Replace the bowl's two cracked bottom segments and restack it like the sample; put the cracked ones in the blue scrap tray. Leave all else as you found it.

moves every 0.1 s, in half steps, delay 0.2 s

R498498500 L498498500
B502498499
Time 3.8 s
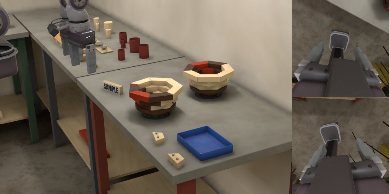C523 R442635631499600500561500421094e411515618 L421650709501600500561500421094e381536698

B509494496
B518487493
B527480489
B534474485
B541469482
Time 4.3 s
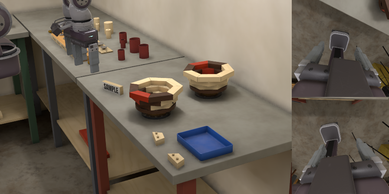C523 R446634630500600500560500420094e416516618 L427649708501600500560499420094e386536698

B547464480
R500500498 B551461478
B554459476
B556458476
B556457476
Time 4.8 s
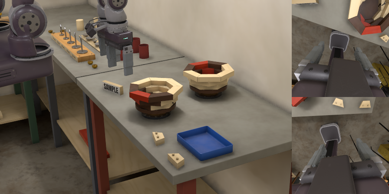C523 R476635622499600500554500416094e442516612 L462650702500600500555500416094e418536694

B554458476
B551461477
B547465480
B541469482
B534474485
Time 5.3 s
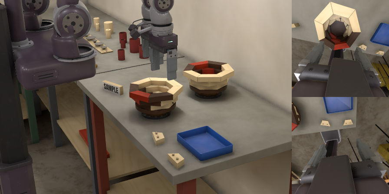C523 R511635610499600500547501411094e475515603 L504650690500600500547500412094e458536686

B527480488
B518487493
B509494496
hold
hold
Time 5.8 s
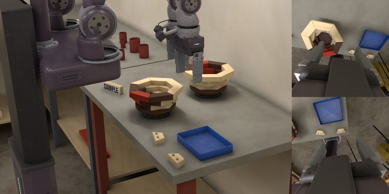C523 R528635602499600500543501410094e493515596 L524650683500600500543500410094e481536680

hold
hold
hold
hold
hold
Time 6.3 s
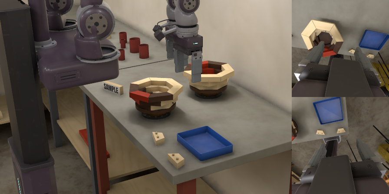C523 R527635602499600500543500410094e494515596 L523650683500600500543500410094e482536680

hold
L490504509500504500500
L485512519500510500500
L480524533500520500500
L475534546500526500500
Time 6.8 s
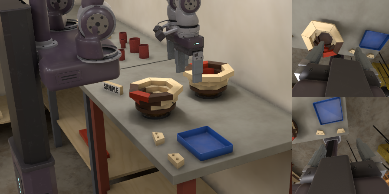C523 R527635602499600500543501410094e494515596 L523651684500600500541500409094e482536681

L469540554500530500500
L465542558500534500462
L463544558500536500500
L463546558500536498500
L463546560500534498500
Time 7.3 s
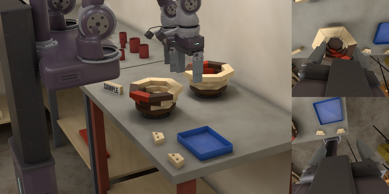C523 R527635602499600500543501410094e494516596 L516661697500600499517500401070e484541689

L465544560502534500500
L467542556502532500500
L471536548502530500500
L476528537502522500500
L483518525502516500500
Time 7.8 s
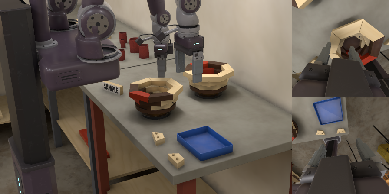C523 R527635603499600500543501410094e494515596 L508673712500600499487499401056e484550701

L491508511
hold
L498498498500500500500
hold
hold
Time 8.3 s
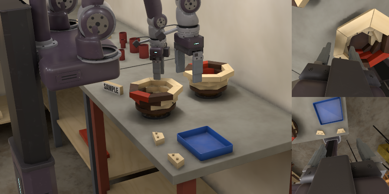C523 R527635603499600500543501410094e494515596 L505676717500600500477500403056e483553706

hold
L498498500
hold
L496496500
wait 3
L500514500
L502530500
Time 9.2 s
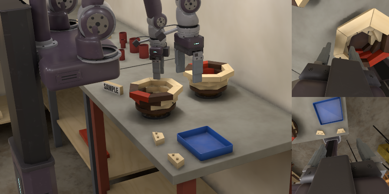C523 R527635603499600500543501410094e494515596 L505676717500600500477500403056e483553706

L500538500
L500532502500500498500
L500518502
L498506500
hold
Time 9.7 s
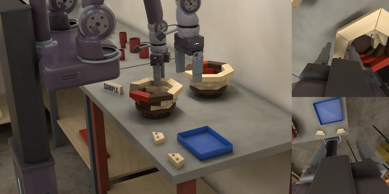C523 R527635603499600500543501410094e494516596 L506683717500600500477500403056e485559707

L498498498500500500460
L498498498500500500460
L498498500500500500460
L498498500
hold
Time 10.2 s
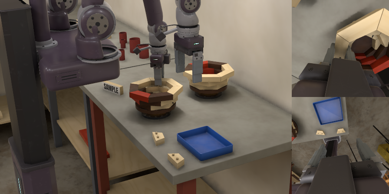C523 R527635602499600500543501410094e494515596 L506684717501600500477500403033e485560708

L498498500490500503500
L498498500482500505500
L498490500484500503500
L498482502
L498482502
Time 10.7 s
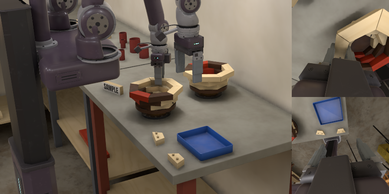C523 R527635602499600500543501410094e494515596 L506683717498600492477492403033e485561710

hold
L498496498
hold
hold
hold
R497506514500496500500 L498486500512500497500
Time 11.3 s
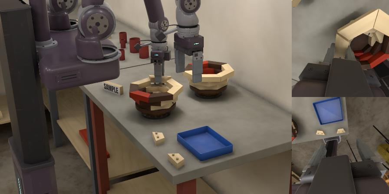C523 R527635602499600500543501410094e494515596 L506681717498600491477490403033e484559710

R494514530500494500500 L496474500520500495500
R493524552500488500500 L493462512516502495500
R492532571500484498500 L488460531
R489540589502480500500 L480476563500504500500
R488544599502478500500 L473500586498508502500
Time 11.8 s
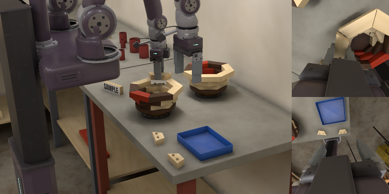C523 R526638608499600500547500412094e497517600 L505677718501600500476500403033e483554708

R488546603502478500500 L470522596500508502500
R488546601502478498462 L471534594502508500500
R488546599502478500500 L471542590502508500500
R488546597502478500500 L471544588502508500500
R488546597502476500500 L473550586502508500500
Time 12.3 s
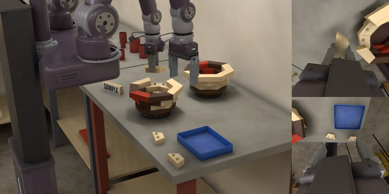C523 R524650633499600499562499422076e502527618 L500678739500600499471499404033e476557721

R490546599504476500500 L475558582502508500500
R490544599504478500500 L476566574502506500500
R490546599502478500500 L480574563502506500500
R490546597502478498500 L485572545
R490544595502478498500 L490564527502504500500
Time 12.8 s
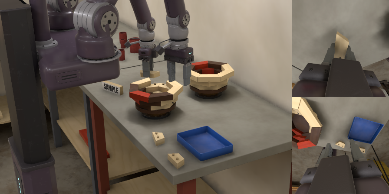C523 R521662659500600499577500436056e502540636 L493692761500600499464499407033e470574735

R491542591504478500500 L495548512
R491538583502480500500 L498532502
R494528562502486500500 L500514496
R494518542502490500500
R497510520
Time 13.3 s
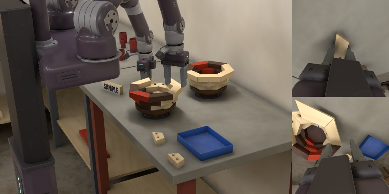C523 R519674683500600499588499452056e499556651 L491707768500600500462500408033e467591738

R500502508
hold
hold
hold
hold
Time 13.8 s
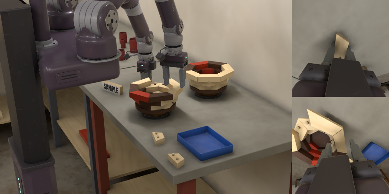C523 R518677689500600499590500456056e498561654 L491707768500600500462500408033e467591738

R498496496
hold
hold
R500498496
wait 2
L500502496500500500523
hold
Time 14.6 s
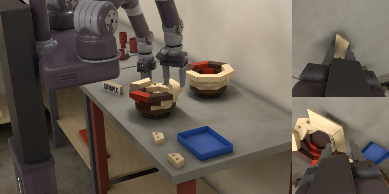C523 R518676689500600499590500456056e498561654 L491707768500600500462500408033e467591738

hold
L498498496
hold
hold
hold
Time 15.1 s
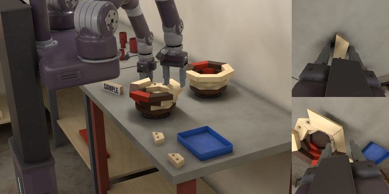C523 R518676689500600499590500456056e498561654 L491708768500600500462500408056e467592738

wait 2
L500496496
hold
L500498496
L500498496
hold
L500494496
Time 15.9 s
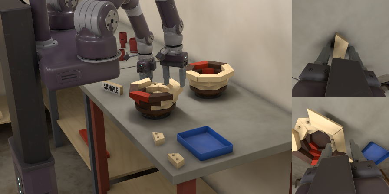C523 R518676689500600499590500456056e498561654 L491708768500600500462500408056e467592738

L500482494498502498500
L503462488496504498500
L509434477494510500500
L512416463492518500500
L517410447488526499500
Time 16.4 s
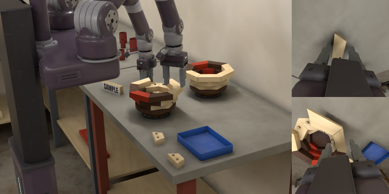C523 R518676689500600499590500456056e498561654 L492703767501600498460499408056e468588738

L522414435482530497500
L526428428480534495500
L526442426480536495500
L526456424480536493500
L528466424480534493460
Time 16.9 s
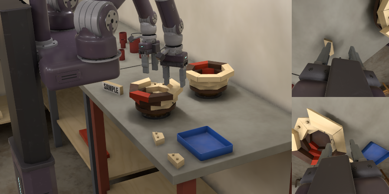C523 R518676688500600499590500456056e498561654 L497683752501599486438490422056e471568733

L526474422479534491460
L526476422479534489460
L526478424479534489480
L528478424479534487500
L528480424479532485500
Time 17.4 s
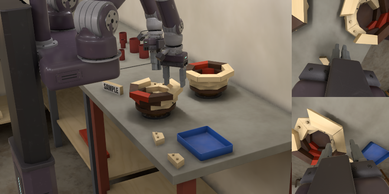C523 R518676689500600499590500456056e498561654 L504675733501595469417484447000e475562726

L526480424479532485500
L526482424479532485500
L528484424481532483500
L526492428481530481500
L524500434483526483500
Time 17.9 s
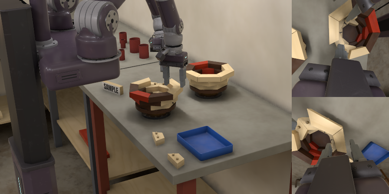C523 R518676689500600499590500456056e498561654 L511671715501588453404488476000e479561720

L517510449485520487500
L510516465489512491500
L505514482496506494500
hold
hold
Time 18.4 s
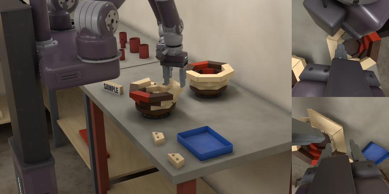C523 R518676688500600499590500456056e498561654 L516673702501582443400498495000e483566716

hold
R498516496 L498512498
R496532494502500500500 L498524498
R496540494 L500526498
R496534496 L500520498
R496520496
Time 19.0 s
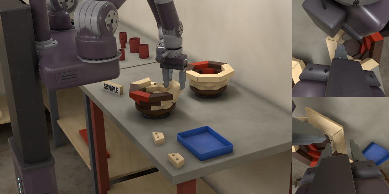C523 R518679688500600499590500456056e499563654 L516675702501582443400498495000e484569716

R498506496
hold
R502500500500500502460
R500498500500500502460
R500498498500500500460
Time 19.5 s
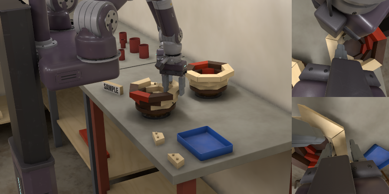C523 R517684688500600500590500456056e499567655 L516677702502582443400498495000e484571716

R498498498500500500490
R498498498500500500490
R500498498500500500490
hold
hold
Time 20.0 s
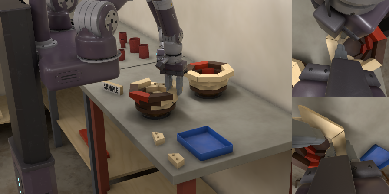C523 R517685688500600500590500456033e499568655 L516677702501582442400498495000e484571716

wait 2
R500500496505500510500
R500498496509500518500
R500490496507500514500
R500482496
R500482496
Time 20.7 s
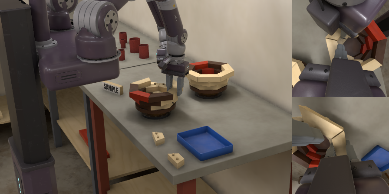C523 R518684688492600504589509456033e502568654 L516677702502582442400498495000e484571716

hold
hold
hold
hold
hold
R498488500495500490500 L498492502
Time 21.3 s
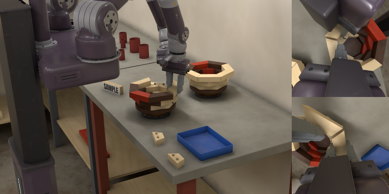C523 R518682688491600504589510456033e502566653 L516677702502582442400498495000e484571716

R502478498493500482500 L498482506502498502500
R517480485493498486500 L500480504510494503500
R538494470498498494500 L502488498518490505500
R561512452500498498500 L506494494527486508500
R575528442500498500500 L512498493531484510540
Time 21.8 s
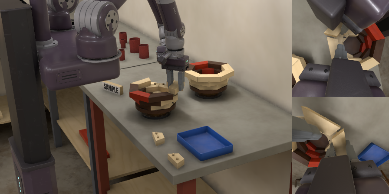C523 R520679686499600500590500456033e500563653 L516675703502584446400497492000e484568716

R581538439500498500500 L512498497535482510540
R581540441500498498500 L510498499535480510540
R579540443500496498500 L508496500535480508516
R579540443 L506498498534480506500
R579540441502498498500 L508500498534480504500
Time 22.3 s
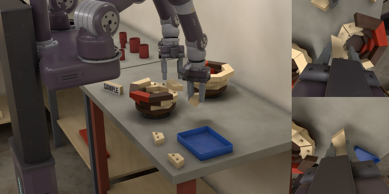C523 R540688672499600500591501458033e513569645 L519675703501596472404493474055e486559706

R579542441500498496500 L508502498532482504500
R581544443500496496500 L506504498524486503500
R577544445 L504508500516488501500
R565542452
R550540463500498498500
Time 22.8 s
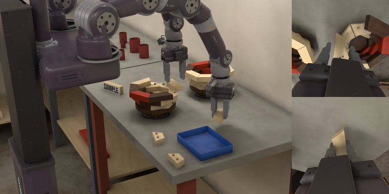C523 R561699658500600501592501461033e525583634 L521675702500600498409499459055e489556696

R527534480
R510526493
R500514500
hold
hold
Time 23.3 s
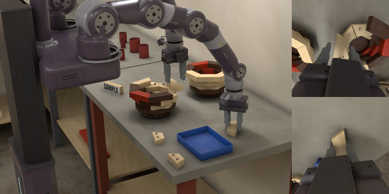C523 R570708651500600501592500462033e528598627 L521676703500600500410500457055e490557694

hold
hold
hold
L498500500
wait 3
L498512500
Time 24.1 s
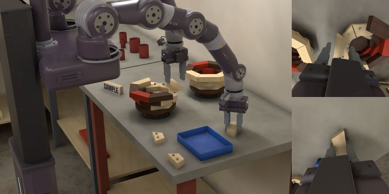C523 R570708651500600501592500462033e528599627 L521676703500600500410500457055e490557695

L498528498
L498534498502502498500
L498530498
L498518500
hold
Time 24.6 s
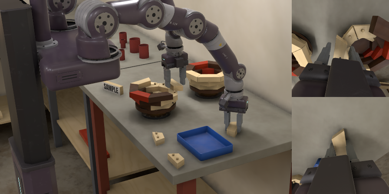C523 R570708651500600501592500462033e528599627 L521682703500600500409500458055e491561695

hold
R496500500500500500523 L498498498500500500460
L498498498500500500460
L498498500500500500460
L498498500500500500490
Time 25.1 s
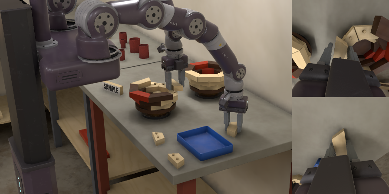C523 R569708651500600500592500462051e528599627 L521684703501600500409501458034e492563695

R498498498e502504500 L496498500502500500490e508498502
L496496500512500499490
L498494498522500499500
L498494496532500498500
L498494496538500496500
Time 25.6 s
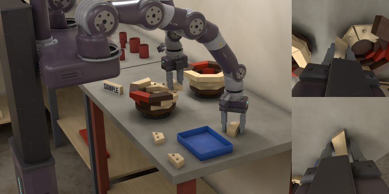C523 R569709651500600500592500462056e528599627 L521683703501600505409503458033e493562694

L498494496542500496500
L498496496540500496500
R498498500 L500496496532500498500
L498498498522500499500
L498492500
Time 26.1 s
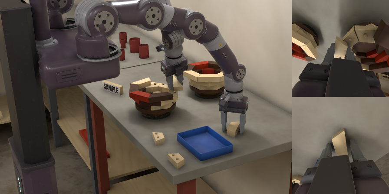C523 R569709651500600501592500462056e528599627 L521681702504593537410519462033e491564680

L496484500500500500500
L496486502
hold
L496498500
hold
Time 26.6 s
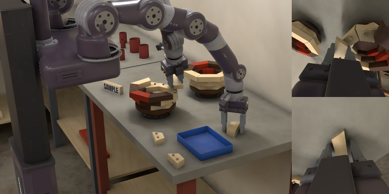C523 R569709651500600501592500462056e528599627 L521679702504591542410521463033e490564676

hold
hold
hold
R496498502
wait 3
R492480500500502500500 L496492500484500501500
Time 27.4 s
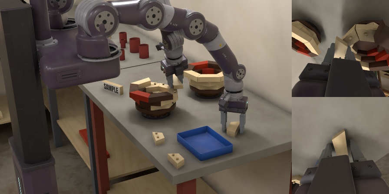C523 R569709652500600500592500462056e528599628 L521679702504590542410521463033e490564676

R486458503500506500500 L494486504470498502500
R477430509500510500500 L479482525468496502500
R461414514500514500500 L461482546474492502500
R443406521500522500500 L442478566474488500500
R425410526500530500500 L428476576472486500500
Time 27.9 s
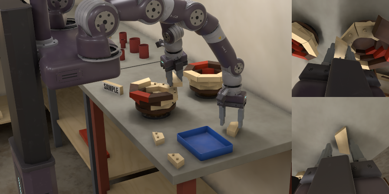C523 R567701652500600501591500458056e529589629 L520677703502596528410514459033e490558684

R412424531500536502500 L425476581470486502500
R404442534500538502500 L425480583472488502500
R400460536500540502500 L429496582482488501500
R398470536500542502500 L433518582494490500500
R398476536500542504500 L440550572500492500500
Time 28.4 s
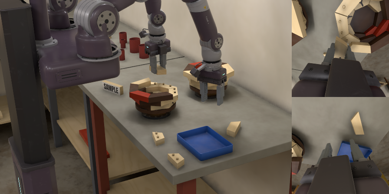C523 R549681660501600501577499436056e520563636 L503672723500600503415502447033e482549710

R398478536500542504500 L451574559502492500500
R400480536500542502500 L464596540
R400484536502540502500 L476604527502496500500
R404492536502540502500 L481600519
R410500531500536502500 L487588515502498500500
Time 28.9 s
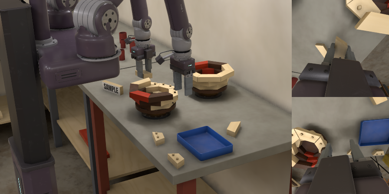C523 R523675669501600500548499412056e504553646 L489686741500600500420500440033e475562728

R433512522500528502500 L492564506
R457520513502518502500 L498540498
R480516505 L502518496
hold
hold
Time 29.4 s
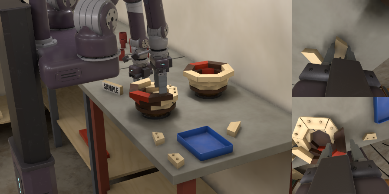C523 R504676677501600500522500403056e492553653 L486707745500600500421500438033e474581733

R498498498
R498500498
R500514496
R502528496500502500500
R502534496
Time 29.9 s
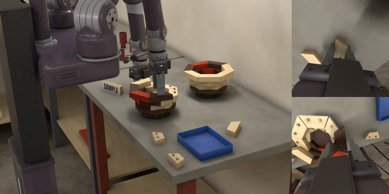C523 R503677677500600500521500402056e492554653 L486707745500600500421500439033e474582732

R500530498
R498518496
hold
R500498498
R500498498500500500460 L500500496500500500523
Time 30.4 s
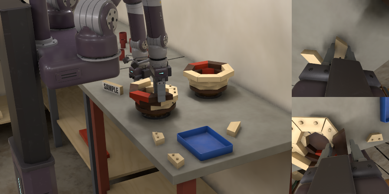C523 R503684677500600500521500402056e493560655 L486707745500600500421500439033e474582732

R500498498500500500460
R500498498500500500460
R500498498500500500490
R498498498502500500490
R498498498512500503490
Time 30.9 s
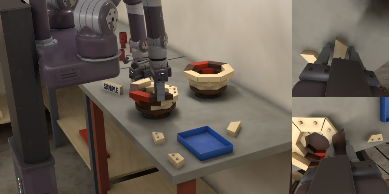C523 R503685677500600500521500402033e493561655 L486708745500600500421500439056e474582732

R498498498518500505500
R502490496514500503500
R502480496
R500482496
hold
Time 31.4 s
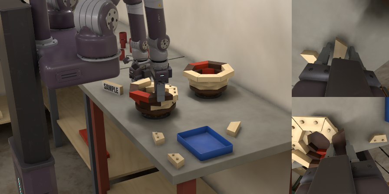C523 R503684677498600509520509403033e494560651 L486707745500600500421500439056e474582732

hold
hold
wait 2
R500498496
R500498494 L500498496
hold
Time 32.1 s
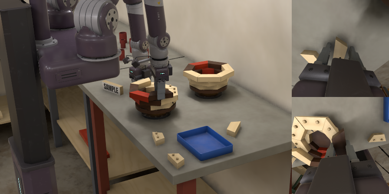C523 R503682677498600509521510403033e494558651 L486707745500600500421500439056e474582732

hold
hold
R498488500490500499500 L502480496
R500476500482500495500 L506460492
R524478493486498495500 L509432485500498500500
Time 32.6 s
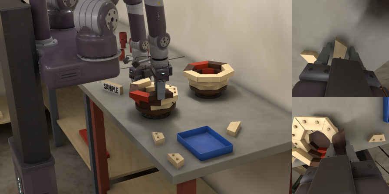C523 R504682676498600509520509403033e494558650 L486707745500600500421500439056e474582732

R551486487494494496500 L513410479500496500500
R579500479500492500500 L518394471500494500500
R595512474500490500500 L524392463500492502500
R601522474500488498500 L537404448498490502500
R603528478500488498500 L548422435498488500500
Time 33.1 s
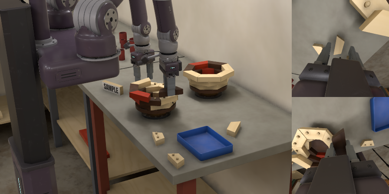C523 R513679675500600500524500403033e500556652 L489689741501600501423501437056e475564728

R597538480500488498500 L557456421498486500500
R591552479500490498500 L563488410498484500500
R579568481500492498500 L567512410500484500500
R565578484502492498500 L561522416500484500500
R545578489502494498500 L544526437498488500500
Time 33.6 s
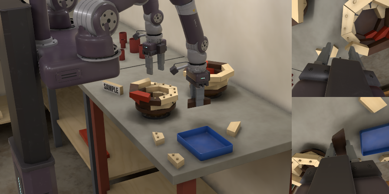C523 R540690669499600500534500406033e515569645 L504674722500600501431501427056e482550712

R530570494502496498500 L526524458498492500500
R514552497 L511516479
R502532500
R498514500
hold
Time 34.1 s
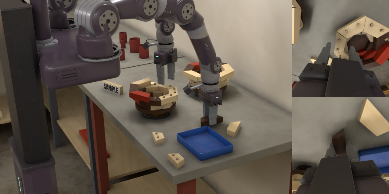C523 R550707667499600500538501408033e521590641 L512680710500600500437500422056e489557701

R498500500
hold
hold
hold
L498498500
hold
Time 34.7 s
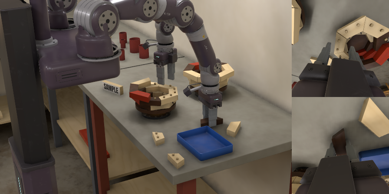C523 R550708667499600500538500408033e521592641 L512680710500600500437500422056e489557701

L498498500
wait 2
L498508500
L498520500
L498532500500498498500
L498538500
L496534498500498500500
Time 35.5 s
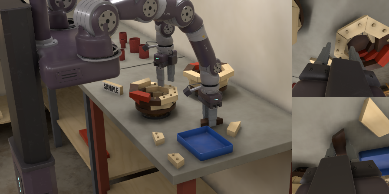C523 R550708667499600500538500408033e521592641 L512683710500600500437500422056e490559702

L498522498
L498510498
hold
hold
R498500498500500498523 L498498500500500498460
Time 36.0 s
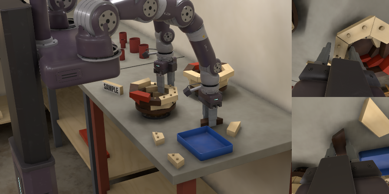C523 R550708667499600500538500408033e521592641 L512689711500600500438500421056e491565703

L498498500500498498460
L498498498500498500460
L500498498500500500490
L500498500500500502490
L500498500492500506490
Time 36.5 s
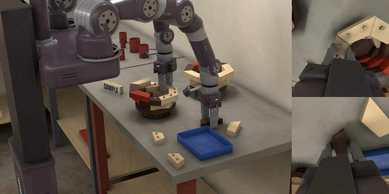C523 R549708667500600500538500408056e520592641 L512689711501600500439500421033e491565703

L500498500487500511500
L500490500488500509500
L500482500
L500482500
R498498498
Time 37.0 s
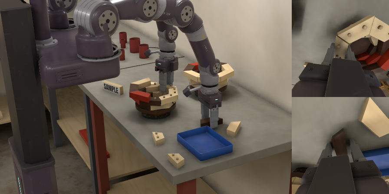C523 R550708667500600500538500408056e520592641 L512688711494600493439491421033e491567705

hold
L498498498
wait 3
R498498500
hold
hold
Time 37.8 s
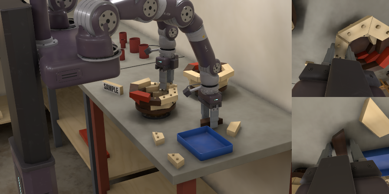C523 R550709667500600500538500408056e520592641 L512687711494600493439491421033e491565705

hold
R494484498 L498486498508500494500
R490466501500498500500 L498472500515502487500
R482442505500496500500 L496456506511506489500
R472426508500494500500 L493446520504510496500
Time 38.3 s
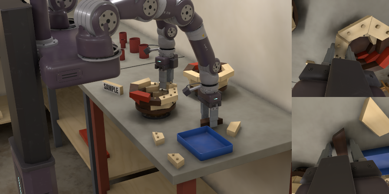C523 R549707667500600500538500408056e520591641 L512685711497600496439495421033e490563704

R459416514500492500500 L491450549500520500500
R447414521500490500500 L488468573500528500500
R431426526500488502500 L487502587500534500500
R420440531500484502500 L485534589500534500500
R410458535498482502500 L487558583502534500500
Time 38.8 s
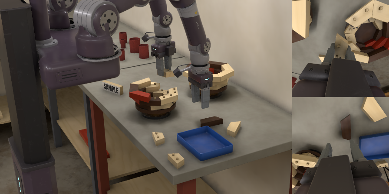C523 R540687671501600501544500410056e516571644 L511675722501600499426500433033e485554708

R406472536498482502500 L488572573502530500500
R408484533500482502500 L490584561502526500500
R416492531500484500500 L491588551502522498500
R437502522500488500500 L494582536502516498500
R459508514500492502500 L495572522502510500500
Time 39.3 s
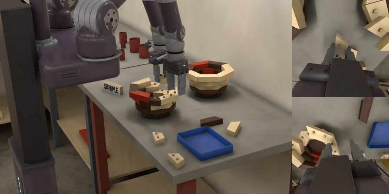C523 R517679680500600500558500418056e502559652 L508693742500600498411499455033e482571722

R480506505 L498554508502506500500
L500534502
L500516498
hold
hold
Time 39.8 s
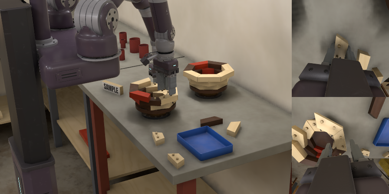C523 R510680683500600500562500421056e496559655 L508707747500600499408500462033e481588726

hold
R498510498
R498520498
R498532500500498500500
R500536500500496500500
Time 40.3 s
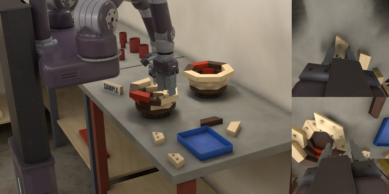C523 R510682683500600500562500421056e496560656 L508707747500600499408500462033e481589726

R498534498
R498524498
hold
R500502498
hold
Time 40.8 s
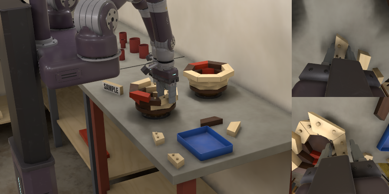C523 R510690683500600499563500422056e497568657 L508707747500600499408500462033e481589726

R500498498502500500460 L498502496500500500523
R500498498502500500460
R500498498500500500460
R498498498500500500490 L500498496
R498498498502500502490
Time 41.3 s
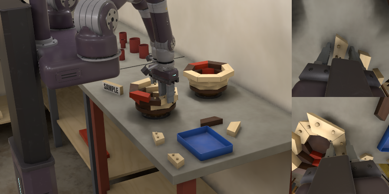C523 R510690683500600500563500422033e497568657 L507708747500600499408500462056e481589726

R498500496508500508490
R500498496515500511500
R500490496512500507500
R500480496
R500480496
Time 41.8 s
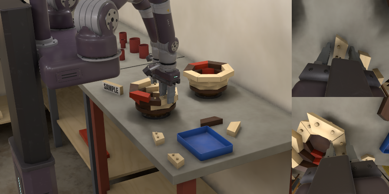C523 R510690683494600507563509422033e499568656 L508708747500600499408500462056e481589726

hold
hold
hold
hold
hold
hold
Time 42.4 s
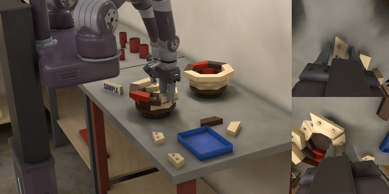C523 R510687683494600508563510423033e500565654 L507708747500600499408500462056e481589726

L500496496
hold
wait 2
R498488498492500494500 L500484494
R498474498485500489500 L499468490
R509458489487498491500 L501442484500504500500
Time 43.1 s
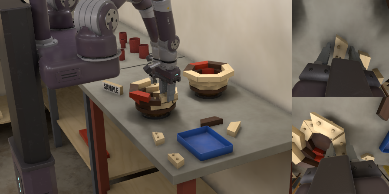C523 R510687683494600508563510423033e500565654 L508707747500600499408500462056e481589726

R527452476 L503424478500506500500
R553466455498496500500 L508410465500508500500
R574490438498492500500 L511410451500510500500
R584512429498492500500 L516418435500514502500
R586524429498492500500 L517434421500518502500
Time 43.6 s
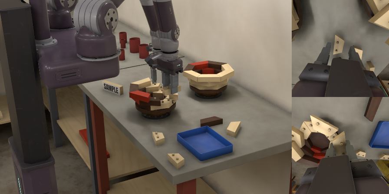C523 R516679679499600500564501423033e501558652 L508693742501600500406501465056e482573723

R584528431500492500500 L519456409498522502500
R584530431500492498500 L520474401498522500500
R584530431498492498500 L522490397500524500500
R584530431498492498500 L522500397500524500500
R586530431498492500500 L520506401500522500500
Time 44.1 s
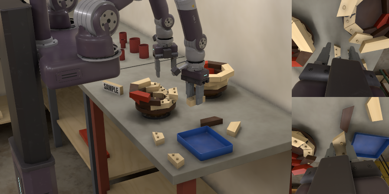C523 R538685661498600499570501428033e517563641 L513678722500600500402500480056e486557709

R584530431498492500500 L517506411498520500500
R584530433498492498500 L514504431498514500500
R584532433498492498500 L509504455498510500500
R584534433498492498500 L503502478
R578540435498492500500
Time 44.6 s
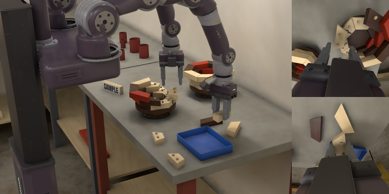C523 R560693644497600498575501434033e529575627 L518679699500600500400500498056e491557693

R565546448500492498500
R548552463500494498500 L498498500500500500500
R525544481
R506532494
R498516500
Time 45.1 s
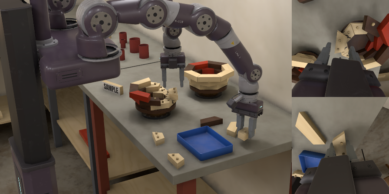C523 R578704630496600497579501439033e535595615 L519680696500600500400500501056e492558691

hold
hold
hold
hold
hold
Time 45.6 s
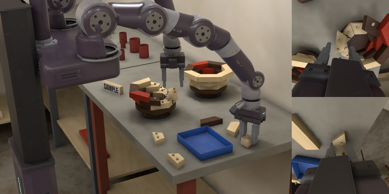C523 R579708628497600497579500439033e534601614 L519679696500600500400500501056e492558691

hold
L498500502
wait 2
L498498500
hold
L498504500
L498512500
L498524500
L498536500500498498500
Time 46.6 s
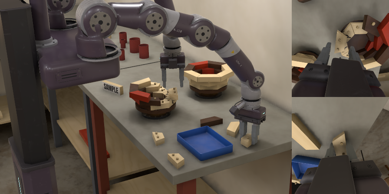C523 R579708628498600497579500439033e534601614 L519680697500600500400500501056e492558691

L498538500
L498528500500498500500
L498516500
hold
hold
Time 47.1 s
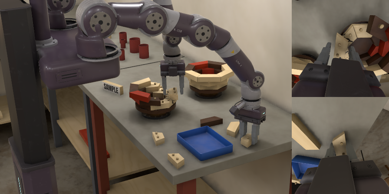C523 R580708628498600497579500439033e534601614 L519688697500600500400500499056e494565692

R494504500498500502523 L498498500500500498460
L498498500500500498460
R496502502500500500500 L498498500500500500460
L498498498500500500467
R496496500 L498498498500500502500
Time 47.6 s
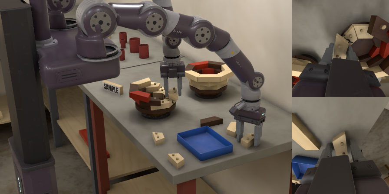C523 R579709628497600496579500439056e534602614 L519689697501600500400501499033e494566692

L498500500501500510500
L500498500501500518500
L500490500501500514500
L500482500500500506500
L500484500
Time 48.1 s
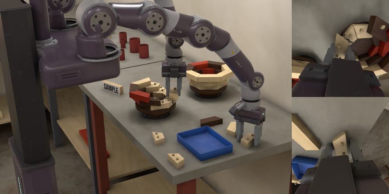C523 R579709629497600497579500439056e534602614 L519689696494600500400494499033e495568691

L498492500
hold
hold
L498498500
hold
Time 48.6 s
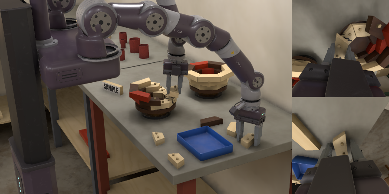C523 R579709629497600497579500439056e534602614 L519687697491600500400491499033e495566691

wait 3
R492480504500498500500 L496486500499500490500
R488460509500496500500 L494474502499500480500
R481434517500492500500 L481456509499498484500
R471418526500488500500 L461448518
R456412543500482500500 L434452534500496500500
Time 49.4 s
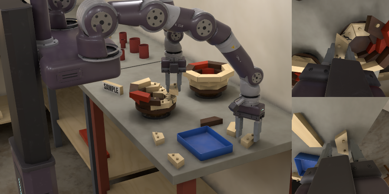C523 R578704630497600497580500441056e535596615 L519683697500600500400500499033e493562691

R443422557500476500500 L413462549500494500500
R432442570500470500500 L399470556500494502500
R427462580500466502500 L395474556500494502500
R423482585502466502500 L395476556500494502500
R421494585502464502500 L397480556500492502500
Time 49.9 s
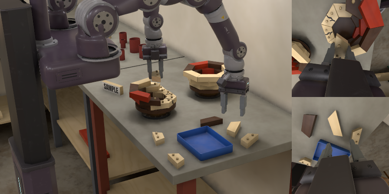C523 R566686643499600497591499458056e531572624 L499673708501600500400501495033e484549700

R419500587502464500500 L401494552500492502500
R419502585502464500500 L407516548500494500500
R421502587502464502500 L430554536498496500500
R421502587502464502500 L457590525
R421504587502464502500 L473610516502498502500
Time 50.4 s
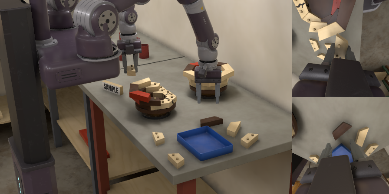C523 R546684666501600497599499488056e519568640 L474673722501600500401501489033e471545717

R423504585504462502500 L477612511
R423502583504462502500e469508524 L477602509502498500500e511608545
R421500583504464500500e447518545 L478588507e506594540
R423502581502466500500e447522545 L486564503
R430504574502468500500 L494542500
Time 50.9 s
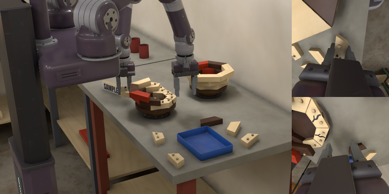C523 R526685688500600499598500521056e506570653 L467699726500600499401499487033e471570729

R447500555502476502500 L498518498
R464500536502484502500
R481498517
hold
hold
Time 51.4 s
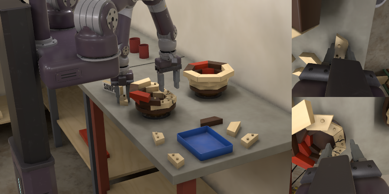C523 R512686703500600500591500542056e494574661 L466707727500600500401500487033e471580732

R500498498500498500500
hold
R498498498500500500500
hold
R500500496
R500508496
R498520498
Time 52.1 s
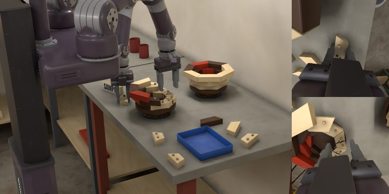C523 R512686704500600500591500542056e494575662 L466707727500600500401500487033e471580732

R498532498
R498538496
R498534496
R498524498
hold
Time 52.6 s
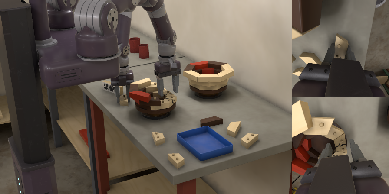C523 R512692703500600500591500542056e494581662 L466707727500600500401500487033e471580732

R500500498
hold
R500498496500502500460 L500500496500498500523
R498498498500500500460
R498498498500500500460
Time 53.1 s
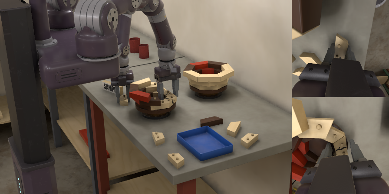C523 R512695703500600500591500542056e494584662 L466707727500600500401500487033e471580732

hold
hold
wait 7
R498492498
R498486498
R498476498
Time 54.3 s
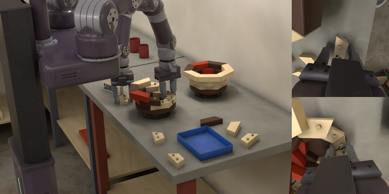C523 R512695703500600500591500542033e494584662 L466708727500600500401500486056e471581732

R498466498 L498496496
R498450496
R500438492500498502500
R506434474500490502500
R515444451500480500500
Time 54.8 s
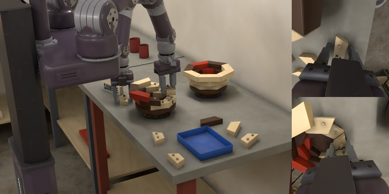C523 R512687703500600500591500542033e494577662 L466707727500600500401500486056e471580732

R524472428500472500500
R529504414498466500500
R531522408498464500500
R531524410498462498500
R529524410498462498500
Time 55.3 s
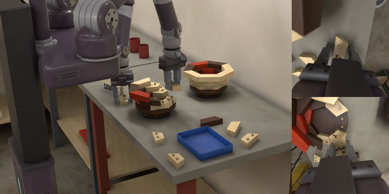C523 R517680689499600501579500561033e498563656 L466707727500600500401500486056e471581732

R529524410500464498500
R529526408500464500500
R531524408500464500500
R531524410500462498500
R531524410500462498500
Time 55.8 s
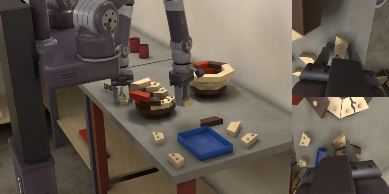C523 R525687666499600501555500584033e509563647 L466707727500600500401500486056e471581732

R529524410498464498500
R529524412498464500500
R527522416498466500500
R526520424500468498500
R519514441500476498500
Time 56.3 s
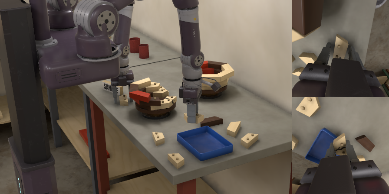C523 R533694643499600500525500597033e520567635 L466707727500600500401500486056e471581732

R512510459500484500500
R507504480500492500500
hold
hold
hold
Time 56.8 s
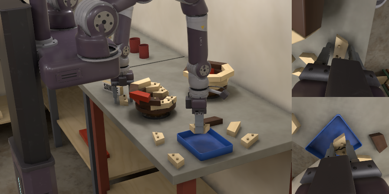C523 R537697632500600500509500600033e526570626 L466707727500600500401500486056e471581732

R498510500
R496522500500498500500
R496534500
R496540500500498500500
R496536500
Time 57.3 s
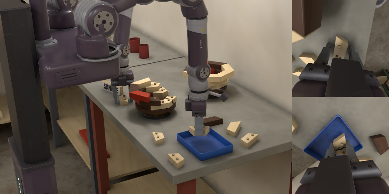C523 R537700632500600500508500600033e527572626 L466707727500600500401500486056e471581732

R498524498
R498510498502500500500
hold
hold
hold
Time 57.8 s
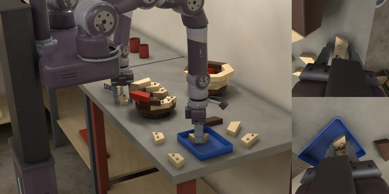C523 R537707633500600500508500600033e527580626 L466707727500600500401500486056e471581732

R500500498500500500515
hold
R498500498
hold
hold
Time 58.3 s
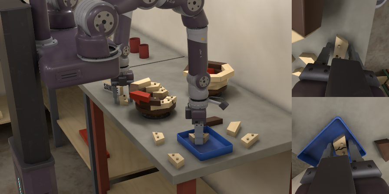C523 R537707633500600500508500600048e527580626 L466707727500600500401500486056e471581732

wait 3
R500500498
hold
hold
R500498498
hold
R500496498
R498482498e492486492
R498462498e485468489
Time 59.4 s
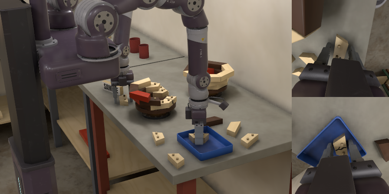C523 R537707633500600500508500600048e527580626 L466707727500600500401500486056e471581732

R498432498502504500500
R496412502500508502500
R489420515500520502500
R484442531500532500500
R480468539500538500500
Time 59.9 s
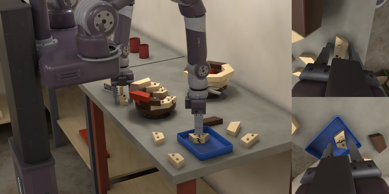C523 R537695633500600501510499599048e524568625 L466707727500600500401500486056e471581732

R480484541500540502500
R480494541500540502500
R482496541500540500500
R482494539500540500500
R480494539502542500500
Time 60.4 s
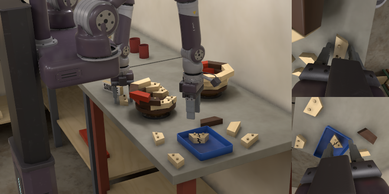C523 R532687643499600500542500591048e519561631 L466707727500600500401500486056e471581732

R478496539502542500500
R480496541502540500508
R482496541500540502500
R482494539500540502500
R480496539500540500500
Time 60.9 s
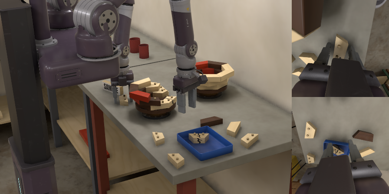C523 R527686653500600500572500570050e513561639 L466707727500600500401500486056e471581732

R480496539502540500500
R480496539502540500500
R480494539502540500500
R480494539500540500500
R482494539500540502500
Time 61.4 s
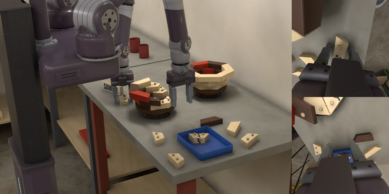C523 R523685664500600500592500540056e508561645 L466707727500600500401500486056e471581732

R482496539502540502500
R482496539502540500500
R480496539500540500500
R482494539500540500500
R480496539500540500500
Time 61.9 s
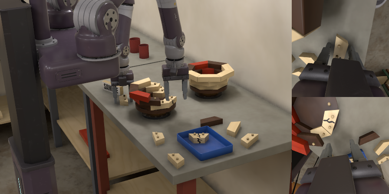C523 R518684675500600500600500504056e502562651 L466707727500600500401500486056e471581732

R480496539502540500500
R482498537502538500500
R484502533502534502500
R487508525502526502500
R491514517500518500500
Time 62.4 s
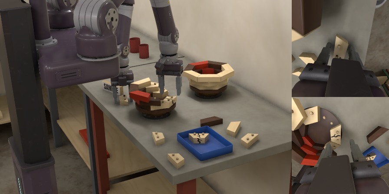C523 R513684686500600500595500469056e497565655 L466707727500600500401500486056e471581732

hold
R498502500
R500498498502500500500
hold
hold
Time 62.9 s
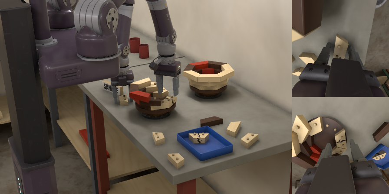C523 R512686690500600500590500456056e495568658 L466707727500600500401500486056e471581732

R500508496
R500520498
R500532498500502500500
R500538498
R500534498500502500500
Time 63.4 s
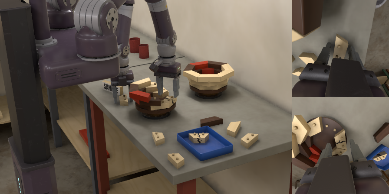C523 R512688690500600500590500456056e496570658 L466707727500600500401500486056e471581732

R500522498
R500510498
hold
hold
R500498498500500500460
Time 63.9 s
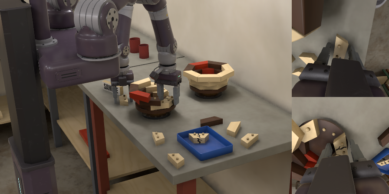C523 R512696690500600500589500454056e496577659 L466707727500600500401500486056e471581732

R500498498500500500460
R500498498502500500460
hold
hold
hold
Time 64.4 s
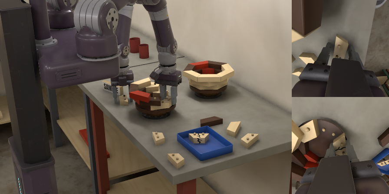C523 R512696690500600500589500454033e496577658 L466707727500600500401500486056e471581732

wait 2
R498492498 L502482494
R498486498 L503464490
R500476496 L505436484
R500466496 L505414478
R500450494 L508398473
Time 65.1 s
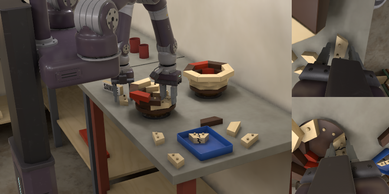C523 R512695690500600500589500454033e496576658 L467704726500600500401500486056e472577731

R501444484 L510394469
R515456453 L514396461
R528476422 L519402451
R535498406 L528422432
R536510400498500500500 L535444414
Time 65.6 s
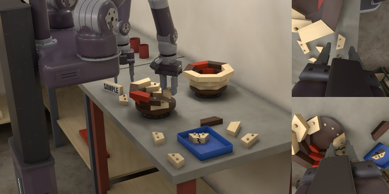C523 R513684687500600501589500454033e497565655 L469679719500600501401500486056e473552722

R536516398 L538474402
R536516400 L540498397498498500500
R536516400 L540514397
R536518400 L542522397498498500500
R534518400 L542526397
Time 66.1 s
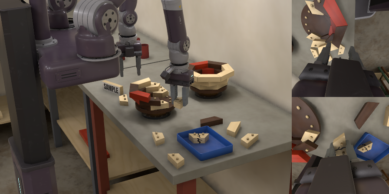C523 R523686662499600501589501454033e509562644 L478668698500600501401500486056e480541698

R536518400 L540526397
R536516400 L540528397500498498500
R534516402 L540528399
R533518408500498498500 L542530399
R529520418 L542532401
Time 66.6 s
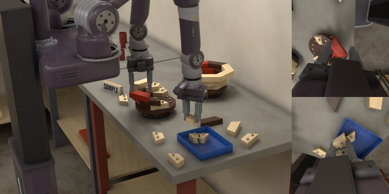C523 R533691636499600501589501454033e521564628 L489674671500600501401500484056e487547671

R521522443 L539542406
R510522467 L539550412
R503514486 L536562424500498498500
R498506496 L528568438
R498500500500500500500 L514562461
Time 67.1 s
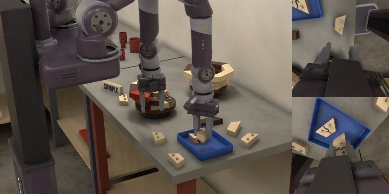C523 R540696619500600500589500455033e528569614 L499684646499600500401499484056e489558650

R498498502 L507544478
L502524492
hold
L498500500
hold
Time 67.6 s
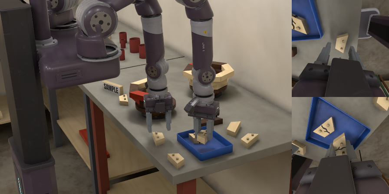C523 R540697618500600500589500455033e528570613 L503698636500600500401500483056e490572643

hold
hold
R496498502 L498498502
L498498504
R496496502
hold
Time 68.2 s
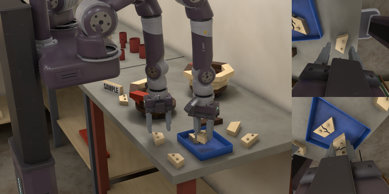C523 R540697618500600500589500455033e528570613 L503698636500600500401500483056e490572643

hold
hold
R498510500 L496508500
R498524500 L496520500
R498536502 L496532500
R498542502 L496538500
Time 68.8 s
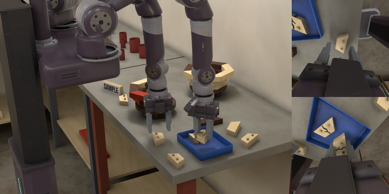C523 R540698618500600500589500455033e528571614 L503698637500600500401500483056e490573643

R498536500 L496534500
R498524500 L496524500500500500500
R498510500 L496510500
hold
hold
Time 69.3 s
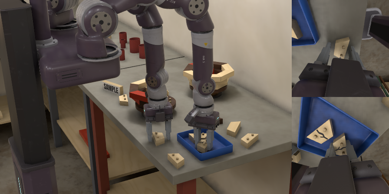C523 R540707618500600500589500455033e529580614 L503707636500600500401500483056e490581642

L498498502500500500460
L498498500500500500460
R496502500 L498498500500500500460
L498498500500500500490
L498498502500500500490
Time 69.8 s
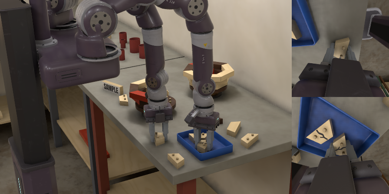C523 R540707618500600501589501455033e529580614 L503707636500600500401500483033e490581642

L498498502500500500490
hold
hold
hold
hold
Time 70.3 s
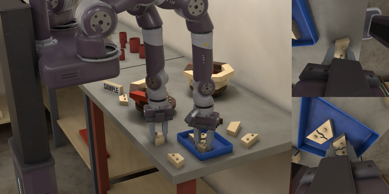C523 R540707618500600500589500455033e529580614 L503707636500600500401500483033e490581642

R496502500500500498515 L498488500
L498474500
L500456506500490500500
L501444514500478500500
L501440520500470500500
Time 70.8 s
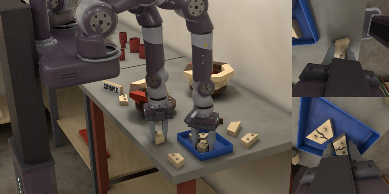C523 R539708618500600500589500455048e529581614 L503705636500600500401500483033e490579642

L499442524500464500500
L502448526500462500500
L504456528500460500500
L504464528502460500500
L502470528502460500500
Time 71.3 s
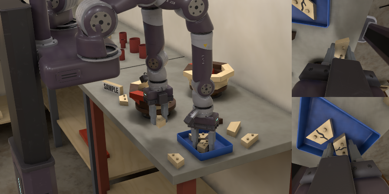C523 R539708618500600500589500455048e529580614 L504691641500600500410500457033e490565647

L502474528500462500500
L502478528500462500500
L504480526500462500500
L502484528500460500500
L502486528500460500500
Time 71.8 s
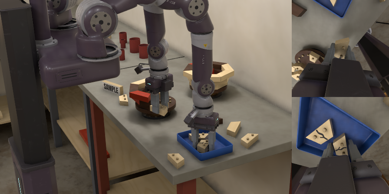C523 R540708618500600500589500455048e529580614 L505683648500600500430500428033e490558653

L502488528502460500500
L504488528502462500500
L504490528500462500500
L504492528500460500500
L502494528500460500500
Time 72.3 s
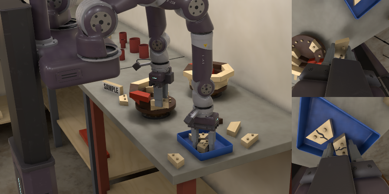C523 R540708618500600500589500455048e529580614 L506680656500600500460500408033e490554659

L502494528500462500500
L502496528500462500500
L502496528502462500500
L502496526502460500500
L502496528500460498500
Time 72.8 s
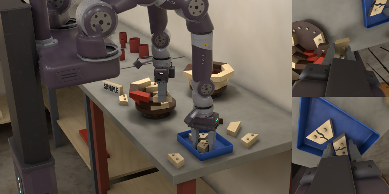C523 R540708618500600500589500455048e529580614 L508678663500600500494500400033e491553665

L504498528500462498500
L504498528500462500500
L504498528502462500500
L502498528502460500500
L502498526500460500500
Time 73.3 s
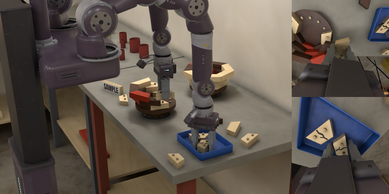C523 R540708618500600500589500455048e529580614 L509678670500600500529500404033e492553671

L504496526500460500500
L504496528500462500500
L502498528500462500500
L502498528500462498500
L502498528502460498500
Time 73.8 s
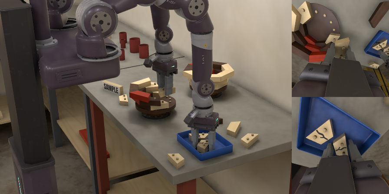C523 R540708618500600500589500455048e529580614 L511678677500600500561500421033e492553677

L504498528502460500500
L504498526500462500500
L504498526500462500500
L502500528500462500500
L502502528500460500500
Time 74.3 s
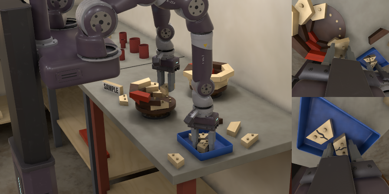C523 R540708618500600500589500455048e529580614 L512678684500600500585500447033e492553682

L502502528502460500500
L504502526502462500500
L504502526500462500500
L502504528500460498500
L502506528500460498500
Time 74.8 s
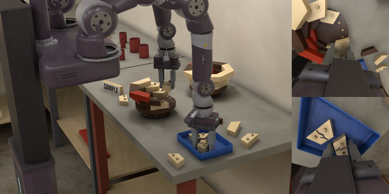C523 R540708618500600500589500455048e529580614 L513678691500600500598500480033e492555687

L502508528502462500500
L504510526502462500500
L504512526500462500500
L501518524500462500500
L501522524500466500500
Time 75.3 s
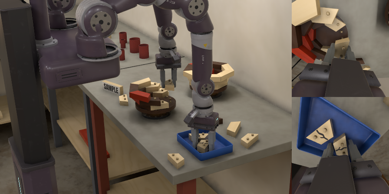C523 R540708618500600500589500455048e529580614 L515681698500600500599500516033e492557693

L501524518502474498500
L501520512502482498500
L498512504
hold
L498498500500500500500
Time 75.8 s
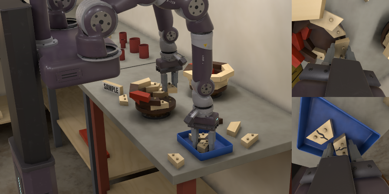C523 R540708619500600500589500455048e529580614 L515687703500600500591500541033e492563697

hold
L498500500
L494508498
L490518497498502498500
L490524495
L492524496
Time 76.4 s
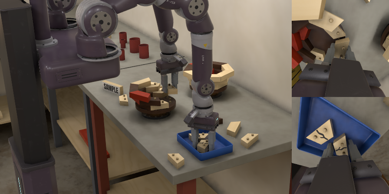C523 R539708618500600500589500455048e529580614 L515688704500600500591500543033e493565697

L494520496
L496518498
L498514500
L496514500
L496512500
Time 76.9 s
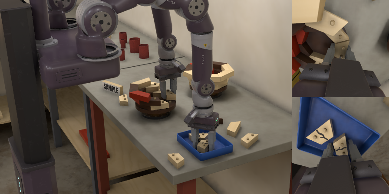C523 R540708618500600500589500455048e529580614 L514694703501600499591500542033e493570697

hold
hold
L496508500500500500523
hold
hold
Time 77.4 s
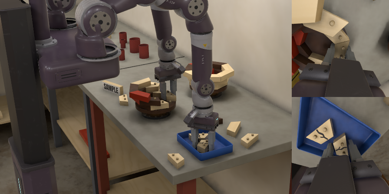C523 R539708618501600500589500455048e529581614 L514695703501600500591499542033e493571697

hold
hold
hold
R498482500502502500500 L496484502
R498464500502504500500 L492464504
R494444498500512500500 L484434507500502500500
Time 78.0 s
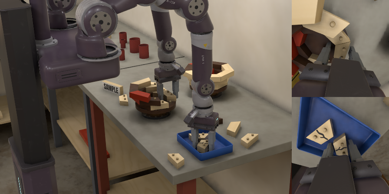C523 R539708618500600500589500455048e529580614 L514696703501600500591500542056e494572697

R488438493500520500500 L477414509500504500500
R487450491500530500500 L465404516500508500500
R485472487500536502500 L449410523500510502500
R483486487500538502500 L428440532500512502500
R481494487500538500500 L408476543500516502500
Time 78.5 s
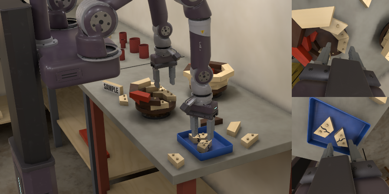C523 R538696618501600501582500443048e527569613 L510679705502600500592499539056e488555699

R483498489500540500500 L397498548498518502500
R483500489500540500500 L395504550500518502500
R483500487500540500500 L395508550500518502500
R483502485500538500500 L397518546500518500500
R483502485500538500500 L416548537500516500500
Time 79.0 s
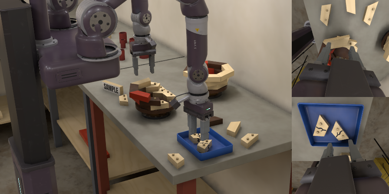C523 R535694615500600501557500418048e524567610 L488672716501600500597500526056e477546710

R483504487500538500500 L440576528500512500500
R483504487500540500500 L461592518
R483504487500540500508 L473592510500504502500
R483502485500538500500 L480574505502504502500
R483502485500538500500 L486550503
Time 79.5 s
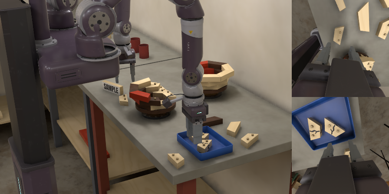C523 R531695611501600500525500403048e521568608 L469686726500600499599500515056e469559727

R483502485500538500500 L492524500
R483502485500538500500 Le479508483
R483502485502538500500 Le481502481
R485502487502540500500
R483504487500540500500 Le483498485
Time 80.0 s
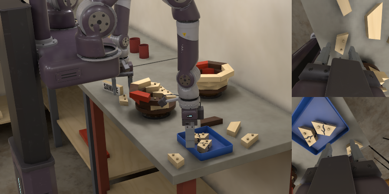C523 R527696608500600500490500400056e518569605 L466698727500600500599500513056e469571730

R483504487500538502500 Le485502487
R485502487500538500500
R483502485500538500500
R481502485500538500500 L498500498
R483502487500538500500
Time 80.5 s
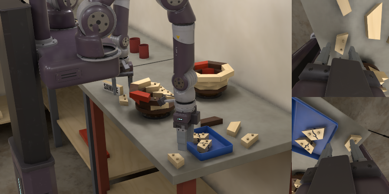C523 R524697605500600500456500410056e514570602 L466698727500600500599500513056e467571728

R483504487500538500500
R485504487500538500500
R483502487500538500500
R485502487500538500500
R485502487500536500500
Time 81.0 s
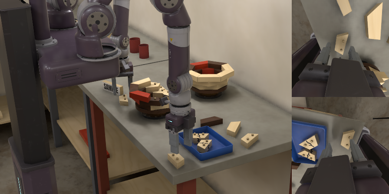C523 R520698601500600500428500431056e510571599 L466698727500600500599500513056e467571728

R485502487500532500500
R489502491500526500500
R492502492500518500500
R494500496500510500500
hold
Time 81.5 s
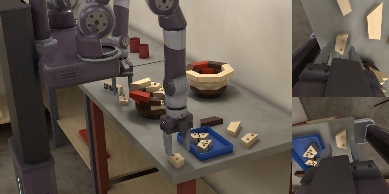C523 R516699599500600500410500455056e507572597 L466698727500600500599500513056e467571728

hold
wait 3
R498500496
hold
hold
R500498500
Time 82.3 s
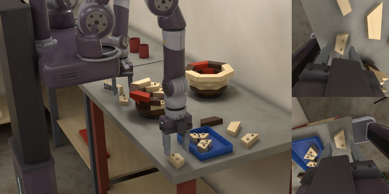C523 R516699598500600500409500459056e507572596 L466698727500600500599500513056e467571728

hold
R498500500
R498508498 L498508498
R498518498 L498518498
R498530500 L500532498
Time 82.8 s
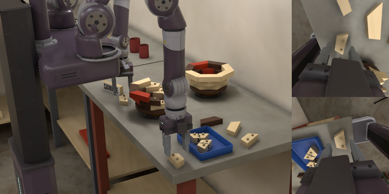C523 R516699598500600500409500459056e507572596 L466698727500600500599500513056e467571728

R500536502 L500538500
R500532500 L500532500500500498500
R500522498 L500522500
R498510498 L498510498
hold
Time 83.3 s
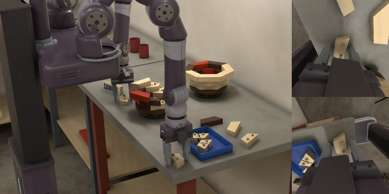C523 R516707598499600500409499459056e508579596 L466706727500600500599500513056e468579729

hold
R500498500500500500460 L498498500500500500460
R500500500500500500460 L500500500500500500460
R498500498500500500460 L500500500500500500460
R498498498500500500490 L498500498500500500490
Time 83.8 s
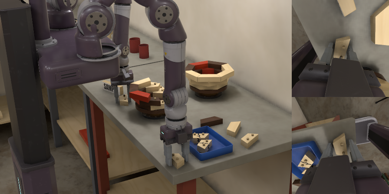C523 R516708598500600500409500459036e507581596 L466707727500600500599500513033e468580729

R500498498500500500490 L498500498500500500490
R500500500500500500490 L498500498500500500490
hold
hold
hold
hold
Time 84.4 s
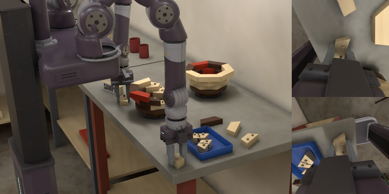C523 R516708598499600500409499460033e508581596 L466707727500600500599500513033e468580729

hold
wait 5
R500488500502500498500
R498476502502498498500
R497470514500490500500
R498470528500480500500
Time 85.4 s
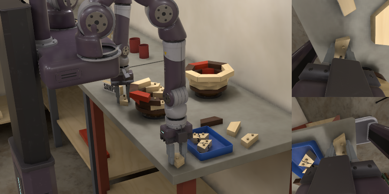C523 R516706598500600501409500459033e507580596 L466707727500600500599500513033e468580729

R498472542500470500500
R497474550500464500500
R495476554500462500500
R497476554502460500500
R497478554502460502500
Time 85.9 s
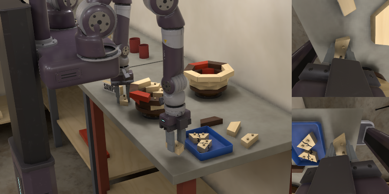C523 R516699608501600500420500439033e507573603 L466707727500600500599500513033e468580729

R497480556500460502500
R497480556500460500500
R497480554502460500500
R497480554502462500500
R497480554500462500500
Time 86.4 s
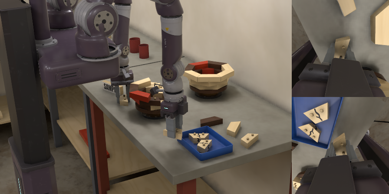C523 R515694623500600500447500415033e507567616 L466707727500600500599500513033e468580729

R497480554500460500500
R497480554502460502500
R497480554502462502500
R497480554500462500500
R497480554500460500500
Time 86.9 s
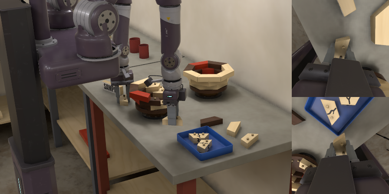C523 R515689637500600500480500402033e508563629 L466707727500600500599500513033e468580729

R497480554500460500500
R499480554502460500500
R501480556502462500500
R499478556502462500500
R499480556500460500500
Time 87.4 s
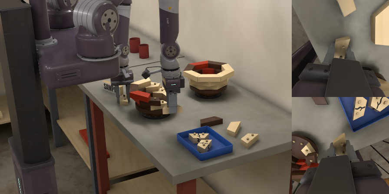C523 R514684651500600500516500401033e508558642 L466707727500600500599500513033e468580729

R501478558500460500500e477490519
R503478560500462498500
R501480558498462498500
R503478558500460498500
R499488554500460500500
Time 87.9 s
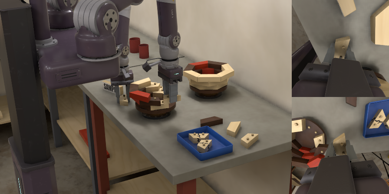C523 R514680666500600500549500413033e505554651 L466707727500600500599500513033e468580729

R499494554500460500500
R499500554502460500500
R499508554502460498500
R497524550502464498500
R497536546502466500500
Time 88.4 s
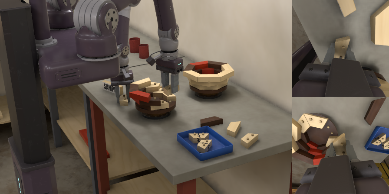C523 R513678680500600500577500436033e500556655 L466707727500600500599500513033e468580729

R498540534502474500500
R499536520500484500500
R500522506
R500506500
R500498498
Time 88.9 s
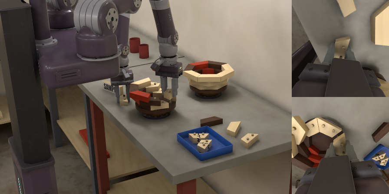C523 R513688690500600499590500455033e498567660 L466707727500600500599500513033e468580729

R498498498502500500500
hold
hold
R498508498
R494518498498500500500
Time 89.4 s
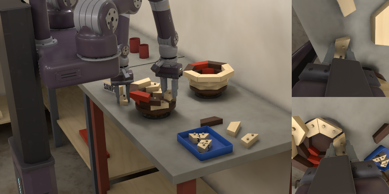C523 R513688690500600500590500456033e498568660 L466707727500600500599500513033e468580729

R492524500
R492524500
R496520500
R498518496
R500514498
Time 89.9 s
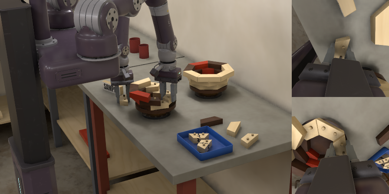C523 R512693690500600499590500456033e498573661 L466707727500600500599500513033e468580729

R498518496
hold
hold
hold
R498506498500500500523
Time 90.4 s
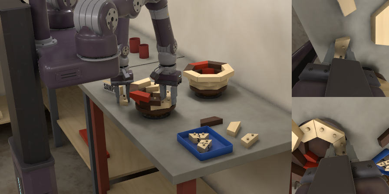C523 R512696690500600500590500456033e498576661 L466707727500600500599500513033e468580729

hold
hold
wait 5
R500498496
hold
hold
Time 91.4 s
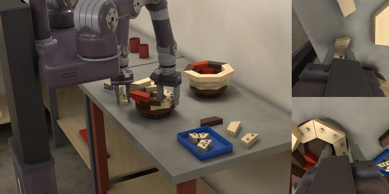C523 R512697690500600499590500456056e498577661 L466707727500600500599500513033e468580729

hold
R502482496 L500488498
R506464492 L500472498
R521448477500502500500 L500452498
R540442458500504500500 L500434498
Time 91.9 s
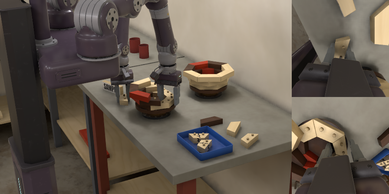C523 R512694690500600500590500456056e498576661 L466706727500600500599500513033e468579729

R561458438500506500500 L500412498
R574484426500506500500 L502396496
R581504419500506500500 L513392489
R584514421500506500500 L531398480500502502500
R582520421498506500500 L554420467500506502500
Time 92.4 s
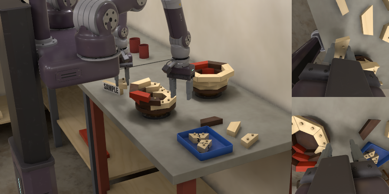C523 R526686677500600500588500452056e507564653 L467685727501600500599499513033e465561726

R582520421498506498500 L576446456500506500500
R582520421500508498500 L589478449500508500500
R582522421500508498500 L595500448500508500500
R582520421500506498500 L599514446500508500500
R582520421498506498500 L599518444500508500500
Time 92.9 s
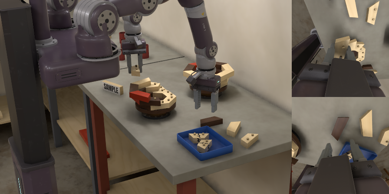C523 R547690658499600500585501447056e522569640 L484671717500600500600500508033e472545712

R582520421498506498500 L597520442500508500500
R582520421500506500500 L595520444500508498500
R578518425500506500500 L589524449498506498500
R568516432500506498500 L581526453498506498500
R553514447498506498500 L560524464
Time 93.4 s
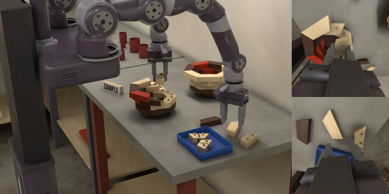C523 R569696638499600501582501442056e533578623 L509676703499600501600501501033e485552697

R536508464 L537522478500504498500
R517504483 L516512491
hold
R498498500500500498500 L498498500
hold
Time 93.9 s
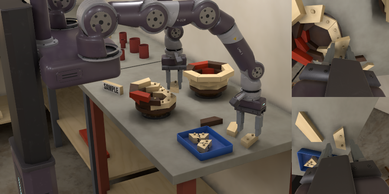C523 R580699628499600500580501440056e537587614 L520681696500600500600500498033e491561690

hold
hold
hold
R496496502
R494496504
hold
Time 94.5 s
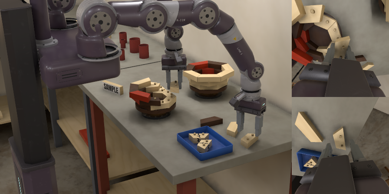C523 R580699628500600500580500440056e537587614 L520681696500600500600500498033e491561690

hold
hold
R498508500 L494508502500498498500
R498520500500502500500 L492518502
R498532502 L490524503
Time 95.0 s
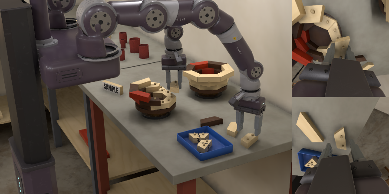C523 R579699628500600500580500440056e537587614 L520681696500600500600500498033e491561690

R498538502500504498500 L490524501
R498534500 L494520500
R498522500 L496516500
R498510500 L498514500
L498514500
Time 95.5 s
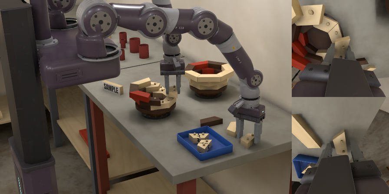C523 R579707629500600500578500438056e536596614 L519687697500600500600500499033e492565691

R498498500500500500500 L498510500
hold
R498498500
hold
hold
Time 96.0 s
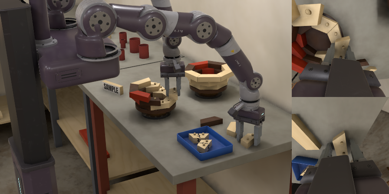C523 R579708629500600500578500438056e535598614 L519689697500600500600500499033e492567691

R498498500500500500460 L496508500498500500523
R498498500500500500460
R498498500500500500460
R498498500500500500490 L500500500500500498500
R498498500500500500490
R498498500500500500490 L498498500
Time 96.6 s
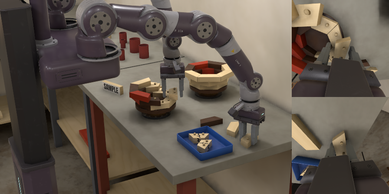C523 R579708629500600500578500438033e536598614 L518690697500600499600500499056e493568692

hold
hold
hold
hold
R496486500 L498482504
R494472502 L497464510500498500500
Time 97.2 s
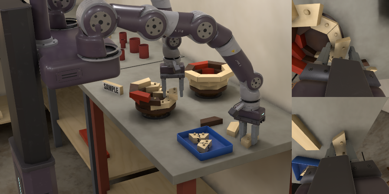C523 R580708629500600500578500438033e535598614 L518690697501600499600499499056e492568692

R481458511500502500500 L493440520500494500500
R461450524500504500500 L488428535500490500500
R438448544500506500500 L482444565500486500500
R421450559500506500500 L475472592500480500500
R412458567500508502500 L474494608500476500500
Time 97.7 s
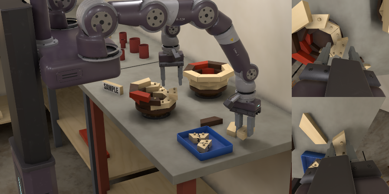C523 R575700632501600500577500436033e536587616 L517678702501600499600499504056e489558694

R410464569500508502500 L474502612502476502500
R410468569500508502500 L474506610502474502500
R410468567500508502500 L474510606502474502500
R410468567502510502500 L476528598502478500500
R410470567502510502500 L479552583502482500500
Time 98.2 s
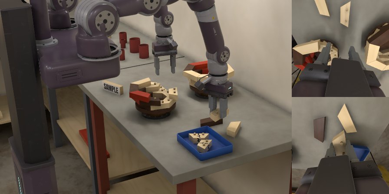C523 R553690649501600500573499431033e528570631 L512677730501600499597500525056e483558711

R410470567500508502500 L485574557502486500500
R410470567500508502500 L490584533502490500500
R410470567502508502500 L495570516
R410474565502510502500 L496548508502498500500
R412482563500510502500 L498524502
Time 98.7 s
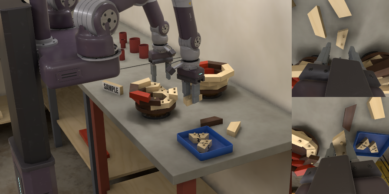C523 R530682667501600500567499426033e514560645 L508693746500600499593501538056e479574724

R419494559500508502500
R440508544 L500498498
R463518526502502502500
R485514511 L500498498
hold
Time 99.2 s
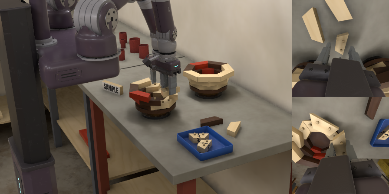C523 R511681681500600499562499422033e499558656 L507698747500600499592500538056e479580725

hold
hold
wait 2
L500498496
R500500496
hold
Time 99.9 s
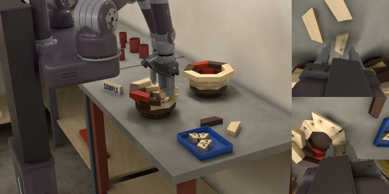C523 R510682682500600500562500421033e498560657 L507698747500600499592500538056e479580725

L500496496
hold
hold
R498508498500502500500 L498508498
R496520500 L498518498
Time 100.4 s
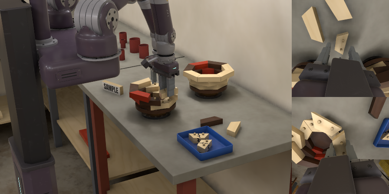C523 R510683682500600500562500421033e498560657 L508698747500600499592500538056e480580724

R494524502 L500530496
R494524502500500500500 L502536498502500500500
R496520500 L500532496
R498518498 L498522498
R498514498 L498510498
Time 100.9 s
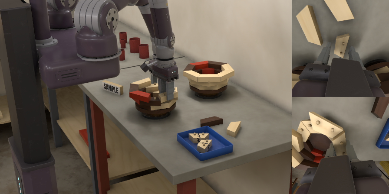C523 R510687683500600500561500421033e498564659 L508704747500600500592500538056e480586724

R498514496
hold
hold
hold
R498506496
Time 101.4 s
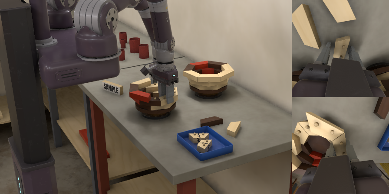C523 R510690683500600500561500421033e498567659 L508707747500600500592500538056e480590724

hold
R498506496500500500523 L500498498500500500460
L500498498500500500460
L500496498500500500460
hold
hold
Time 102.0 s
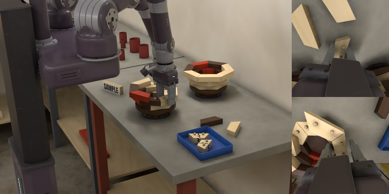C523 R509691683500600499561500421056e498568659 L508707747500600500592500538033e480590724

L498498496
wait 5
R502484496 L500486498
R508466494500502500500 L500472496
R521442489500504500500 L499452490500496500500
R535430482500508500500 L501438482500492500500
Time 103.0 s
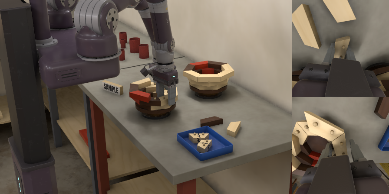C523 R510690683500600500561500421056e498567659 L508706747500600500592500538033e480589724

R562452470500512500500 L504420470500488500500
R586490461500516500500 L506410458500484500500
R600516458500518500500 L509412441500478502500
R602526458500520498500 L512426425498472502500
R600534458500520498500 L511452413498466502500
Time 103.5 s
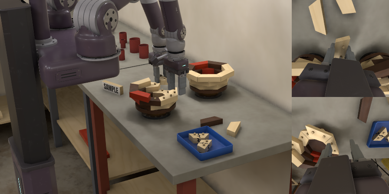C523 R522679678500600500554500416056e505558652 L508690742501600501589499546033e481571721

R592544461500518498500 L513474407498464500500
R568562468500514498500 L511492407500466500500
R545576479500508498500 L511502417500468500500
R525568489500506498500 L506512438498476500500
R512548493 L504514460498484500500
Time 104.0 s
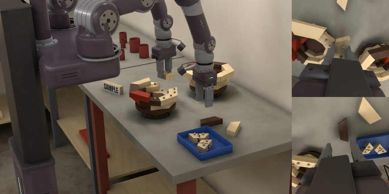C523 R546690668499600500540500409056e520572643 L512679721500600501573499569033e484558707

R504524498 L501510480
hold
hold
hold
R498514498 L498508496500500498500
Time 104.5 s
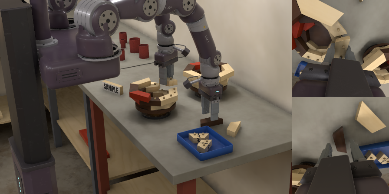C523 R550701667500600500538500407056e522583642 L513681711500600500563500577033e487560701

R498530500500498500500 L496518494
R498538500 L494524494
R500532500 L494524494
R498518498 L496522496
R498504498 L498516498
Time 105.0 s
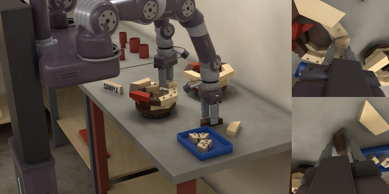C523 R550706667500600499539500408056e521589642 L512685711501600500563500577033e488562701

L498514498
L498514498
hold
hold
R500500500500500500460 L498506498500500498523
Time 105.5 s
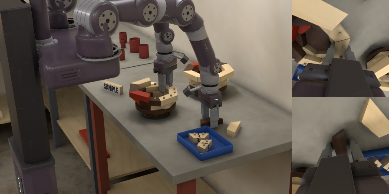C523 R550708667500600500539500408056e521592642 L512689710500600500563500577033e488566702

R500498500500500500460
R498498498500500500460
R498498498
L498498498
hold
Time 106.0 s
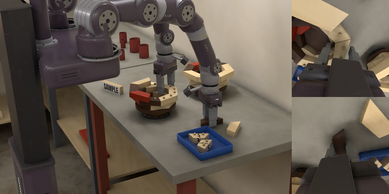C523 R550708667500600500539500408033e521592642 L512690710501600500563500577056e489567702

hold
hold
R498486498 L496482502
R496472498 L492464506
R486452501 L489436511500502500500
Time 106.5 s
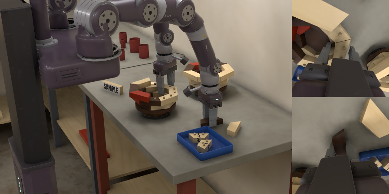C523 R550708667500600500539500408033e521592642 L512690710501600500563500577056e488567702

R472436504500502500500 L483420517500504500500
R450422507500506500500 L468426538500508500500
R428418510500508502500 L451450559500510502500
R411426515500510502500 L438484576500512502500
R403436518500510502500 L435512584500514502500
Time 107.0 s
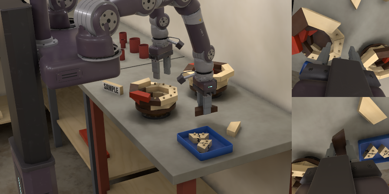C523 R543694668501600500536500407033e519577644 L507674717501600500566499575056e483553704

R397448518500512502500 L433526586500514502500
R393456516500512502500 L433530584502514502500
R395462516500512502500 L440546574502514500500
R401470514500512502500 L447564561502512500500
R424484510500508502500 L464580542502508500500
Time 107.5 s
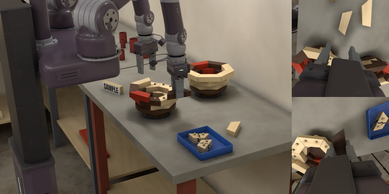C523 R518679673501600501527500404033e505557651 L491678739500600499575500566056e473555720

R450498505500506502500 L477586525
R476502501 L487572513502502500500
L492548506502502500500
L496522502502502500500
hold
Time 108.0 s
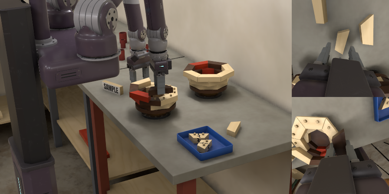C523 R504677675500600500521500402033e494552655 L484698747500600499578500562056e469573731

hold
R498498498 L498498498
R498500498 L500502498
R498510500500500498500 L500514498
R498520504500500496500 L500526498
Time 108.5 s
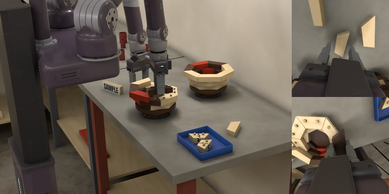C523 R504677675500600500521500402033e494552655 L484700748500600500579500562056e469576731

R498526504 L500534498
R498524504 L500530498
R498522500 L500516496
R498516498 L500504498
R498514496
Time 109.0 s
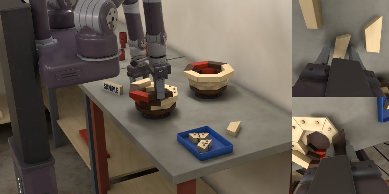C523 R503683677502600500521500402033e494557657 L484707748500600500579500562056e469582732

R498514496
R498510498
hold
hold
R498508498500500498523 L498498498500500500460
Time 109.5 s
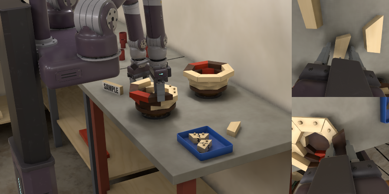C523 R503685677501600500521500402033e494560658 L484707748500600500579500562056e469583732

L498498498500500500460
L500498498500500500460
L500496498500500500490
L500496496500500500490
L500498498500500500490
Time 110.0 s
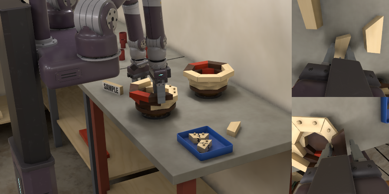C523 R503686677502600500521500402056e494560658 L484707748500600500579500562033e469583732

L500498498
hold
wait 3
R502484496 L498486498
R506464496500498500500 L500472496
R521438489500490500500 L504452492500502500500
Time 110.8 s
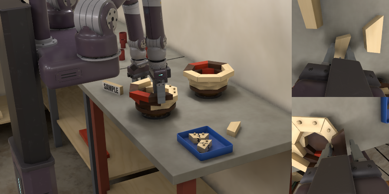C523 R503686677502600500521500402056e494560658 L484707748500600500579500562033e469583732

R541428480500482500500 L509436487
R566448470498472500500 L513416483500502500500
R588482463498464500500 L517402477500504500500
R598514460498460500500 L521396475
R598530460500458500500 L526402470500504502500
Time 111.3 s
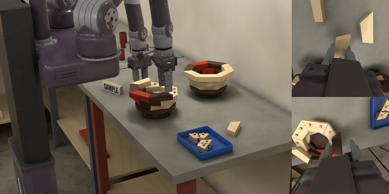C523 R511673673501600500533500406056e498549652 L486694746501600500579499561033e470570729

R598538460500458500500 L541430452500508502500
R598540460500460498500 L558462432498510500500
R598540458500460498500 L569488420498512500500
R600540458500460498500 L573502416498512500500
R600544460498458498500 L573506414500512500500
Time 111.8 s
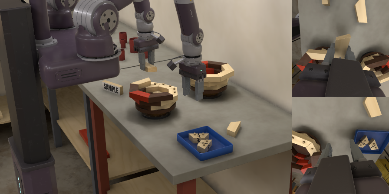C523 R536680664500600501565501424056e516559642 L495674736500600501583500556033e473552718

R598546460498458498500 L573506416500512498500
R590550463500462498500 L570506422500512498500
R580552467500466498500 L562506428498512498500
R555550477500476498500 L549504445498508498500
R529540486500486496500 L532502462498506500500
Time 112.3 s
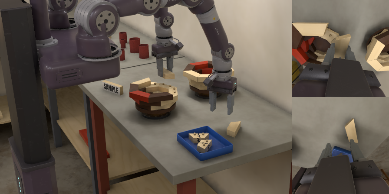C523 R561692654499600500587501451056e528576632 L513675715500600501588500547033e485555702

R512522495 L515500481
hold
L498500498500500498500
R498498500500500500500
hold
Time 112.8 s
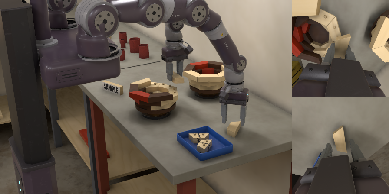C523 R570701651500600500593500462056e530589628 L521676706500600500591500543033e488557696

R498498498 L500498500
hold
hold
hold
hold
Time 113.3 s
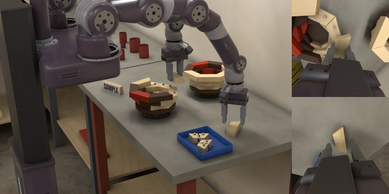C523 R570701651500600500593500462056e530589628 L521676706500600500590500543033e488557696

R498498500
L496498500
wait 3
R496512500 L496508498
R496528500 L492520496500500498500
R498536500 L490526497
R500530500 L492524496
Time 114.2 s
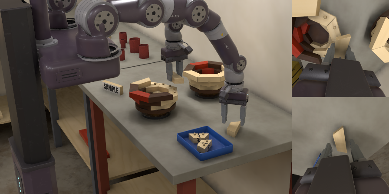C523 R570701651500600500593500462056e530590629 L521677706500600500590500543033e488558696

R498518498 L494520496
L496516498
L498514500
L498514500
hold
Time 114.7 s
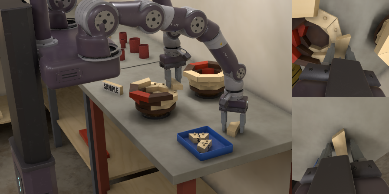C523 R569708651500600500593500462056e529598628 L519683705501600500590499543033e489562697

hold
hold
hold
hold
R498498500500500500460 L496508498500500500523
R498498500500500500460
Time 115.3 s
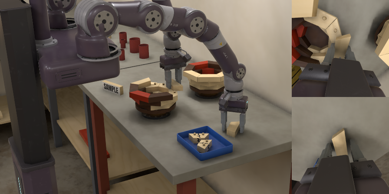C523 R569708651500600500593500462056e529598628 L520684705501600500590500543033e490564697

R498498500500500500462 L498506500
hold
hold
hold
hold
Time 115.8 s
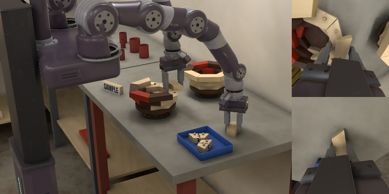C523 R569708651500600500593500462033e529598628 L519685705500600499590500543056e490565697

hold
R498486500 L498484504500498498500
R494472502 L494466508500496498500
R479460513 L487442519500494500500
R457454525500502500500 L480432533502488500500
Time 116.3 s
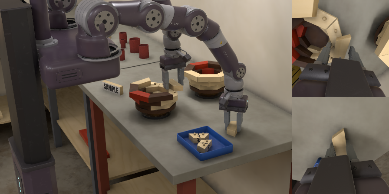C523 R570707651500600500593500462033e529597628 L520683706501600499590499544056e489564697

R438450540 L469460558500480500500
R423448551500504500500 L459500581500474502500
R415448559 L453528593500470502500
R413450561500504502500 L455538593500468502500
R413450559 L455542591500468500500
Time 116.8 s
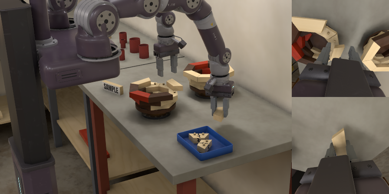C523 R556695660501600500592499460033e526580636 L513675720501600500582499557056e484555705

R413450557500504502500 L455542589502470500500
R411452555 L455540589502470500500
R413452557500504502500 L455540591502468502500
R417456557 L455540591502468500500
R425466552500504502500 L455542589502470500500
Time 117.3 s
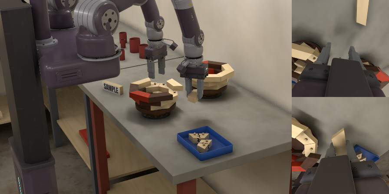C523 R534682676501600500591499458033e512565648 L502686744501600499563500578056e477565722

R440482538 L459542585502472500500
R459494524 L464540574502474502500
R481500511 L475534552502480502500
L484528529504488500500
R500498496 L493516512
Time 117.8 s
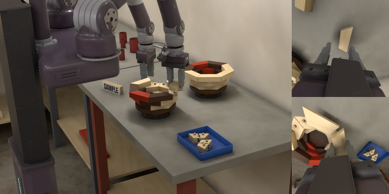C523 R519677687501600500590499456033e501559655 L492697766500600499541501591056e468580735

hold
hold
R498498498 L500498496500500500500
hold
hold
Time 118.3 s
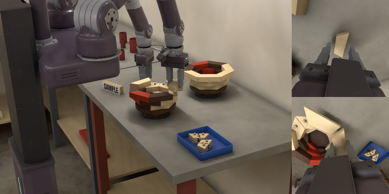C523 R519677687500600500590500456033e500559655 L491700769500600500538500592056e466585737

hold
hold
R500498496 L500496496
R502498494
L500496496
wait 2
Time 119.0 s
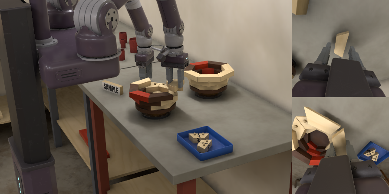C523 R519677687500600500590500456033e500559655 L491700769500600500538500592056e467585737

hold
R494508498 L500514498
R490518501500502500500 L500528498
R490524501 L500534496
R492522500 L500528498
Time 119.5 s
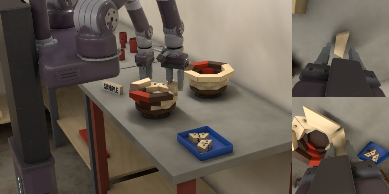C523 R518678687500600500590500456033e500560655 L491702768500600500538500592056e467586737

R494520498 L500516498
R498516498
R498514496
R498514496
hold
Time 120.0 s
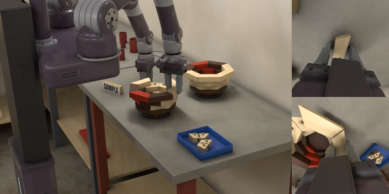C523 R517684688500600500589500455033e500565657 L491707769500600500538500592056e466592737

hold
R500506496500500500523 L500498498500500500460
L500498498500500500460
L500498498500500500460
R500498498
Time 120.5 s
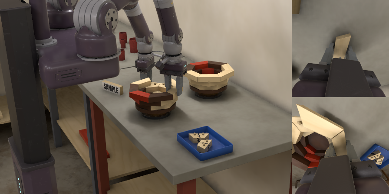C523 R517685687500600500589500455051e500566657 L491707768500600500538500592033e466592737

hold
hold
hold
R498482494 L498486496
R497464484500502500500 L500474494
R498446462500506500500 L505458480500498500500
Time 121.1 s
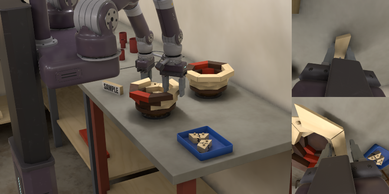C523 R517685687500600500589500455056e500567657 L491707768500600500538500592033e466592737

R496440436500510500500 L510450459500496500500
R495450410500516500500 L516440439500494500500
R494466392500520500538 L522434425500494500500
R495474384500520502500 L523432417500494502500
R495476386500520502500 L523434415498492502500
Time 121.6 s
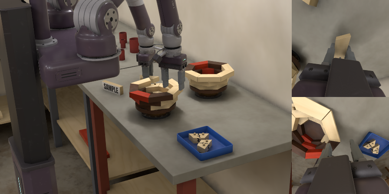C523 R517673673500600500585500447056e501552651 L494695760501600501535499594033e469579734

R494478390498520500500 L525434414498492500500
R492480400498518500500 L525436412498492500500
R493484422498514500500 L525440410498492500500
R497488446500510500500 L525444410498492500500
R498494470 L525464412498492500500
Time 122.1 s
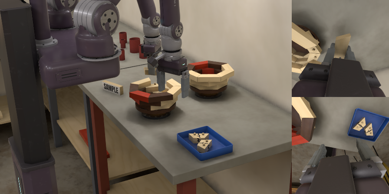C523 R516667646500600500575500434094e506541638 L500679738500600501529499596033e475560720

L525484418498494500500
L517508441498496500500
L510520467
L503518486500498500500
hold
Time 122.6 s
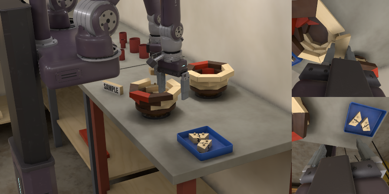C523 R516666641500600500573500431094e508539633 L506674719500600500524500597033e480552707

hold
hold
hold
hold
R498500500 L498500500
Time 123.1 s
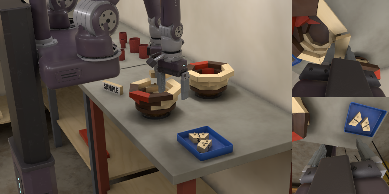C523 R516666641500600500573500431094e508539633 L506676718500600500523500597033e481554706

hold
hold
hold
L498508496
L498518494
L498522494
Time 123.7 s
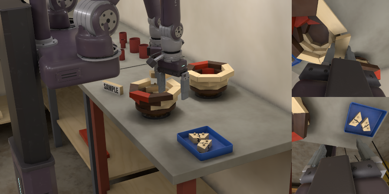C523 R516667642500600500573500431094e508539634 L506676718500600500523500597033e481554706

L498522494
L498520494
L498516496
L500514498
L498514498
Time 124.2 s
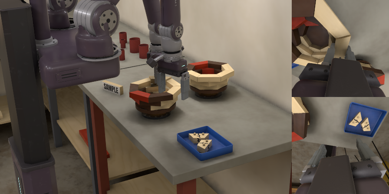C523 R516667642500600500573500431094e508539634 L506682717500600500523500597033e483559706

L498510498
hold
hold
L498508498500500500523
hold
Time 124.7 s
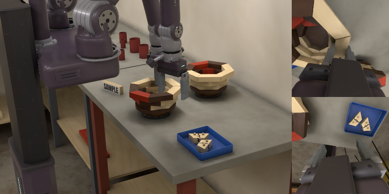C523 R515667641500600500573500431094e508540634 L506684717500600500523500597033e484561706

hold
hold
hold
hold
hold
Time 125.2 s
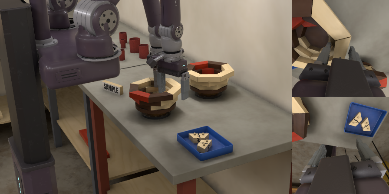C523 R516667642500600500573500431094e508539634 L506685717500600500523500597056e484562707

L496484500
L490468503500496500500
L471452510500490500500
L451446519500484500500
R498498498500502500500 L430450528500478500500
L414458533500474500538
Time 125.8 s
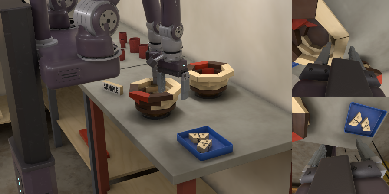C523 R516667642500600500573500431094e508539634 L503679718500600500520500598056e481556707

R498498500500500500500 L408466535500472502500
L406472538500470502500
L410476535500472502500
L418480531500474502500
L437484522500480502500
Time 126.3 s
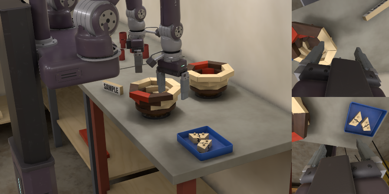C523 R515666642500600500572500431094e508539634 L483669727501600500498500600094e468544715

L457490515500486502500
L478494505
L492498500
hold
hold
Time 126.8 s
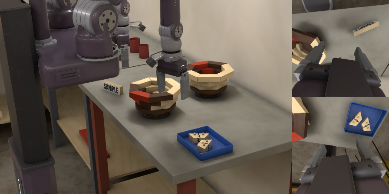C523 R515666642500600500572500431094e508539634 L469666733500600500482500598094e458540720

L498498498
hold
hold
hold
hold
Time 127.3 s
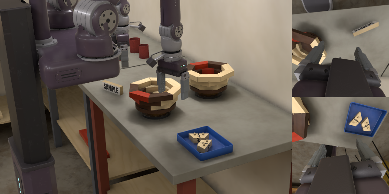C523 R515666642500600500572500431094e508539634 L469666733500600500482500598094e458540720

hold
hold
hold
hold
hold
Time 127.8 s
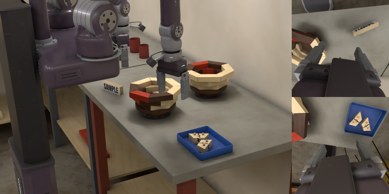C523 R515666642500600500572500431094e508539634 L469666733500600500482500598094e458540720

done
